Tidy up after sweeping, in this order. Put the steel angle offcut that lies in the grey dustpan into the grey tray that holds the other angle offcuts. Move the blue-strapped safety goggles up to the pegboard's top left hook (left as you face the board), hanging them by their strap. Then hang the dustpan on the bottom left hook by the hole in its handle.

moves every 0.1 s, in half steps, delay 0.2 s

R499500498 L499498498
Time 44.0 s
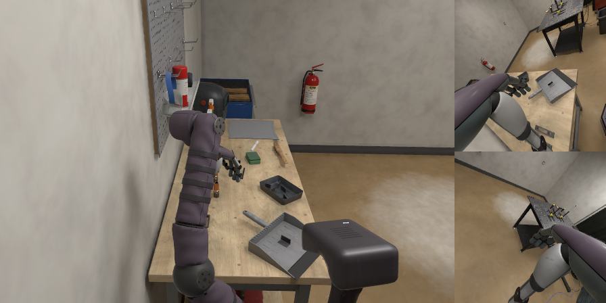C527 R693648422500600500571500570115t515476637i521609641m504609641r487610636l472611618e633650344 L499642470499600500429499430114t515524637i521391641m504391641r487390636l472389618e484658398

hold
Li501500500r500512501l500503502
R501498498 Li502500500m501500500r501549491l498528508
Li502500500m502500500r502570464l501567494
Lr503555439l505573459
Li501500500r502524454l506540441
Ll504509459
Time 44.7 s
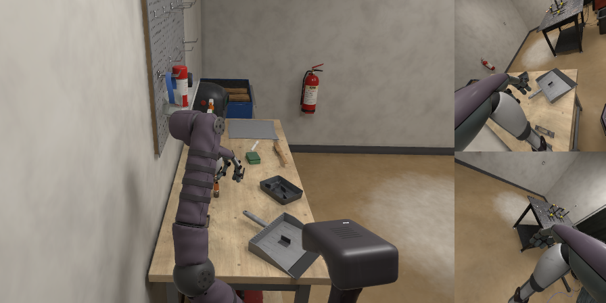C527 R693648422500600500571500570115t515476637i521609641m504609641r487610636l472611618e633650344 L499642470499600500429499430114t515525637i523391641m505391641r489444622l471428625e484658398

Lr501501492l502498483
L501500498t500499500i500501500m500501500r500500494l501499494
L514510505t500489502i500512500m500512500
L532526518500498500500t500486502
L555546533t500486502i500511500m500512500
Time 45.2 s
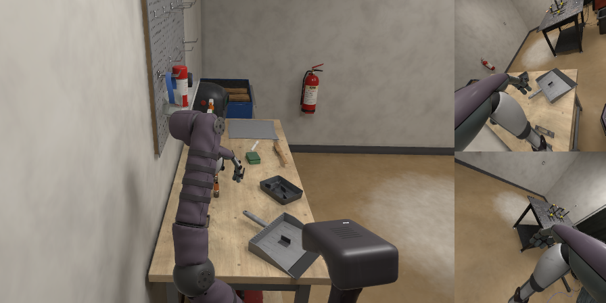C527 R693648422500600500571500570115t515476637i521609641m504609641r487610636l472611618e633650344 L499642470499600500429499430114t515524637i524392641m506392641r491468571l478469563e484658398

L572564544500496500500i500512500m500512500
L583576552i500512500m500512500
L588580555502496499500i500512500m500512500
L590582556502496499500t500495498i500512500m500512500
L592582556501494498500t500491499i500512500m500512500
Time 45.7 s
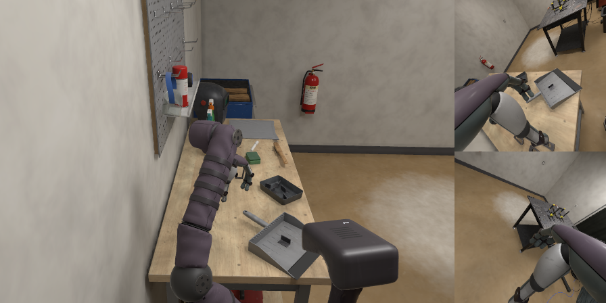C527 R693648422500600500571500570115t515476637i521609641m504609641r487610636l472611618e633650344 L511653478499600499430499428078t515507641i524414641m506414641r491468571l478469563e483659395

L592582556t500489500i500512500m500512500
L592582556501496498500t500489500i500506500m500506500
L593582558502496499500t500490500i500506500m500505500
L593582558502496499500t500491500m500504500
L593580558502494499500t500491500
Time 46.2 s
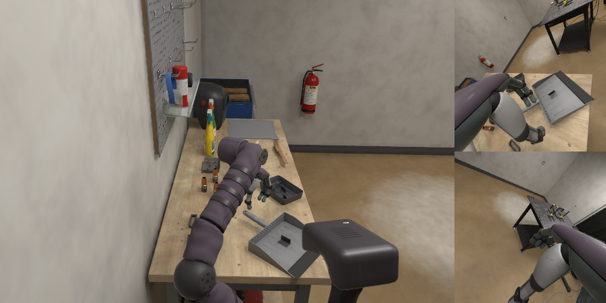C527 R693648422500600500571500570115t515476637i521609641m504609641r487610636l472611618e633650344 L530670490500600499432499426047t515493640i524431641m506431641r491468571l478469563e485658396

L590580556t500498500i500503499m500503499r500499499
L590582554502496499500t501486497i499509497m500508497r500499497l500499497
L587582553502496499500t500496499i500502499m500502499r500500499l500500499
L580584549501496498500t500486498i499504499m500504499r500500498l500500498
L568584544501496498500t499505502i500494502m501495502r500500502l500500502
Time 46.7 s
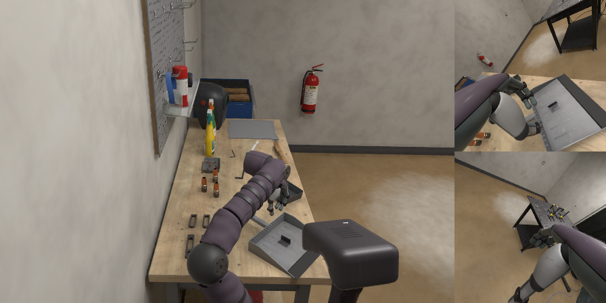C527 R694648422500600500571500570115t515476637i521609641m504609641r487610636l472611618e633650344 L549688503499600499435499424023t516478638i523440639m506439639r491467569l478468561e492653403

L553586533
L535588522502498499500
L520584511t500502500m500499500
L509576504
L502560499
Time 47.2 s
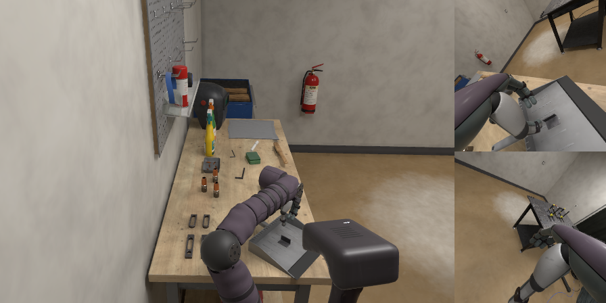C527 R694649423500600500571500570115t515476637i521609641m504609641r487610636l472611618e633650344 L561706510500600499436499423032t515481640i523434641m507435640r491468570l478468563e500650410

L499542498
L499522498
hold
hold
hold
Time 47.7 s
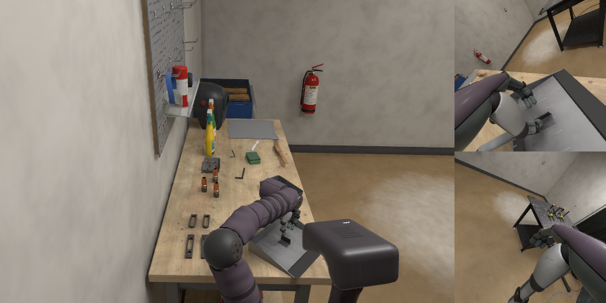C527 R694649423500600500571500570115t515476637i521609641m504609641r487610636l472611618e633650344 L562716511500600500437500423032t515481640i523434641m507435640r491467570l478468563e501650411

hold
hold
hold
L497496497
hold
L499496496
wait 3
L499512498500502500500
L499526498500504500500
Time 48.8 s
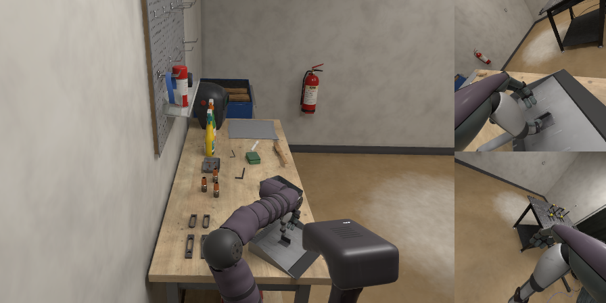C527 R694649423500600500571500570115t515476637i521609641m504609641r487610636l472611618e633650344 L562716511500600500436500423032t515481640i523434641m507435640r491467570l478468563e501650411

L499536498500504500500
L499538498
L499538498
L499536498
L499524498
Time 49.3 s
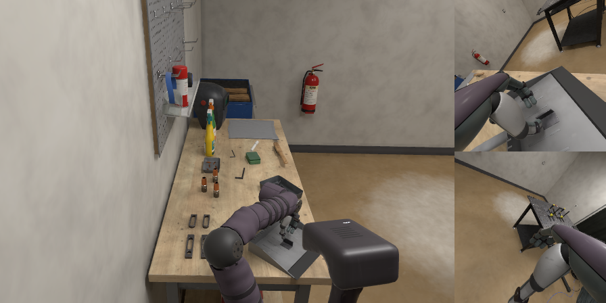C527 R694649423500600500571500570115t515476637i521609641m504609641r487610636l472611618e633650344 L562721511500600500435500424032t515481640i523434641m507435640r491467570l478468563e501650412

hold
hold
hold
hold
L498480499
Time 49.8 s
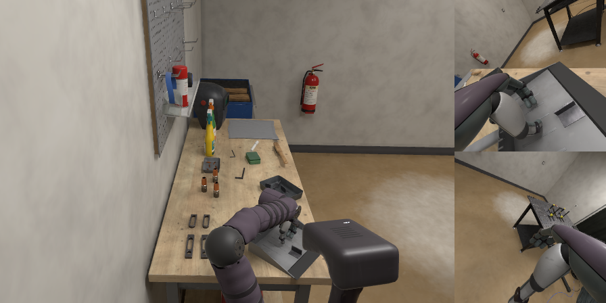C527 R694649423500600500571500570115t515476637i521609641m504609641r487610636l472611618e633650344 L562726511500600500435500424032t515481640i523434641m507435640r491467570l478468563e502650413

L499464496
L505452486
L512454474
L523466454
L531480438
L535498432e478506467
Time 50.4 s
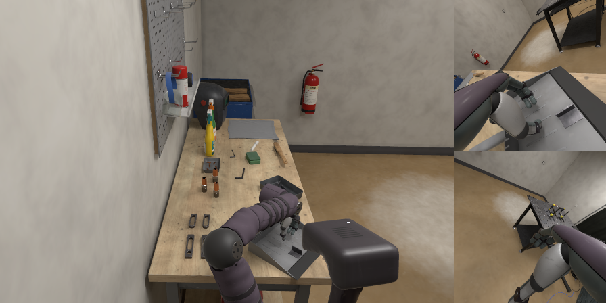C527 R694649423500600500571500570115t515476637i521609641m504609641r487610636l472611618e633650344 L563721510500600500435500424032t515481640i523434641m507435640r491467570l478468563e501650411

L531508440
L521520457
L512530476
L505534488
L500534494
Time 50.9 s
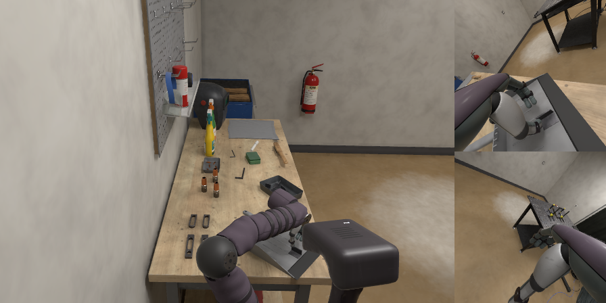C527 R694648422500600500571500570115t515476637i521609641m504609641r487610636l472611618e633650344 L569720498500600500435500424032t515481640i523434641m507435640r491467570l478468563e497651405

L499524496
L499516498
hold
hold
hold
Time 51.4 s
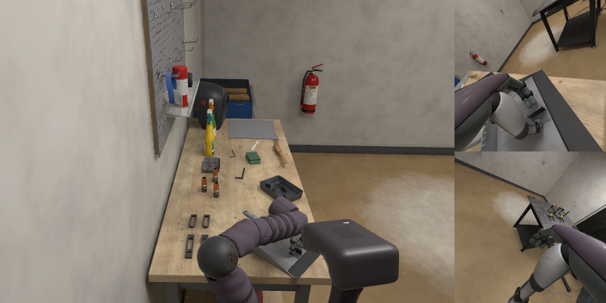C527 R694649422500600500571500570115t515476637i521609641m504609641r487610636l472611618e633650344 L570726497500600500435500424032t515481640i523434641m507435640r491467570l478468563e498651405

hold
Lt500494500i500505500m500505500
hold
Lt500494500i500505500m500505500
Lt500495500i500505500m500505500
Lt500496500i500505500m500505500
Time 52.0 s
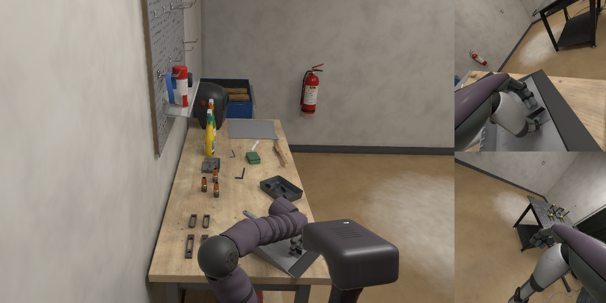C527 R694648422500600500571500570115t515476637i521609641m504609641r487610636l472611618e633650344 L570726497500600500435500424022t515476640i523439641m507439640r491467570l478468563e498651405

Lt500495500i500505500m500505500
Lt500495500i500505500m500505500
Lt500495500i500505500m500505500
Lt500495500i500505500m500505500
Lt500495500i500505500m500505500
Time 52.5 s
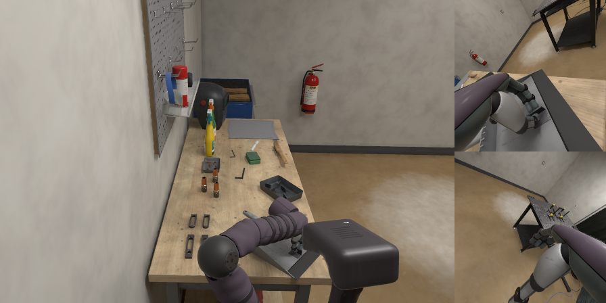C527 R694649422500600500571500570115t515476637i521609641m504609641r487610636l472611618e633650344 L570726497500600500435500424006t515468640i523447641m507447640r491467570l478468563e498651405

Lt500499500m500502500
Lt500493497i499503498m499503498r500500499l500500499
Lt501487495i499505496m499505496r500500496l500500497
Lt502482493i498507496m499507495
Lt502484494m500507496r500500496l500500497
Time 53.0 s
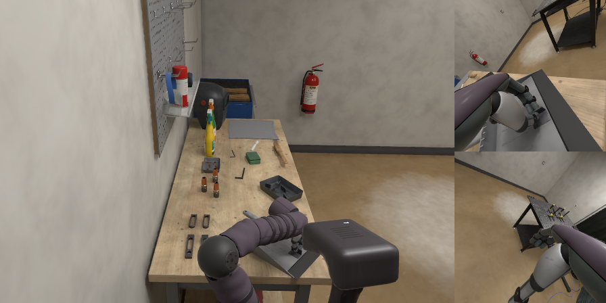C527 R694649422500600500571500570115t515476637i521609641m504609641r487610636l472611618e633650344 L570726497500600500435500424000t515465640i523451641m506451640r491467570l478468562e498651405

Lr500499496l500499497
Lt501485495l500499497
R498490499e500492500 L499490498r500499497l500499497e498492501
R498478499e500478500 L499478498r500499497l500499497e498480501
R499460498e500462500 L498460499e498464499
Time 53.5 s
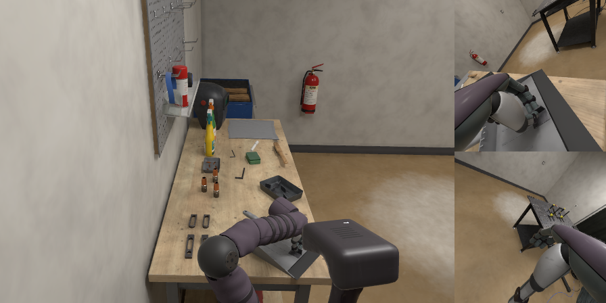C527 R694648422500600500571500570115t515476637i521609641m504609641r487610636l472611618e633650344 L570726497500600500435500424000t515464639i523451640m507451640r491466563l478467557e498651405

R499444496e502452506 L498444499r500499497l500499497e499452498
R499434496e501448512 L499432498e499446496
R499434498e501448512 L499432498r500499498l499499498e499446498
R499438498e500446506 L499438498e498446499
R499444498e500444500 L499444498e500446500
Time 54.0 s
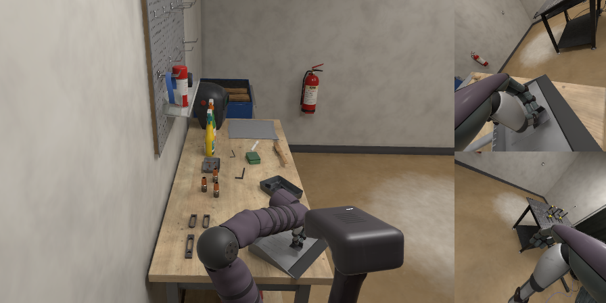C527 R694639423500600500571500570115t515476637i521609641m504609641r487610636l472611618e633643345 L570717497500600500435500424000t515464639i523451640m507451640r491465559l478466552e498643405

R499444496e499444498 L499444498e500446500
R497444497e500446500 L499444498e500446500
R497444497e500446500 L499444498e500446500
R498446499e499446498 L499446498e500446500
R499448498e500444494 L499448498e500446500
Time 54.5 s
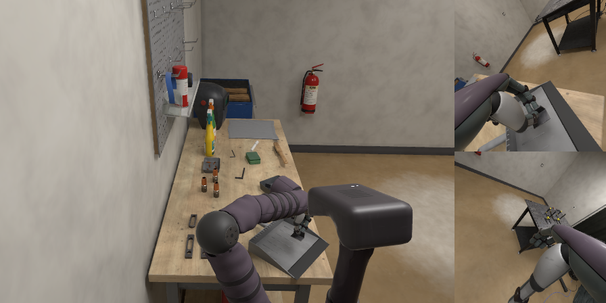C527 R694627422500600500571500570115t515476637i521609641m504609641r487610636l472611618e633632346 L570705497500600500435500424000t515464639i523451640m507451640r491464558l477465552e498632405

R499458498e498442484 L497458497e502446501
R499474496e498460486 L497474497
R499488496e499478490
L499496498
hold
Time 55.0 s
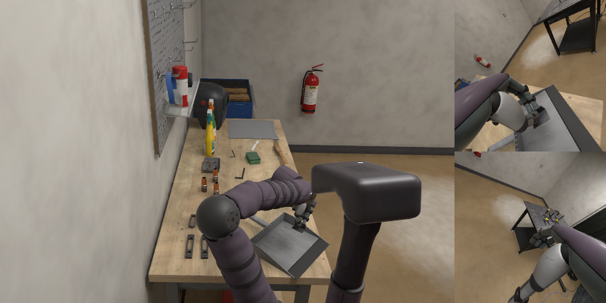C527 R693619423500600500571500570115t515476637i521609641m504609641r487610636l472611618e633620344 L570697497500600500435500424000t515464639i523451640m507451640r491464558l477465552e498621405

hold
L502500524502496499500
L505504555506494498500
L507510587508490498500
L511514609509488495500
L512518621509486495500
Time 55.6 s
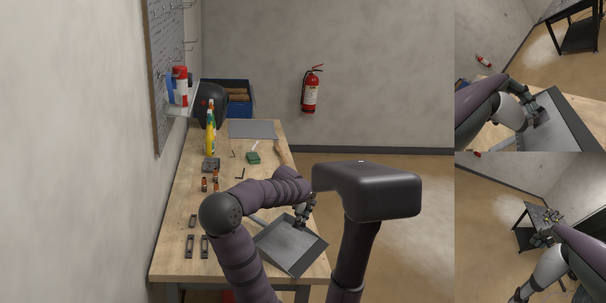C527 R693619422500600500571500570115t515476637i521609641m504609641r487610636l472611618e633620344 L570697500500600501436501423000t515464639i523451640m507451640r491464558l477465552e500620407

L512518625509486495500
L512518625512486497500
L510516626512486497500
L512516627512484497500
L512516627511484495500
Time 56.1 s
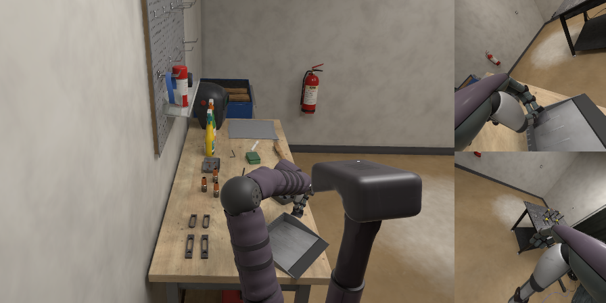C527 R694619423500600500571500570115t515476637i521609641m504609641r487610636l472611618e633620344 L573701525502600506443507418000t515464639i523451640m507451640r491464558l477465552e512619424

L512518627511484495500
L512516627511486495500
L510516628512486497500
L512516627512486497500
L512516627512486497500
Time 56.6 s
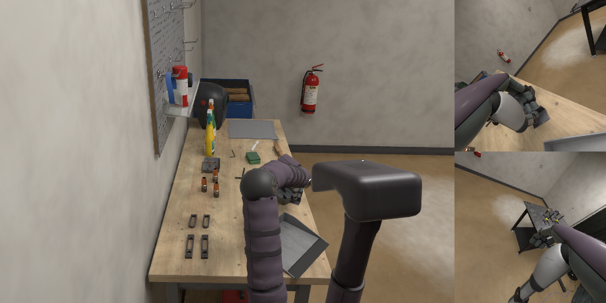C527 R693619423500600500571500570115t515476637i521609641m504609641r487610636l472611618e633620343 L576705552504599513453513413000t515464639i523451640m507451640r491464558l477465552e525624442

L514514627514486496500
L511512617512486497500
L511512601512488497500
L507506573
L504504546506494498500
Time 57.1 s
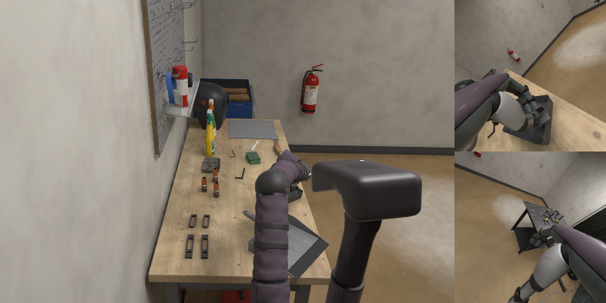C527 R693619423500600500571500570115t515476637i521609641m504609641r487610636l472611618e633620343 L579709579504598520462520410000t515464639i523451640m507451640r491464558l477465552e536636459

L502498522
hold
hold
L500496500502500499500
hold
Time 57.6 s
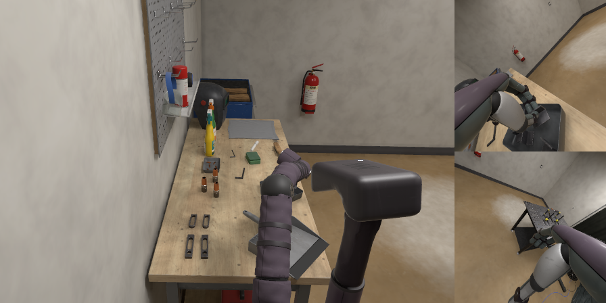C527 R693619423500600500571500570115t515476637i521609641m504609641r487610636l472611618e633620343 L580711589504597523466523409000t515464639i523451640m507451640r491464558l477465552e541642466

hold
L499514498498500501500
L499532498494500502500
L499546498492500502500
L499546498492500502500
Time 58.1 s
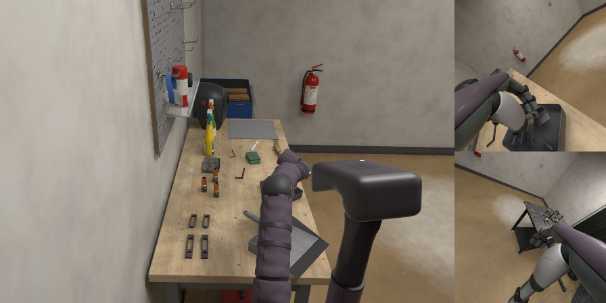C527 R693619423500600500571500570115t515476637i521609641m504609641r487610636l472611618e633620343 L580712590504597523466524409000t515464639i523451640m507451640r491464558l477465552e541643466

L499542498
L501536498
L501532498
L501532496t501489497i499506498m499506498r500499500
L499520496t500496499i500502499m500502499r500499500
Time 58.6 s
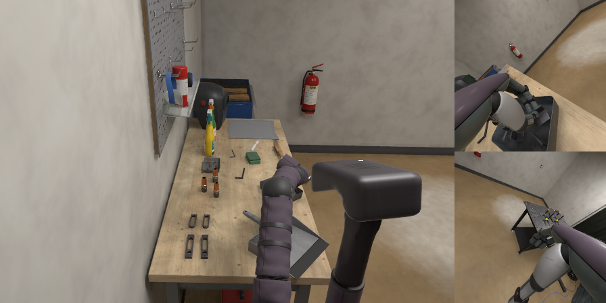C527 R693619423500600500571500570115t515476637i521609641m504609641r487610636l472611618e633620343 L580721590503598519466519408000t515464639i523451640m507451640r491464558l477465552e542646469

L499510498t500501500i500499500m500499500r500501500
Lt500503500i500496500m500497500r500501500
L499498498t500504500i500495500m500495500
Lt500506500i500494500m500494500r500502505l501502505
Li500497500m500496500r500503507l501503506
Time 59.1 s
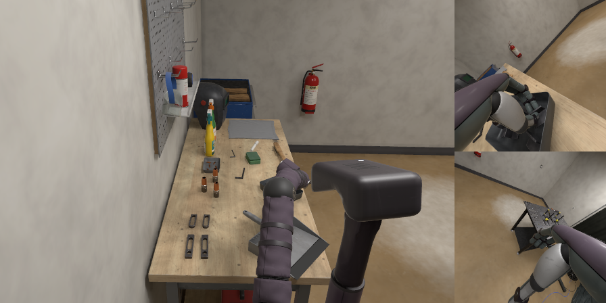C527 R693619423500600500571500570115t515476637i521609641m504609641r487610636l472611618e633620343 L580725590503598519466519408002t515466639i524449640m507449640r491465558l477465552e543648470

Lr500503508l501502508
Lr500501506
Lr500500504l500500504
Lr500500503
hold
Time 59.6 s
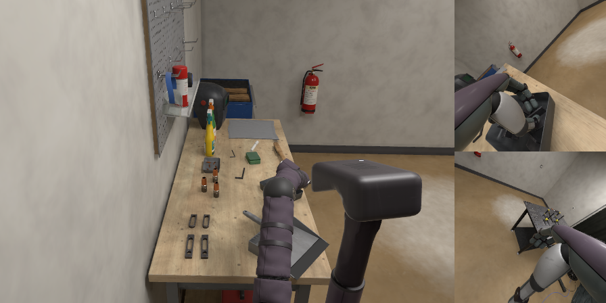C527 R693619423500600500571500570115t515476637i521609641m504609641r487610636l472611618e633620343 L580725590503598519466519408013t515472639i524444640m507444640r491468567l478468560e543648470

hold
R499496496 L499494498
R499486496e501488504 L499484498e497490503
R499470496e501474502 L499468498e497476503
R499454496e501458504 L499452496e499460502
R499440496e501452512 L501438496e498450501
R501436496e502450516 L501434496e498446501
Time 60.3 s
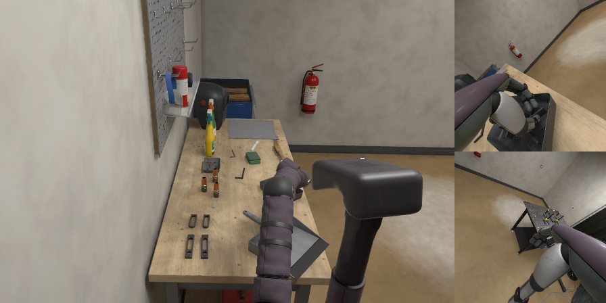C527 R693617423500600500571500570115t515476637i521609641m504609641r487610636l472611618e633618344 L580723590503598519466519408014t515472639i524444640m507444640r491468570l478468562e543646470

R501438498e501450512 L499436498e501448502
R499442496e502448506 L499442498e501448502
R499444496e501446502 L499444498e502450501
R499446496e501446502 L499444496e502448501
R499444496e501448504 L499442496e501448502
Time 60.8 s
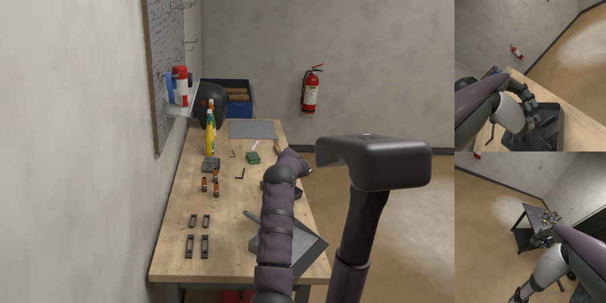C527 R694605423500600500571500570115t515476637i521609641m504609641r487610636l472611618e633608346 L580712590503598520466519408014t515472639i524444640m507444640r491468570l478468562e542635470

R499444496e501448504 L501442496e501450502
R499444496e501448504 L501444498e501450502
R501448496e502446499 L499446498e503450503
R501446496e502446499 L499444498e503450503
R501450496e501444496 L499448496e503450503
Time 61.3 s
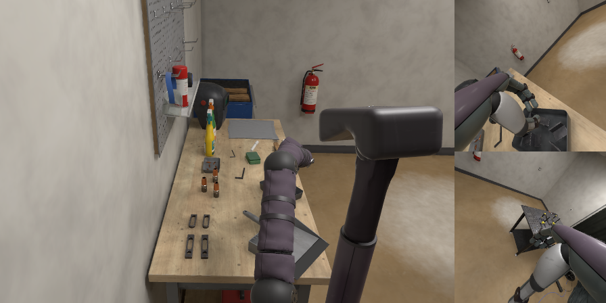C527 R693593423500600500571500570115t515476637i521609641m504609641r487610636l472611618e633596346 L580699590503598519466519408014t515472639i524444640m507444640r491468570l478468562e542624470

R499460496e499446488 L501458496e505454503
R499476496e499462490 L499474496e503470503
Le503486503
hold
hold
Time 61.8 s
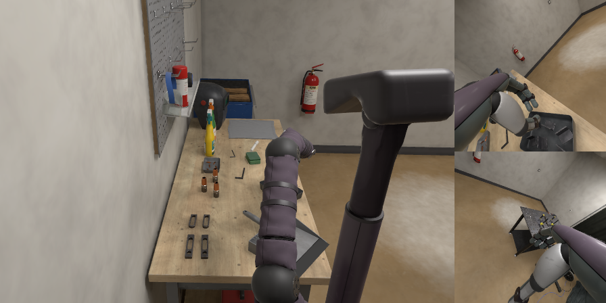C527 R693584423500600500571500570115t515476637i521609641m504609641r487610636l472611618e633585344 L580690590503598519466519408014t515472639i524444640m507444640r491468570l478468562e543613470

hold
L488478493510500497500t500504500i500496500m500496500
L473462487521500492500t500516500i500484500m500484500
L459446480530500490500t500522500i500478500m500478500
L450438476536500488500
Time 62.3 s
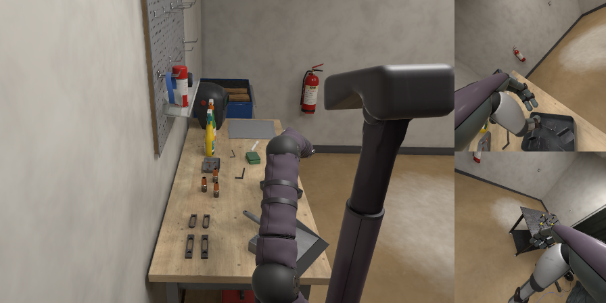C527 R693584423500600500571500570115t515476637i521609641m504609641r487610636l472611618e633585343 L579689590504597522466522409019t515475640i524441640m507441640r491468570l478468562e543612470

L444430476541498489500e546452440
L435424476545496490500
L430422478547492491500
L427424476548488493500
L429426476546484494500
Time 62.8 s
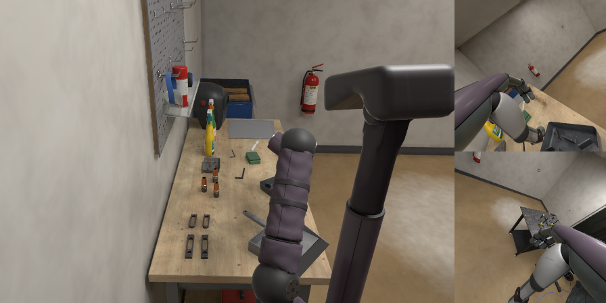C527 R694584423500600500571500570115t515476637i521609641m504609641r487610636l472611618e633585343 L569675587512587548469549418059t515495639i524421640m507421640r491468570l478468562e550601458

L429430476545482496500
L429434474543478499500
L429436474544476500500e529492478
L429438474542472501500e534498480
L431438473540470502500e536502486
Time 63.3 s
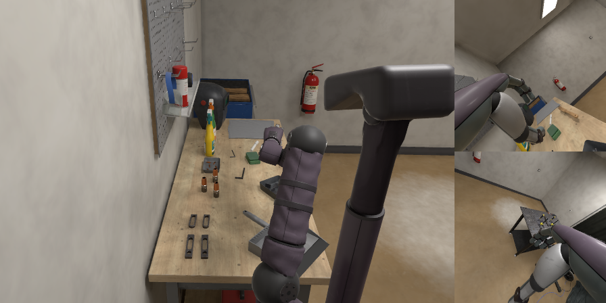C527 R693584423500600500571500570115t515476637i521609641m504609641r487610636l472611618e633585344 L554660583508566574480574436059t515495639i524421640m507421640r491468570l478468562e553596449

L431442473538468502500e534504489
L430444471536468503500e535508492
L430446471535466505500e536512496
L430448471533462506500
L431452469530460504500
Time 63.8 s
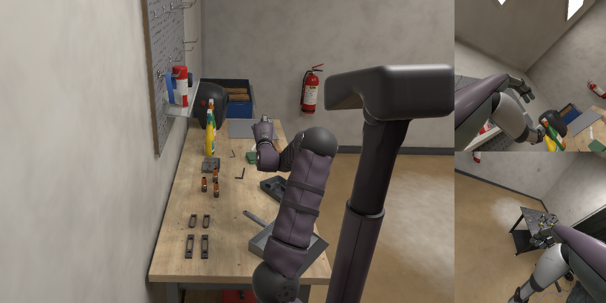C527 R693584423500600500571500570115t515476637i521609641m504609641r487610636l472611618e633585344 L539646579490543590491589456059t515495639i524421640m507421640r491468570l478468562e559595446

L431452469528458505500
L433454469526458505500
L433456469524458506500
L433458469522456504500
L433460467520454505500
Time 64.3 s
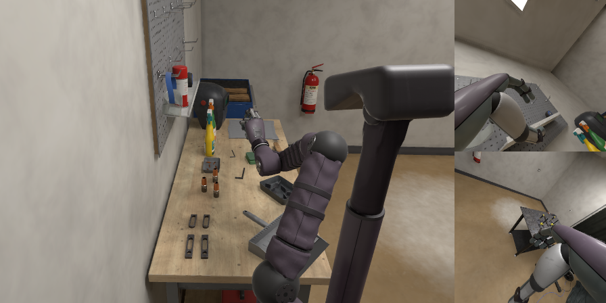C527 R693584423500600500571500570115t515476637i521609641m504609641r487610636l472611618e633585344 L523634573463523590498597475059t515495639i524421640m507421640r491468570l478468562e566598445

L434460464518454503500
L436460462516452504500
L438462461516452504500
L438464461513452503500
L435464460511452503500
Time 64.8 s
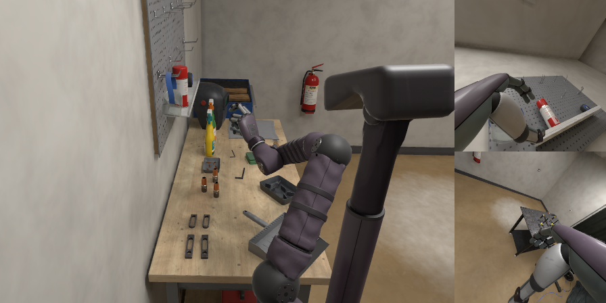C527 R693584423500600500571500570115t515476637i521609641m504609641r487610636l472611618e633585344 L507625565435509575500599488059t515495639i524421640m507421640r491468570l478468562e569600447

L435464460511450503500
L439466461511454503500
L447470465509458502500
L459476472506468500500
L472482481506478500500
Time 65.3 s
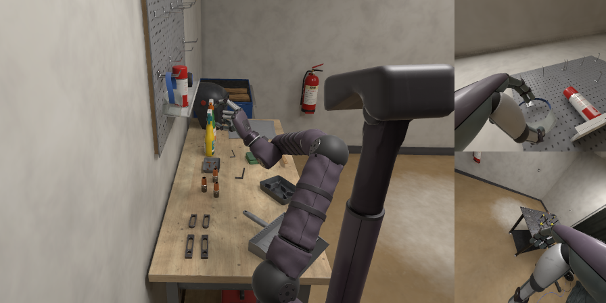C527 R693584423500600500571500570115t515476637i521609641m504609641r487610636l472611618e633585344 L493618556413502550500600497059t515495639i524421640m507421640r491468570l478468562e569603450

L482488488
hold
L497496497500498500500
L499498496
hold
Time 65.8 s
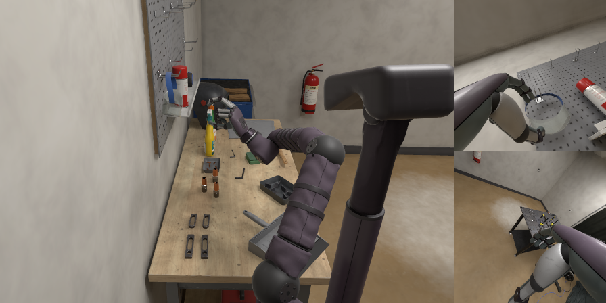C527 R693584423500600500571500570115t515476637i521609641m504609641r487610636l472611618e633585344 L488615553408500539500600500059t515495639i524421640m507421640r491468570l478468562e568604453

hold
L477498506
L453498517
L423498529
L407498538
L403498539
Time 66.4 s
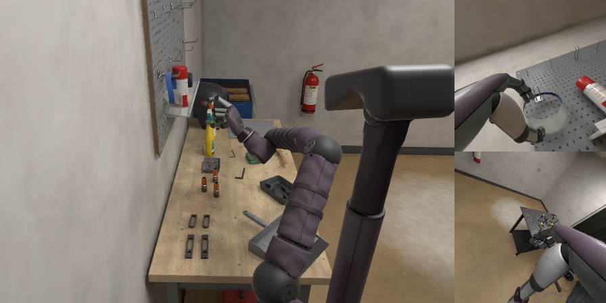C527 R694584423500600500571500570115t515476637i521609641m504609641r487610636l472611618e633585344 L484615555408500538500600500059t515495639i524421640m507421640r491468570l478468562e566605455

L410498535
L424498527
L437498521
L449498518
L458496514
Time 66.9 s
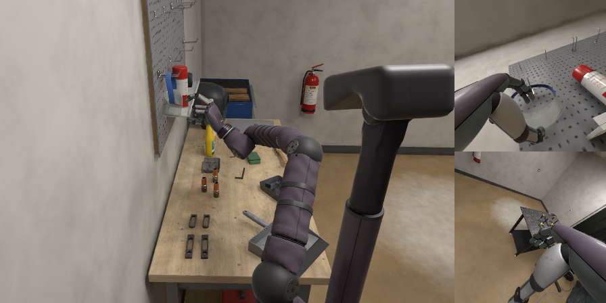C527 R693584423500600500571500570115t515476637i521609641m504609641r487610636l472611618e633585344 L466615563407500538500600500059t515495639i524421640m507421640r491468570l478468562e557611465

L471498508
L482496503
hold
L495496497
hold
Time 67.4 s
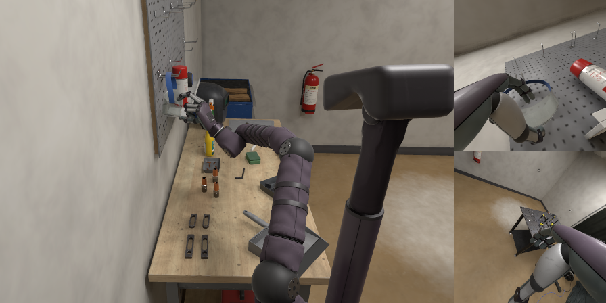C527 R693584423500600500571500570115t515476637i521609641m504609641r487610636l472611618e633585344 L458615566408500538500600500059t515495639i524421640m507421640r491468570l478468562e552614469

Lt500496500i500505500m500505500
hold
Lt500496500i500505500m500505500
Lt500502500i500505500m500505500
Li500505500m500505500
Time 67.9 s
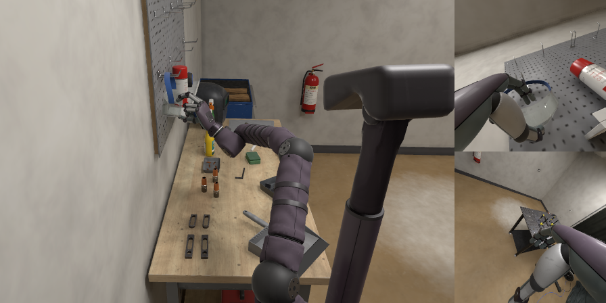C527 R693584423500600500571500570115t515476637i521609641m504609641r487610636l472611618e633585344 L458615566408500538500600500052t515492639i524425640m507425640r491468570l478468562e552614469

Li500505500m500505500
Li500505500m500505500
Li500505500m500505500
Li500505500m500505500
Li500499500m500505500
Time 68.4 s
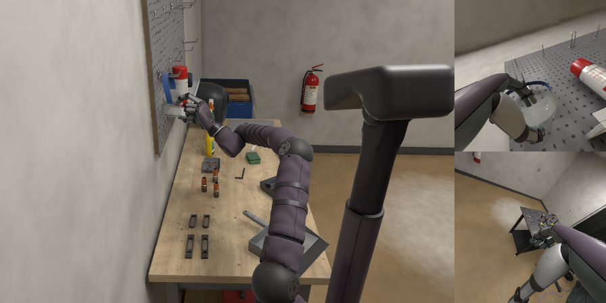C527 R693584423500600500571500570115t515476637i521609641m504609641r487610636l472611618e633585344 L458615566408500538500600500047t515494640i524432641m507433640r491468570l478468562e552614469

Lm500505500
Lt500498500i500502499m500500499
Lt500492500i499507499m500503498r500499498l500500499
Lt501485499i499510498m499506497r500500496l500500497
Lt501481498i499511497m499509497r500500496
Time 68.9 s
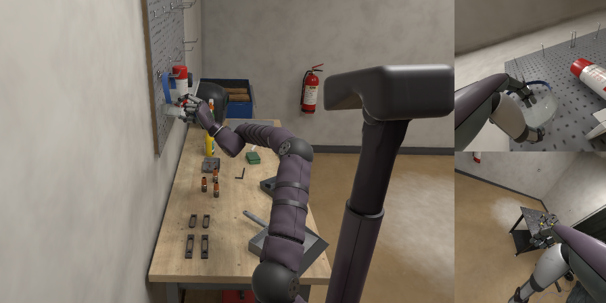C527 R693584423500600500571500570115t515476637i521609641m504609641r487610636l472611618e633585344 L458615566408500538500600500043t515493640i524434640m507437640r491468570l478468562e552614469

Lr500499496l500500497
Lt501480497i498514496m500511496r500499496l500499497
Ll500499497
Lr500499497l500499497
hold
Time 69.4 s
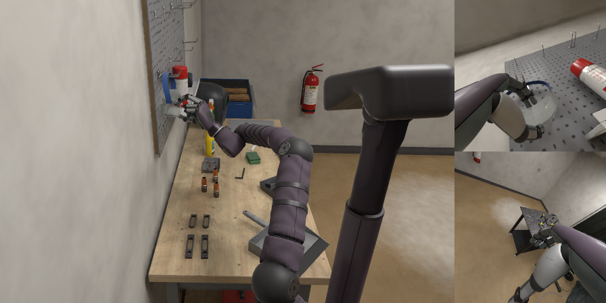C527 R693584423500600500571500570115t515476637i521609641m504609641r487610636l472611618e633585344 L458615566408500538500600500039t515491640i523435641m507438640r491467563l478467557e552614469

Lr500499497l500499497
L499492496e507504502
L499482496r500499498l499499498e504500499
L501468498
L505456496i499513496r500498499l499499499
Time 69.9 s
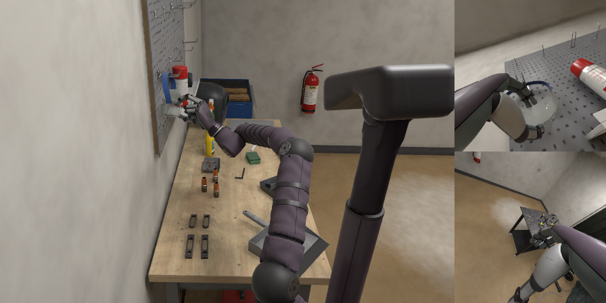C527 R693584423500600500571500570115t515476637i521609641m504609641r487610636l472611618e633585344 L458615566408500538501600500039t515491640i523436641m507439640r491466559l478466553e552614469

L521456494
L544466494
L569478496
L586488497
L592490496
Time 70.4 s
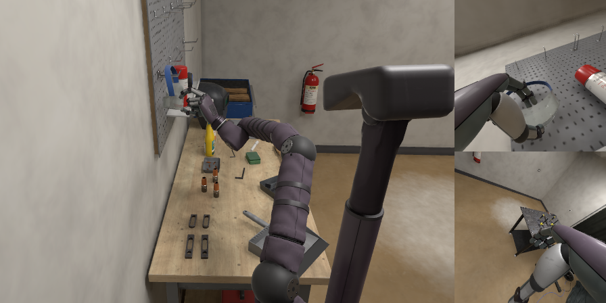C527 R693584423500600500571500570115t515476637i521609641m504609641r487610636l472611618e633585344 L461609566408501538501600500039t515491640i524436641m507439640r491463558l477465552e553611466

L590486496
L578470495
L559444496
L538416494
L519390495
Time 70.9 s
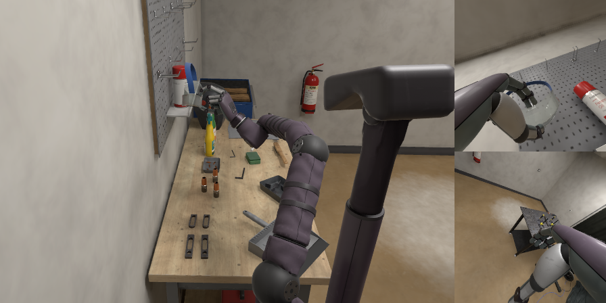C527 R693584423500600500571500570115t515476637i521609641m504609641r487610636l472611618e633585344 L479606566408500538500600500039t515491640i524436641m507439640r491463558l477465552e560608461

L507374494
L500364494e475470478
L500362494
L500362492
L492374492
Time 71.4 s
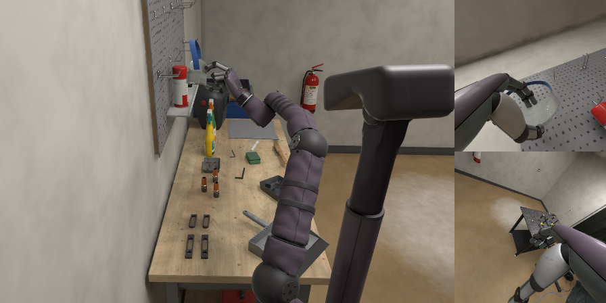C527 R693584423500600500571500570115t515476637i521609641m504609641r487610636l472611618e633585344 L484582566407501538501600500039t515491640i524436641m507439640r491463558l477465552e557601455

L481390493
L465420495
L453450496
L453476496
L464490495
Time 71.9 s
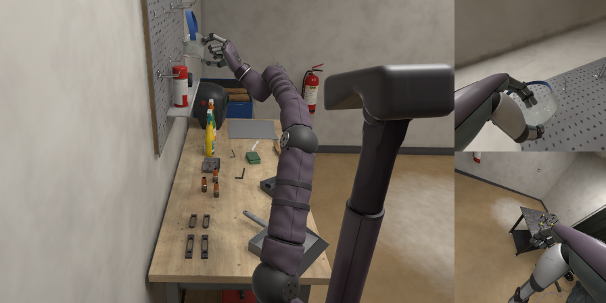C527 R693584423500600500571500570115t515476637i521609641m504609641r487610636l472611618e633585343 L481560565407501538501600500039t515491640i524436641m507439640r491463558l477465552e550598454

L478494496
L490496494
hold
hold
hold
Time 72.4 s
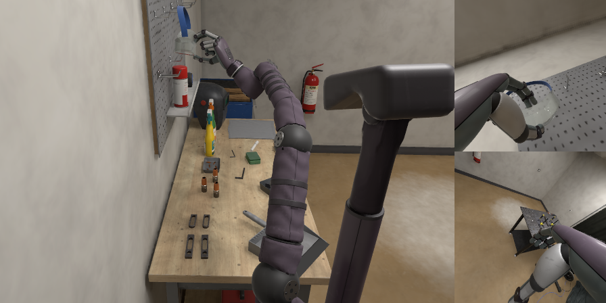C527 R693584423500600500571500570115t515476637i521609641m504609641r487610636l472611618e633585343 L475558565408500538500600500039t515491640i524436641m507439640r491463558l477465552e546598455

Lm499510497
hold
hold
L500496494
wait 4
L486498495
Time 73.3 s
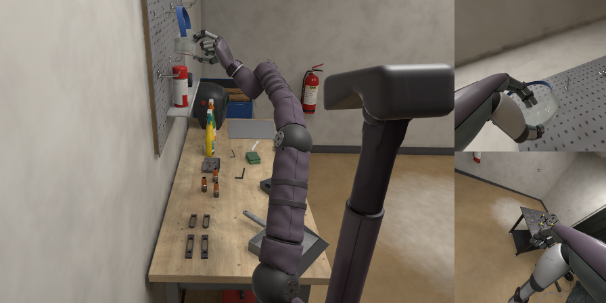C527 R693584423500600500571500570115t515476637i521609641m504609641r487610636l472611618e633585343 L475557565408500538500600500039t515491640i524436641m507439641r491463558l477465552e546598454

L474496495
L457496493
L446496494
L442496493
L443496495
L453504494
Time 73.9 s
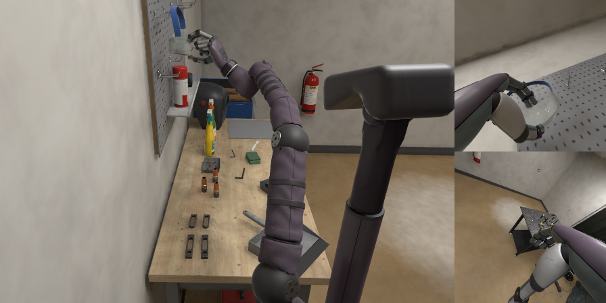C527 R693584423500600500571500570115t515476637i521609641m504609641r487610636l472611618e633585343 L469557565408500538500600500039t515491640i524436641m507439641r491463558l477465552e544598455

L465512495
L479520493
L492526494e512506505
L498526494
L501524496
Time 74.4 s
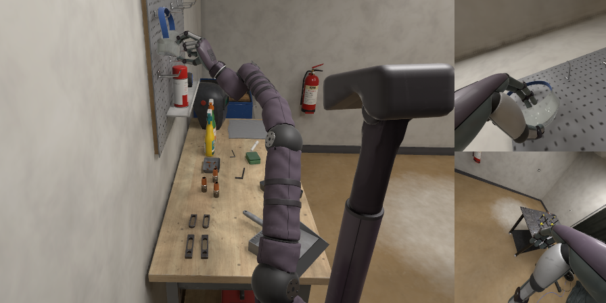C527 R693584423500600500571500570115t515476637i521609641m504609641r487610636l472611618e633585343 L460559564408500538500600500039t515491640i524436641m507439641r491463558l477465552e540599457

L499518496
L499512496t501485498i499510497m499508497
Lt500495500i500503499m500503499
Lt500501500i500499500m500499500
Lt500503500i500497500m500497500
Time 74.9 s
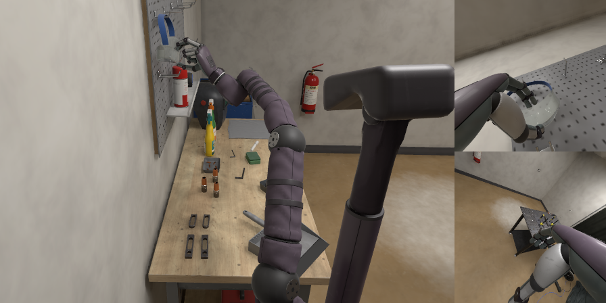C527 R693584423500600500571500570115t515476637i521609641m504609641r487610636l472611618e633585344 L459564564408500538500600500039t515491640i524436641m506439641r491463558l477465552e542599457

Lt500505500i500495500m500495500
Lt500509499i499486499m500483499r500502505l501502505
Lt500503499i499490499m500486499r500502506
Lt500496500i500495500m500493500r500502507l500502506
Lr500502506l500501505
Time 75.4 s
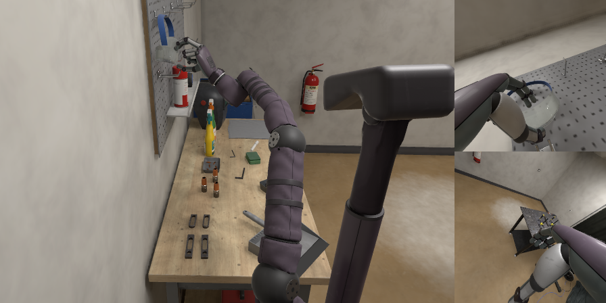C527 R693584423500600500571500570115t515476637i521609641m504609641r487610636l472611618e633585344 L459565564408500538500600500049t515496640i524430641m507433641r491464558l477465552e543600457

Lm500501500r500502505l500501505
Lr500501503
Lt500499500
Lr500500501
hold
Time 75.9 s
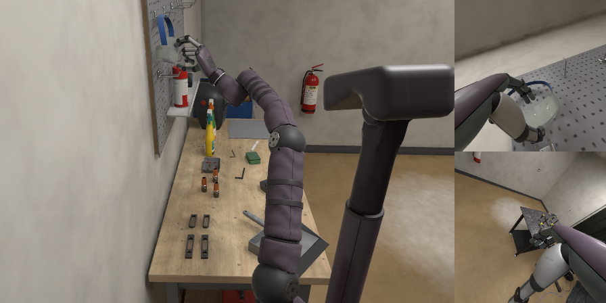C527 R693584423500600500571500570115t515476637i521609641m504609641r487610636l472611618e633585344 L459565564408500538500600500056t515494640i524422641m507423641r491468569l477468562e542600457

hold
L517496487
L538494479
L562492470
L577494464t500495500i500505500m500505500
L588498459499500496500t500490500
L596506455497502490500i500505500m500505500e534464435
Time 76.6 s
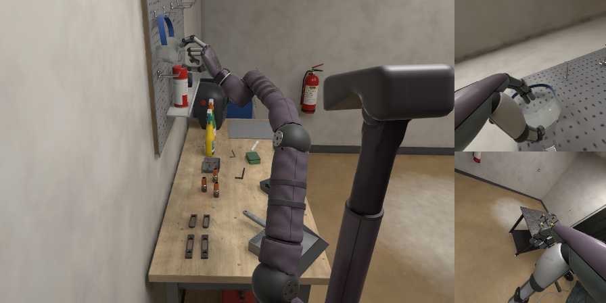C527 R693584423500600500571500570115t515476637i521609641m504609641r487610636l472611618e633585344 L466564562408500539500600500055t515493640i524423641m507423641r491468570l477468562e545597454

L603518451493504483500t500500499i500506500m500505500
L610530449492506477500t500503500m500505500
L610546447488508472500t500502500
L604560449488510470500i500502499m500502499
L590576450487512466500t501492499i499505498m500505498r500500498l500500498
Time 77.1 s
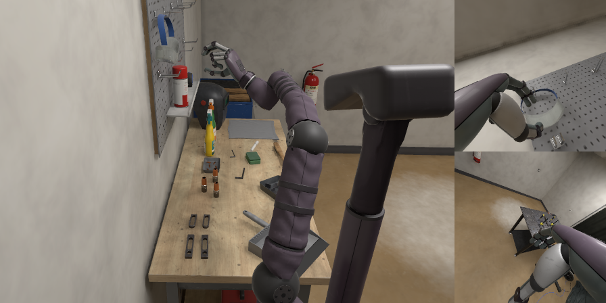C527 R693584423500600500571500570115t515476637i521609641m504609641r487610636l472611618e633585344 L487568553409510541509600497040t515487640i524432641m506432641r491468570l477468562e551589439

L580590453486512462500t500497500i500501500m500501500r501500500l500501500e484474434
L566602455483512461500t500492499i499503500m500503500r500500498l500500499
L561610456483514459500t500501500i500497501m500497501r500500501l500500501
L555614458483514459500
L553618459483514459500
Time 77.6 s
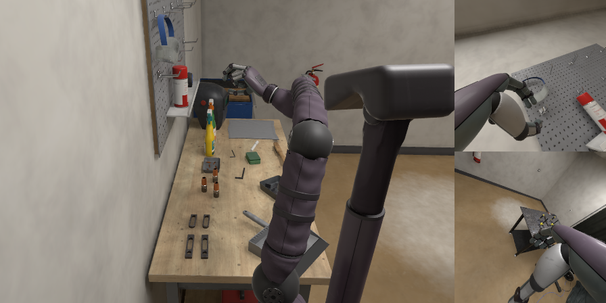C527 R693584423500600500571500570115t515476637i521609641m504609641r487610636l472611618e633585344 L504584545418532546530595487031t515482639i523435640m506435640r491468569l477468562e548582423

L552618461483514459500
L550618462483512459500
L547620460483512459500
L543620461483512459500
L539622460485514459500
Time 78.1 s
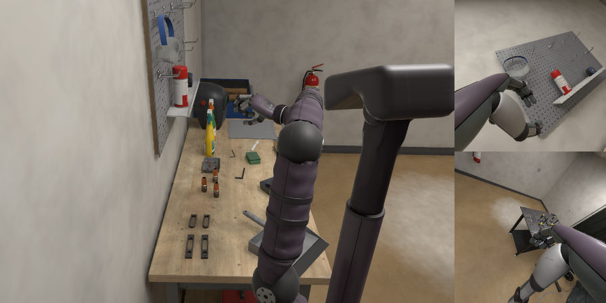C527 R694584423500600500571500570115t515476637i521609641m504609641r487610636l472611618e633585344 L517613536438562549555578470036t515483639i523433640m507433640r491468570l477468562e541580415

L535624461485514461500
L531626462485514461500e472498487
L527626463484512463500e471500493
L525628464484512463500e473500499
L522630465486512462500e476500502
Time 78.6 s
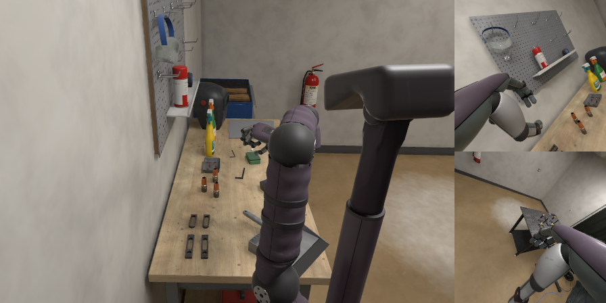C527 R694584423500600500571500570115t515476637i521609641m504609641r487610636l472611618e633585344 L526637529460579546569559458036t515483639i523433640m507433640r491468570l477468562e536579411

L519630464486512462500e475502509
L517632464486514464500e473502516
L517632464486514464500e471504524
L517632464486514464500e468508536
L515634465486512464500e471510545
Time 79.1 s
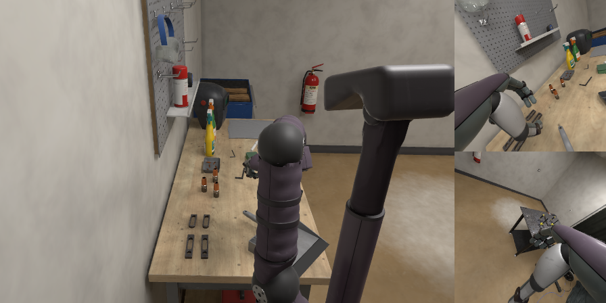C527 R694584423500600500571500570115t515476637i521609641m504609641r487610636l472611618e633585344 L532668521489592539577532445036t515483639i523433640m506433640r491468570l477468562e530579412

L514632467487512466500e466516557
L511630472488510470500
L509624479489508474500
L505612486493506481500
L502594493496504486500
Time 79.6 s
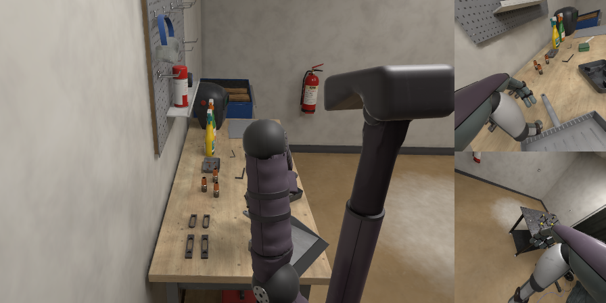C527 R694584423500600500571500570115t515476637i521609641m504609641r487610636l472611618e633585344 L537696515514594529577508436036t515483639i523433640m506433640r491468570l477468562e523581422

L501566496
L501540498499502496500
L499520498
hold
hold
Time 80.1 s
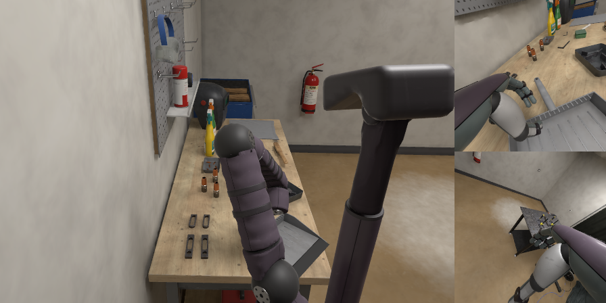C527 R693584423500600500571500570115t515476637i521609641m504609641r487610636l472611618e633585344 L538713514523594526575500434036t515483639i523433640m506433640r491468570l477468562e507591438

hold
hold
hold
hold
L500498500
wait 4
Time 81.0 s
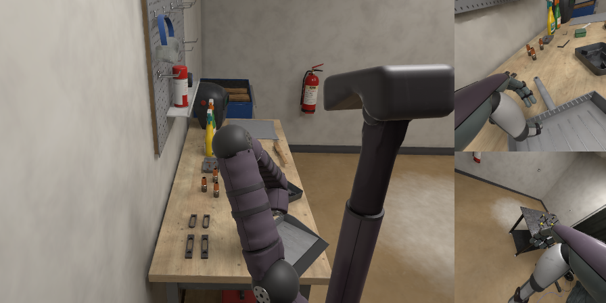C527 R693584423500600500571500570115t515476637i521609641m504609641r487610636l472611618e633585344 L538714514523594526575500434036t515483639i523433640m506433640r491468570l477468562e505592440

L504514505
L509532512e471540545
L512544515e463554562
L512548515e467558563
L511548511
L511546509
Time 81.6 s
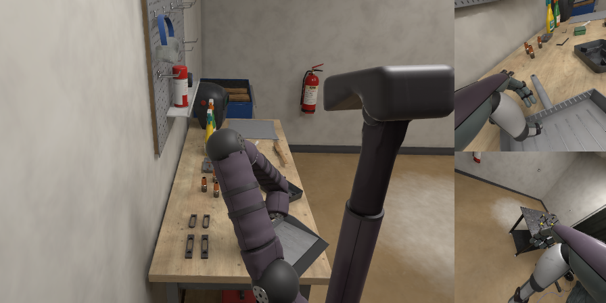C527 R693584423500600500571500570115t515476637i521609641m504609641r487610636l472611618e633585344 L539718516523594525575500434036t515483639i523433640m506433640r491468570l477468562e501597445

L508532506
hold
hold
Lt500495500i500505500m500505500
L501498498
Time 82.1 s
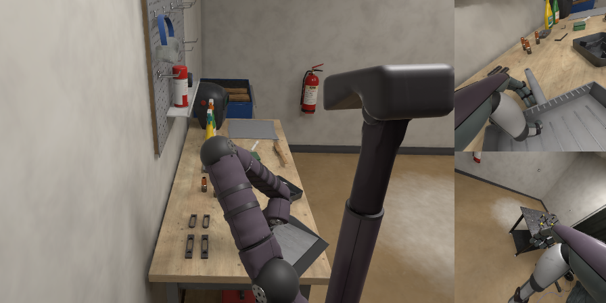C527 R693584423500600500571500570115t515476637i521609641m504609641r487610636l472611618e633585344 L541726518523594525575500434036t515483639i523433640m506433640r491468570l477468562e497607455

Li500505500m500505500
Lt500497500i500505500m500505500
Lt499497500i500505500m500505500
Lt499497500i500505500m500505500
Lt500497500i500505500m500505500
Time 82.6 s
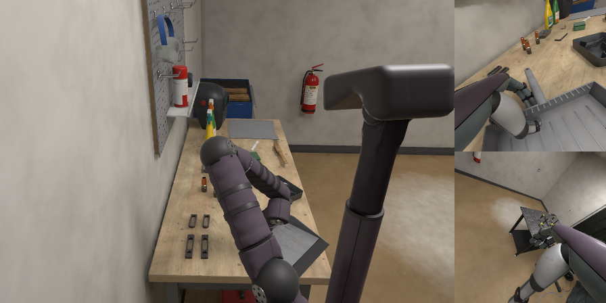C527 R693584423500600500571500570115t515476637i521609641m504609641r487610636l472611618e633585344 L541726518523594526575500434022t515477639i523440641m506440640r491468570l477468562e497607455

Lt500497500i500505500m500505500
Lt500497500i500505500m500505500
Lt500496501i500505500m500505500
Li500505500m500505500
Lt500495500i500505500m500505500
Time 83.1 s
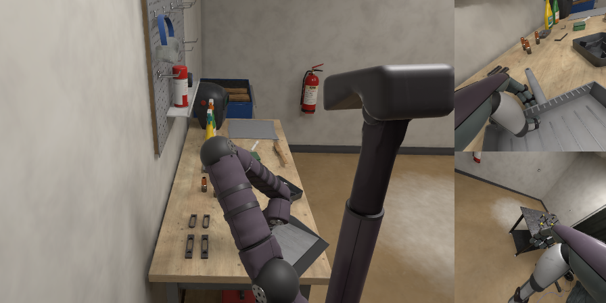C527 R693584423500600500571500570115t515476637i521609641m504609641r487610636l472611618e633585344 L541726518523594526575500434010t515473639i523448641m506449641r491468570l477468562e497607455

Lt500494500i500504500m500500499
Lt500494500m500498500
Lt500494498i499503498m499504498
Lt501485494i498508495m499510496r500500497l500500498
Lt502475490i496513493m499514493r500500496l500499497
Lm499512494l500499497
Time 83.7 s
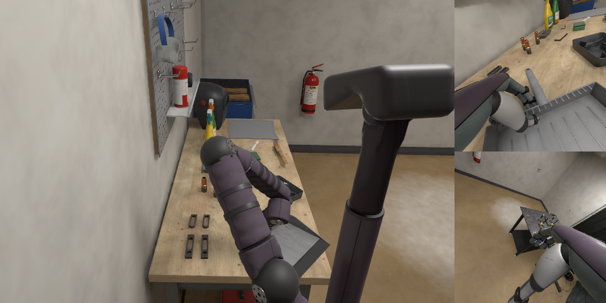C527 R693584423500600500571500570115t515476637i521609641m504609641r487610636l472611618e633585344 L541726518523594526575500434000t515467640i524453641m506452640r491468570l477468562e497607455

Lt502481493i498509496m499509496r500499496l500499497
Ll500499497
Lr500499497l500499497
Lr500499497l500499497
Lt502478492i497510495m500510494r500499497l500499497
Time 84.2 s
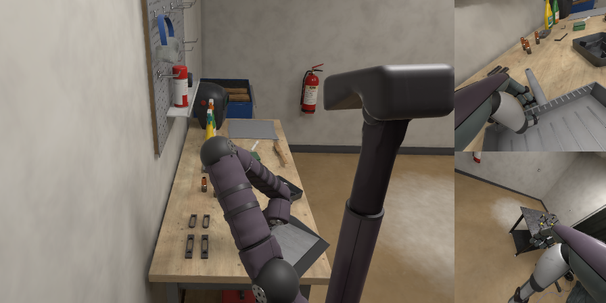C527 R693584423500600500571500570115t515476637i521609641m504609641r487610636l472611618e633585344 L541726518523594526575500434000t515467639i524454640m505454640r491467564l477467558e497607455

Lt502476490i496511494m500511493r500499497l500499497
Lt503473489i496513494m500513493r500499497
L499488498r500499498l500499499
L499470498t502480493i497509496m498509496r500498498l500499499
L499450498t500481493
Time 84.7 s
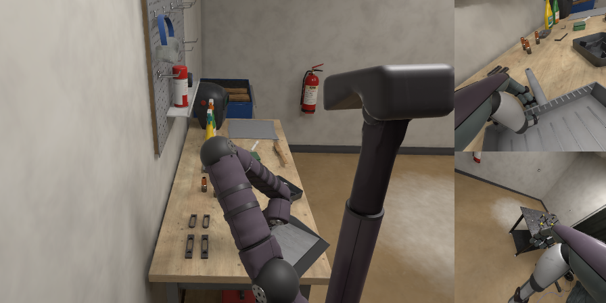C527 R693584423500600500571500570115t515476637i521609641m504609641r487610636l472611618e633585344 L541726518523594526575500434000t515466639i524454640m507454640r491465559l477465553e497607455

L499432496t501481493
L499420496500498500500t502480492m499510494
L499412498t503477491i497510495m499511494r500500501e556426423
L498406501500498500500t503473489i497511494m499512493e570424414
L497398503502496501500t504471489m499513493e584426406
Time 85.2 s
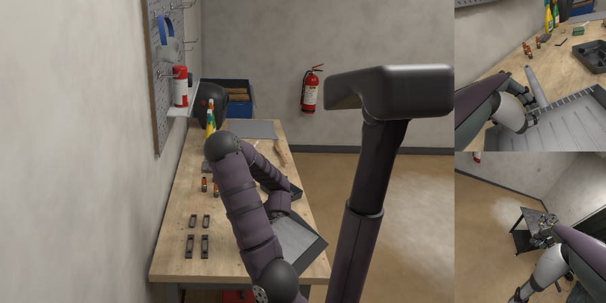C527 R693584423500600500571500570115t515476637i521609641m504609641r487610636l472611618e633585344 L541717518522594526576500435000t514467639i523455640m506454640r491463557l477464552e500599447

L493390506502492501500e597432399
L494382510502490501500i497509495e606442396
L494376514503488503500e597454401
L492372517505488503500e578468412
L489372520505486503500e551480428
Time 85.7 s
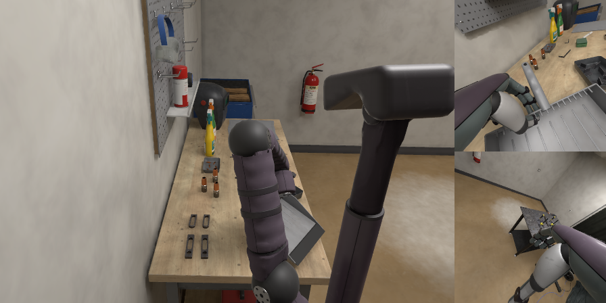C527 R693584423500600500571500570115t515476637i521609641m504609641r487610636l472611618e633585344 L540696519519594528578502438000t515468640i523456640m506454640r491463558l477464552e518584428

L485374521505486503500
L480376526505484503500
L477378531505482505500
L473380537505482505500
L470380541506480507500
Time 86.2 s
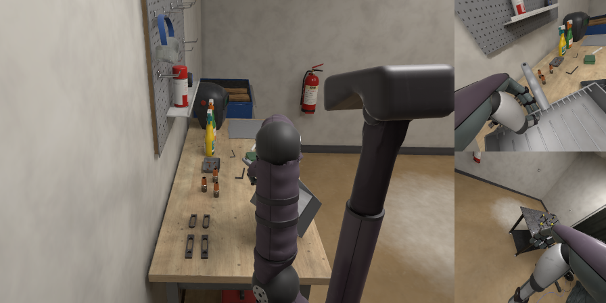C527 R693584423500600500571500570115t515476637i521609641m504609641r487610636l472611618e633585344 L537670524513594533584507446000t515468640i522456640m506454640r491463558l477464552e529579413

L465380547506480507500
L464382549506478507500e481506538
L460382552506476507500
L461382554506476509500
L462388552506478509500
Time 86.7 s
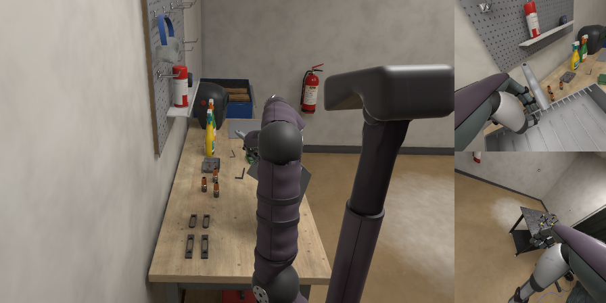C527 R694584423500600500571500570115t515476637i521609641m504609641r487610636l472611618e633585344 L531648533504593537590513458000t515468640i522456640m506454640r491463558l477464552e530579414

L465396547506480507500t503471488i498508496
L465402541508482506500e398554598
L459402540507482504500e407564606
L455402541508480506500
L455410539506480507500
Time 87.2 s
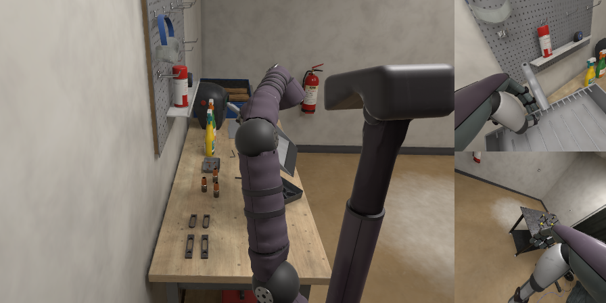C527 R694584423500600500571500570115t515476637i521609641m504609641r487610636l472611618e633585344 L522623545491591540594521474000t514468640i522456640m506454640r491463558l477464552e516585430

L451418532506482507500
L446428521505486505500
L437434513505488505500
L431442506505488505500
L428448501505490503500
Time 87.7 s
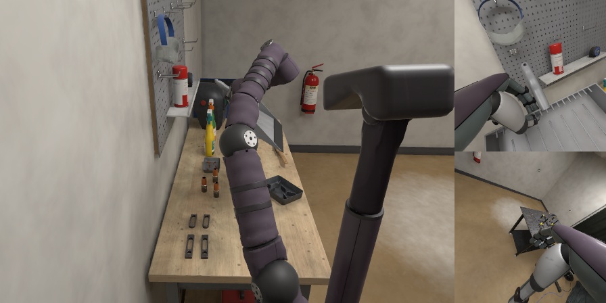C527 R693584423500600500571500570115t515476637i521609641m504609641r487610636l472611618e633585344 L511605553482589542596526487000t514468640i522455640m506454640r491463558l477464552e510595447

L431454498505492503500
L439460496503494503500
L453470494502494501500
L470478496
L482486497i499507497
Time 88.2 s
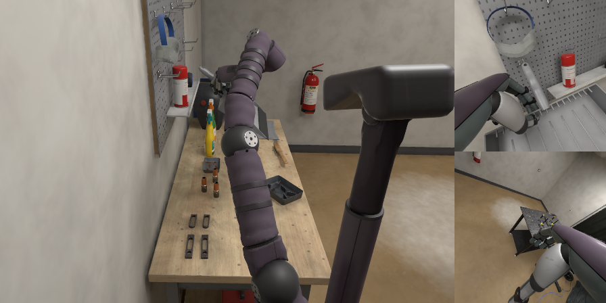C527 R693584423500600500571500570115t515476637i521609641m504609641r487610636l472611618e633585344 L497595554476587543596529494000t514468640i522456640m506454640r491463558l477464552e511597450

hold
hold
hold
hold
L501496496502500499500
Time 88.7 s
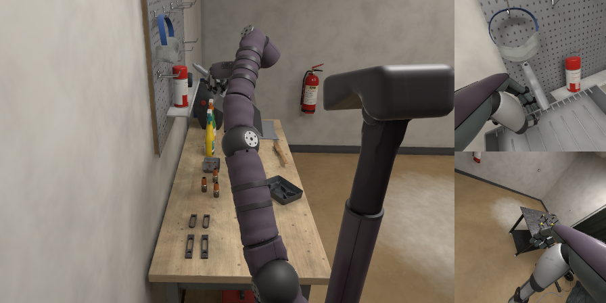C527 R693584423500600500571500570115t515476637i521609641m504609641r487610636l472611618e633585344 L493592554475587543596529496000t514468640i523455640m506454640r491463558l477464552e511598451

hold
L496496495
L486496495499498496500
L476498496
L470498498498496494500
L468498496496496495500
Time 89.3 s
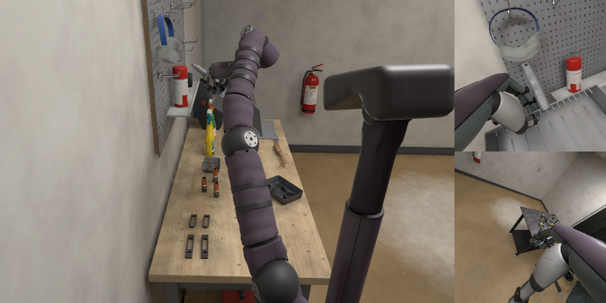C527 R693584423500600500571500570115t515476637i521609641m504609641r487610636l472611618e633585344 L491592554475587542596529496000t514468640i523455640m506454640r491463558l477464552e511598451

L468496496
L468498496496498495500t504471488m499514492
L466498499498496494500
L470496498
L481496497499498498500i498505498m495516491
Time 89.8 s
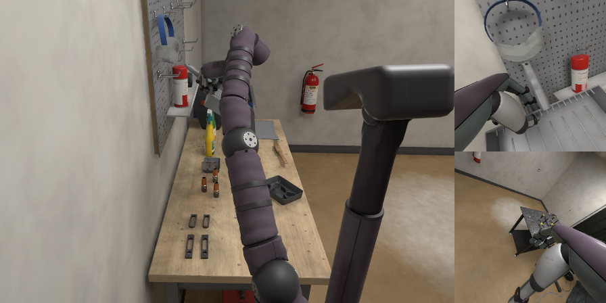C527 R693584423500600500571500570115t515476637i521609641m504609641r487610636l472611618e633585344 L485593555477589540597526498000t515468640i523456640m510453640r491463558l477464552e511600454

hold
hold
hold
hold
Lt505471487m495516490
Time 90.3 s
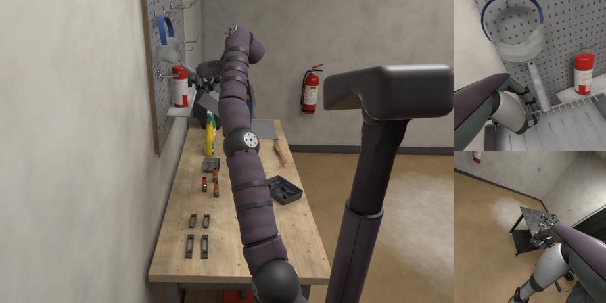C527 R693584423500600500571500570115t515476637i521609641m504609641r487610636l472611618e633585344 L482593555477589539597525499000t514467640i523456640m510453640r491463558l477464552e512601456

L500496494
L502496491
hold
hold
L500496494499500498500
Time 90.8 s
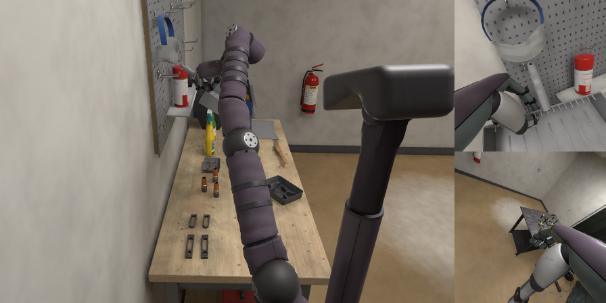C527 R693584423500600500571500570115t515476637i521609641m504609641r487610636l472611618e633585344 L482593555477589539597525499000t514467639i523456640m509453640r491463558l477464552e512601456

Lt506471488i499505497m496517490
hold
Lm497516491
L498496492503500497500m499513493
L497496488
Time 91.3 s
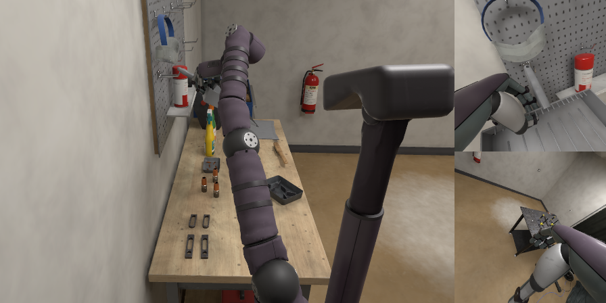C527 R693584423500600500571500570115t515476637i521609641m504609641r487610636l472611618e633585344 L482593554478590538597525499000t515467639i523455640m505454639r491463558l477464552e512601456

L496496486505500496500
L496498486505500496500m504511494
L496496485507500496500i498508497m504509496
L496496485t502472488i497510496m503510495
Lt501472488m501513493
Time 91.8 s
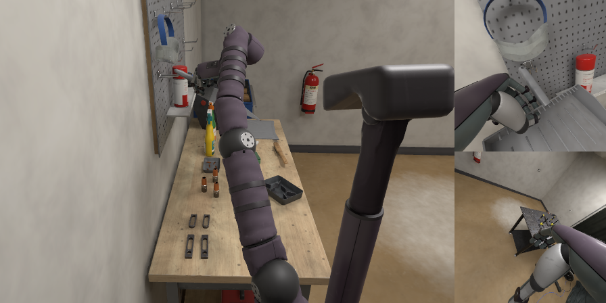C527 R693584423500600500571500570115t515476637i521609641m504609641r487610636l472611618e633585344 L481593553479589541597523499000t518467639i524453641m503454639r491463558l477464552e509600453

hold
L500496494501500498500m500514492
hold
Li498508496m498515491
Lm496517490
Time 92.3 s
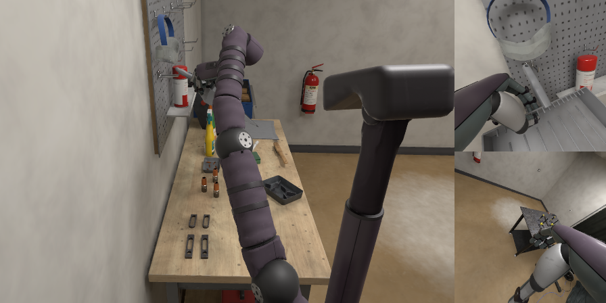C527 R693584423500600500571500570115t515476637i521609641m504609641r487610636l472611618e633585344 L481593552480588542597523500000t517467639i523454641m507453640r491463558l477464552e507598450

L501496496502502499500
L503494495502504499500i498507497m499515491
L500490494504504501500m501513493
L502488491506506500500e495484472
L500488492509508502500
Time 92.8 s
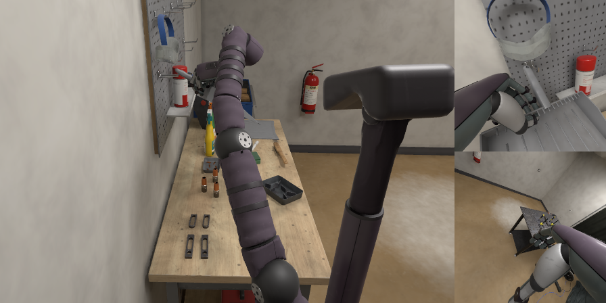C527 R693584423500600500571500570115t515476637i521609641m504609641r487610636l472611618e633585344 L481593552480588543597523499000t514467639i523454640m501454640r491463558l477464552e507598450

L502490493509512502500
L501494496509514504500
L502498499511514503500
L502502501511512503500
L501504502509512502500t502472488i498509496
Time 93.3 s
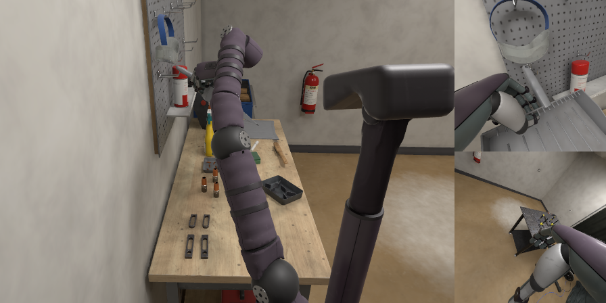C527 R693584423500600500571500570115t515476637i521609641m504609641r487610636l472611618e633585344 L481591552481585549596526493000t515467639i524454641m503453640r491463558l477464552e505594443

L501506502509510502500
L500504500507510502500
L499504498
L499502496504504501500
Li497507496m501514492e496498493
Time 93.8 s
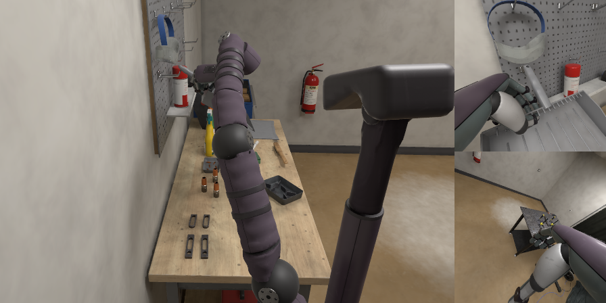C527 R693584423500600500571500570115t515476637i521609641m504609641r487610636l472611618e633585344 L482593554483581555595529487000t515467639i524455640m504453640r491463558l477464552e506589434

L499498496
hold
hold
hold
L503496495
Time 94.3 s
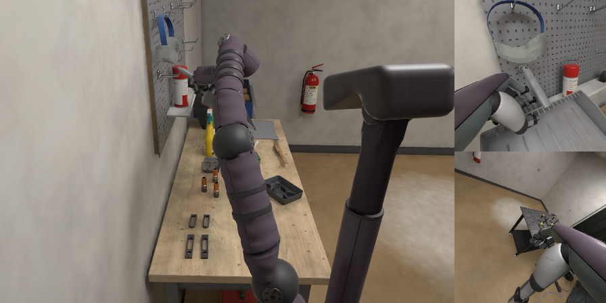C527 R693584423500600500571500570115t515476637i521609641m504609641r487610636l472611618e633585344 L481593554483581557595529486000t514467639i523454640m501454640r491463558l477464552e506589432

L503496497t502471488i498509496m504514492
hold
L501496498
L501500496
L499502496t501471488m504515491
L496504495
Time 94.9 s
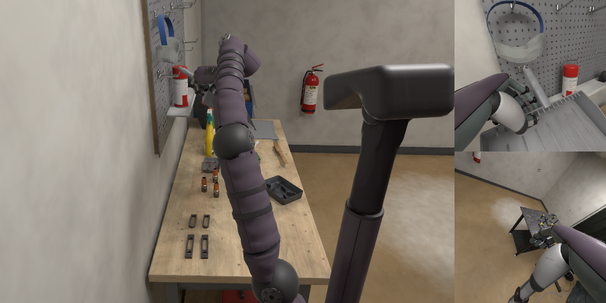C527 R693584423500600500571500570115t515476637i521609641m504609641r487610636l472611618e633585344 L482593554483581557595529486000t514467639i524455640m501454640r491463558l477464552e506589433

L496504495
L495506495i498506497m496513493
L495506495
L495508495t507471488i499503499m496516491
L494510493
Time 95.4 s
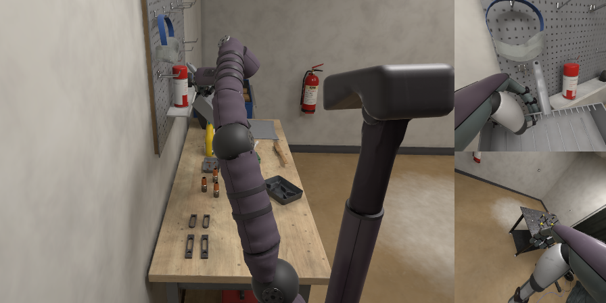C527 R693584423500600500571500570115t515476637i521609641m504609641r487610636l472611618e633585344 L481595555483581557595529486000t510467639i523458639m509452640r491463558l477464552e506589432

L494510493
L494508493t508471488i498505498m497517490
L496506495
hold
hold
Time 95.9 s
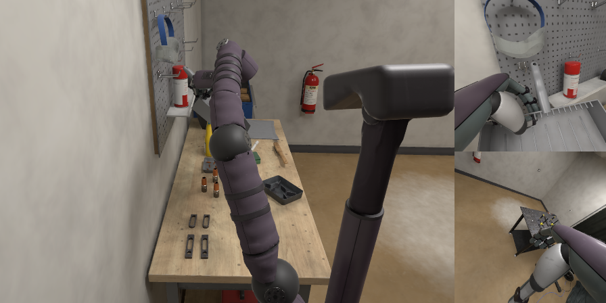C527 R693584423500600500571500570115t515476637i521609641m504609641r487610636l472611618e633585344 L480598554483581557595530486000t511467639i523457640m508452641r491463558l477464551e504589431

hold
Lt509467485i498507496m496519488
Lt510463482i497509495m496521486
hold
Lt511462481
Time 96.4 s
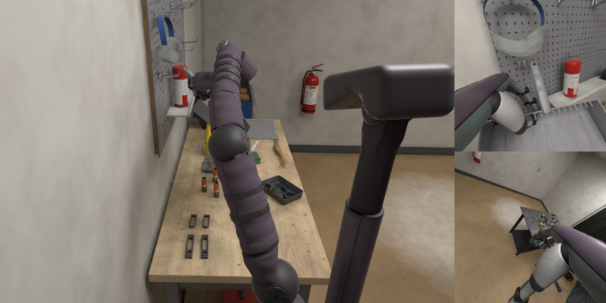C527 R693584423500600500571500570115t515476637i521609641m504609641r487610636l472611618e633585344 L480598554483581557595529486000t511467639i523457640m508452641r491463558l477464551e504589431

Lm498522486
hold
hold
hold
Lt512462481
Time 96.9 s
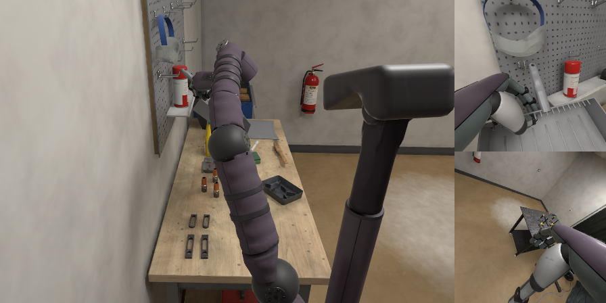C527 R693584423500600500571500570115t515476637i521609641m504609641r487610636l472611618e633585344 L480598555483581557595529486000t511467639i522457639m507452640r491463558l477464551e504589431

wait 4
Lt513462481i498509496m498522485
L501494496
L503490495
L505484495499498496500
L507480494500496494500
L506476492500494494500
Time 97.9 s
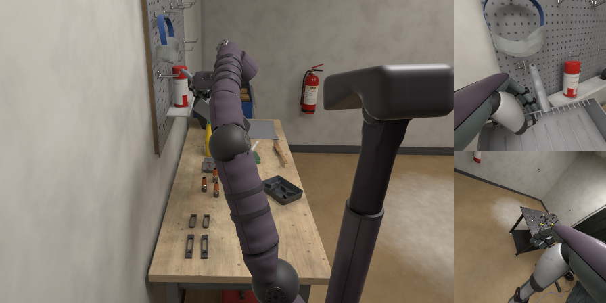C527 R693584423500600500571500570115t515476637i521609641m504609641r487610636l472611618e633585344 L480598555483581557595530486000t511467639i522457640m506452640r491463558l477464551e504589431

L508476490500494492500t514462481
L503478487498494492500
L500480485498494492500
L498486484500494494500
L496488485500494494500
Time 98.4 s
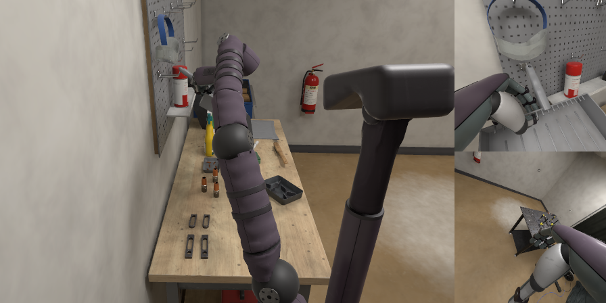C527 R693584423500600500571500570115t515476637i521609641m504609641r487610636l472611618e633585344 L481594553484582555596525489000t514467639i523455640m505454639r491463558l477464551e506589434

L494490485
hold
Li497511494m499520487
hold
hold
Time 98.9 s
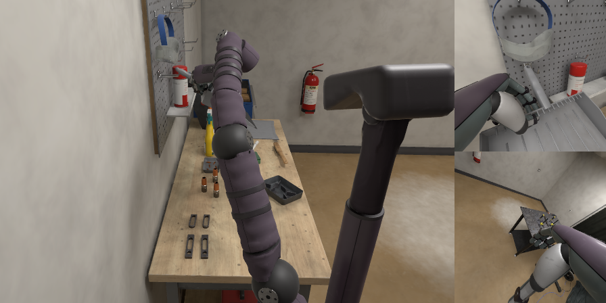C527 R693584423500600500571500570115t515476637i521609641m504609641r487610636l472611618e633585343 L481593552485583554597523492000t515467640i523455640m505454639r491463558l477464552e506590435

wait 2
L500494494
L503490495
L505488495
L507486496
L508484498
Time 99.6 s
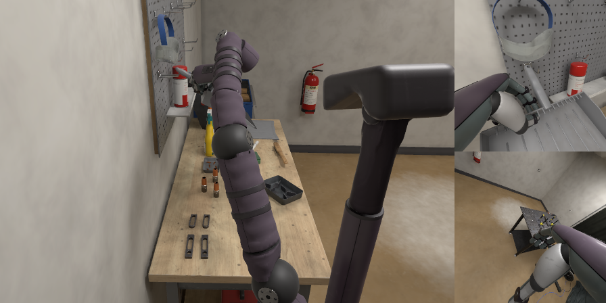C527 R693584423500600500571500570115t515476637i521609641m504609641r487610636l472611618e633585344 L481593552485583554597523492000t515467640i523455640m506454639r491463558l477464552e506590435

L509484502
L509488504
L510492506t510461480m499519488
L508496506
L508496506
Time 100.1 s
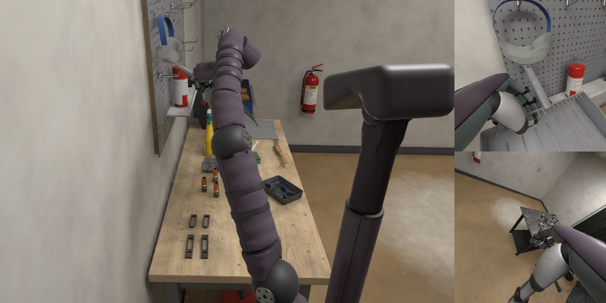C527 R693584423500600500571500570115t515476637i521609641m504609641r487610636l472611618e633585344 L482590552485583554597523492000t515467640i523455640m506454639r491463558l477464552e505591438

L505498505
L503500503t509461480m500518489
hold
L501496498
hold
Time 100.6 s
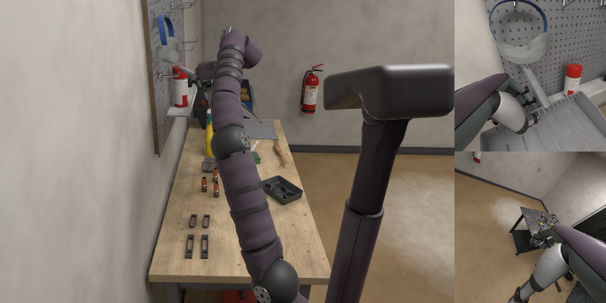C527 R693584423500600500571500570115t515476637i521609641m504609641r487610636l472611618e633585344 L483590554485583554597523492000t516467639i523455640m505454639r491463558l477464552e505593441

L501496496
hold
hold
L501496498
L502498499
hold
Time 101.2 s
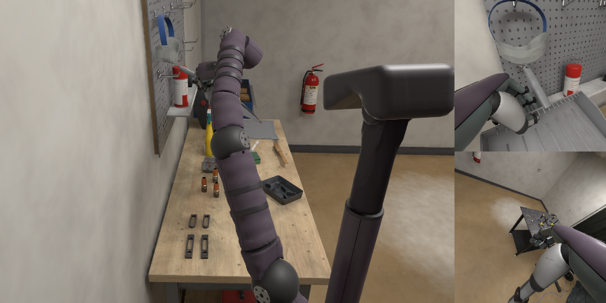C527 R693584423500600500571500570115t515476637i521609641m504609641r487610636l472611618e633585344 L484591555485583554597523492000t516467639i523455640m505454639r491463558l477464552e504593441

L499500498
L499500496
L499502496
L499502496t508461480m500517490
L497502497
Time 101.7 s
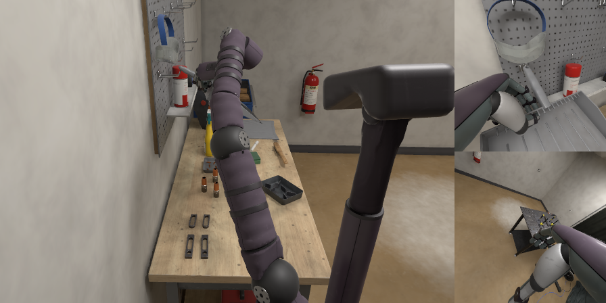C527 R693584423500600500571500570115t515476637i521609641m504609641r487610636l472611618e633585344 L484591555485583554597523492000t516467639i523455640m505454639r491463558l477464552e504594442

L496502495
L496504495
L496504495
L496506495
L495506495
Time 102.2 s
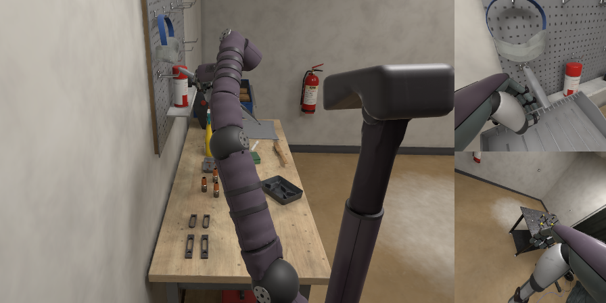C527 R693584423500600500571500570115t515476637i521609641m504609641r487610636l472611618e633585344 L483593556485583554597523492000t515467639i523455640m505454639r491463558l477464552e504593441

L495506495
L496502495499500498500
hold
hold
hold
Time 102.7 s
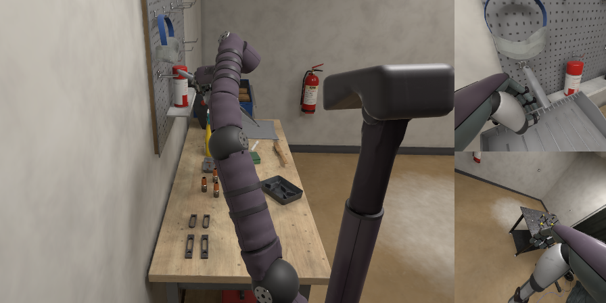C527 R693584423500600500571500570115t515476637i521609641m504609641r487610636l472611618e633585344 L482595556485583554597522492000t515467639i523455640m505454639r491463558l477464552e503593440

L498502494502500499500
L495508495502500501500
L490512494505502505500
L488518493508502508500t507461480i496513493m500517491
L486520494509504504500e512478459
L486522494510504497500e507484465
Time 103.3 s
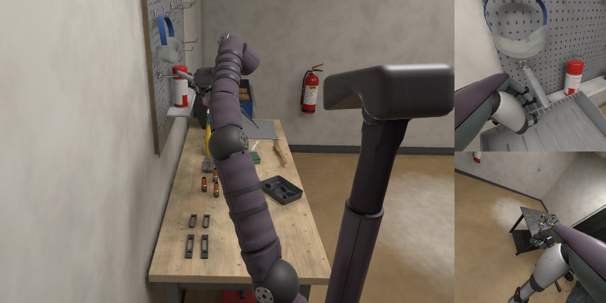C527 R693584423500600500571500570115t515476637i521609641m504609641r487610636l472611618e633585344 L481596556484582555597524492000t515467639i523455640m505454639r491463558l477464552e503592438

L484522496510506497500e491492474
L481520497509504502500e479498475
L480520495509504510500e469502477
L478522494509504518500i498512494m500519489
L477522492507506525500
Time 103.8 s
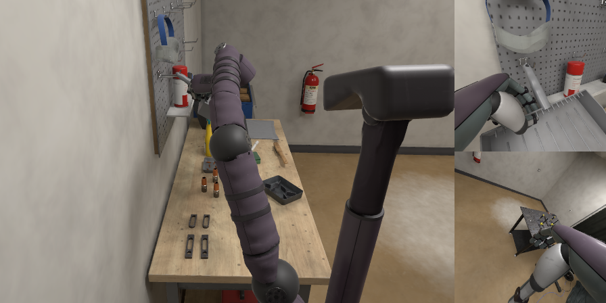C527 R693584423500600500571500570115t515476637i521609641m504609641r487610636l472611618e633585344 L478601556484578561596527491000t514467639i522455640m505453640r491463558l477464552e504589431

L475522492505508528500
L475520490504510528500
L472518487502512529500
L471516485497512528500
L469514486493510529500
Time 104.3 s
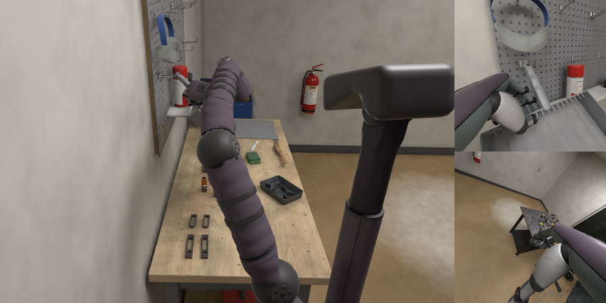C527 R693584423500600500571500570115t515476637i521609641m504609641r487610636l472611618e633585344 L473605556473571565589544488000t514467639i523455640m505452640r491463558l477464552e497590426

L469512486491508529500
L469512486490506530500
L469510486488506532500
L469508486489506536500
L470508488492506538500
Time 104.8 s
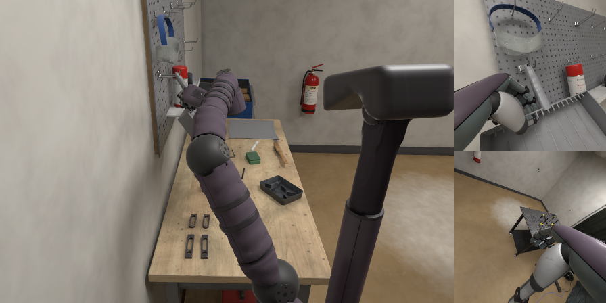C527 R693584423500600500571500570115t515476637i521609641m504609641r487610636l472611618e633585344 L467608554463566565575562480000t514467639i523455640m505452640r491463558l477464552e492591421

L470508490494504537500
L469508492498502538500
L472506495500500537500
L470506496501500535500e509496504
L470504498500500529500e508498506
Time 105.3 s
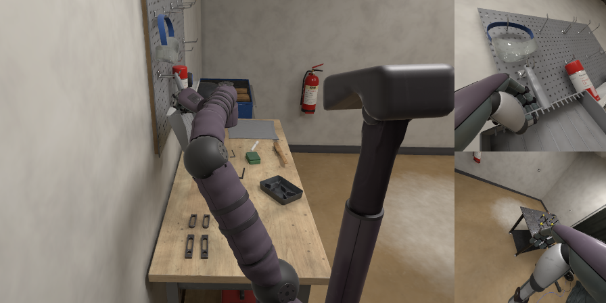C527 R693584423500600500571500570115t515476637i521609641m504609641r487610636l472611618e633585344 L460609552449559563557578473000t514467639i523455640m505453640r491463558l477464552e491591418

L474502497499500521500e504500505
L480500495499500513500
L486500495
hold
hold
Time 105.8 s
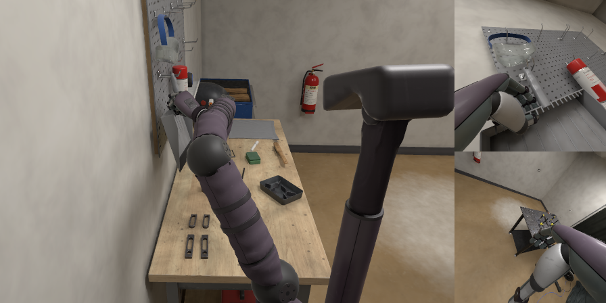C527 R693584423500600500571500570115t515476637i521609641m504609641r487610636l472611618e633585344 L453610552437546563538589473000t515466639i523454640m505454640r491463558l477464552e492590419

L499498496500500500500
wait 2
L499498496500500500500t503478491i498507496m500510494
Lt500498500i500501500m500501500
Lt500502500i500498500m500498500
Lt500504500i500496500m500496500
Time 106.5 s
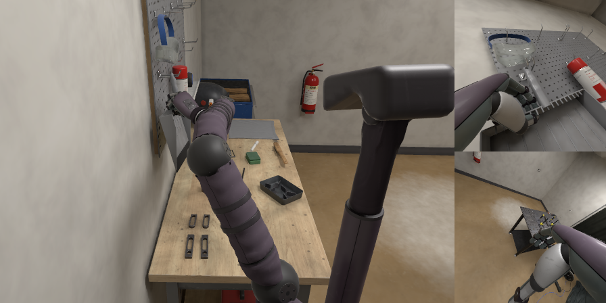C527 R693584423500600500571500570115t515476637i521609641m504609641r487610636l472611618e633585344 L452610552437545563537589473000t515466639i523454640m505454640r491463558l477464552e492590419

Lt500507499i501491500m500491500r500501502l500501502
Lt500517499i500481499m500480500r500503507l500503506
Lt500513500i500484500m501484500r500504508l501504507
Li500487500r500503508l500502507
Lt500501501i500496501
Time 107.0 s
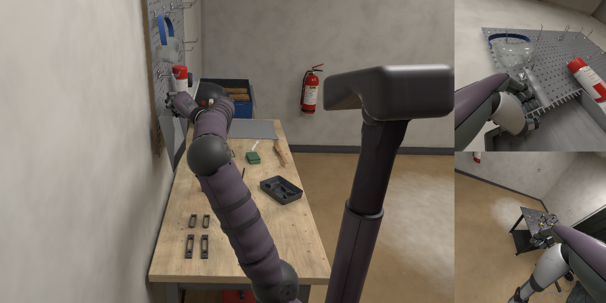C527 R693584423500600500571500570115t515476637i521609641m504609641r487610636l472611618e633585344 L452610552437545563537589473020t515477639i524443640m505441640r491465561l477466554e492590419

Li500500501m501500500r500500503l500500503
L508492490
L524482475r500500501
L539472460
L551466451
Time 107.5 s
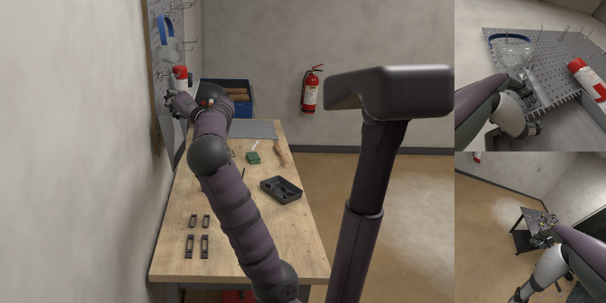C527 R693584423500600500571500570115t515476637i521609641m504609641r487610636l472611618e633585344 L453610552437545563537589473037t515484640i524432641m506433640r491467569l478468562e492590419

L563464450
L582466453e482506474
L602468457e492502486
L617472460e503498497
L607478467e511494503
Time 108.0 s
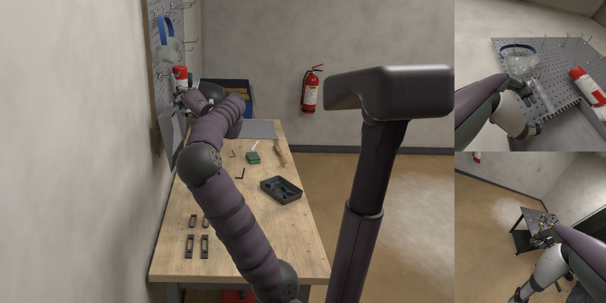C527 R693584423500600500571500570115t515476637i521609641m504609641r487610636l472611618e633585344 L464604543437545563537589473037t515484640i524432641m506433640r491468570l478468562e487592411

L570486477e510496506
hold
hold
hold
hold
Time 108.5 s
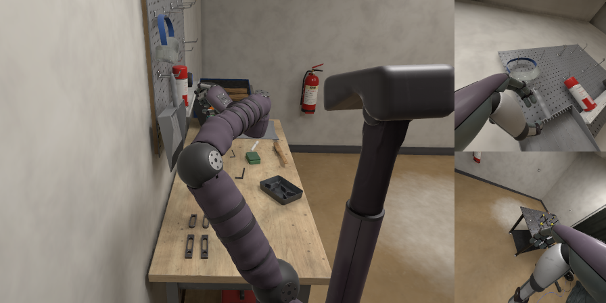C527 R694584423500600500571500570115t515476637i521609641m504609641r487610636l472611618e633585344 L482600538437545563537589473037t515484640i524432641m506433640r491468570l478468562e488591411

hold
hold
hold
L500498500
hold
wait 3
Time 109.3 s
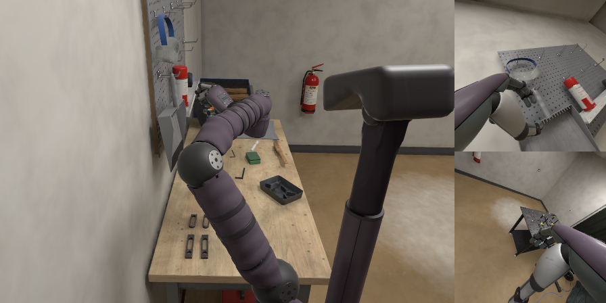C527 R693584423500600500571500570115t515476637i521609641m504609641r487610636l472611618e633585344 L482600538437545563537589473037t515484640i524432641m506433640r491468570l478468562e488591411

hold
hold
hold
hold
hold
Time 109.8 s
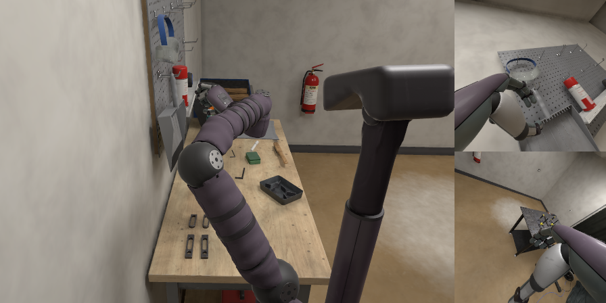C527 R693584423500600500571500570115t515476637i521609641m504609641r487610636l472611618e633585344 L482600538437545563537589473037t515484640i524432641m506433640r491468570l478468562e488591411

hold
hold
hold
hold
hold
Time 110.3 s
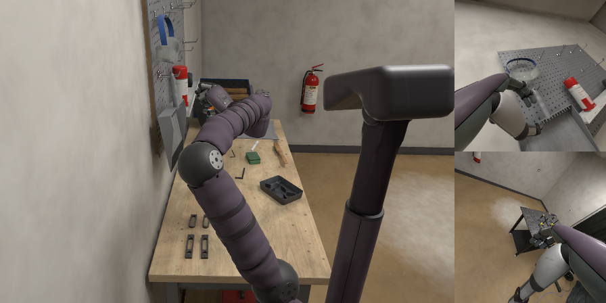C527 R693584423500600500571500570115t515476637i521609641m504609641r487610636l472611618e633585344 L482600538437545563537589473037t515484640i524432641m506433640r491468570l478468562e488591411

done
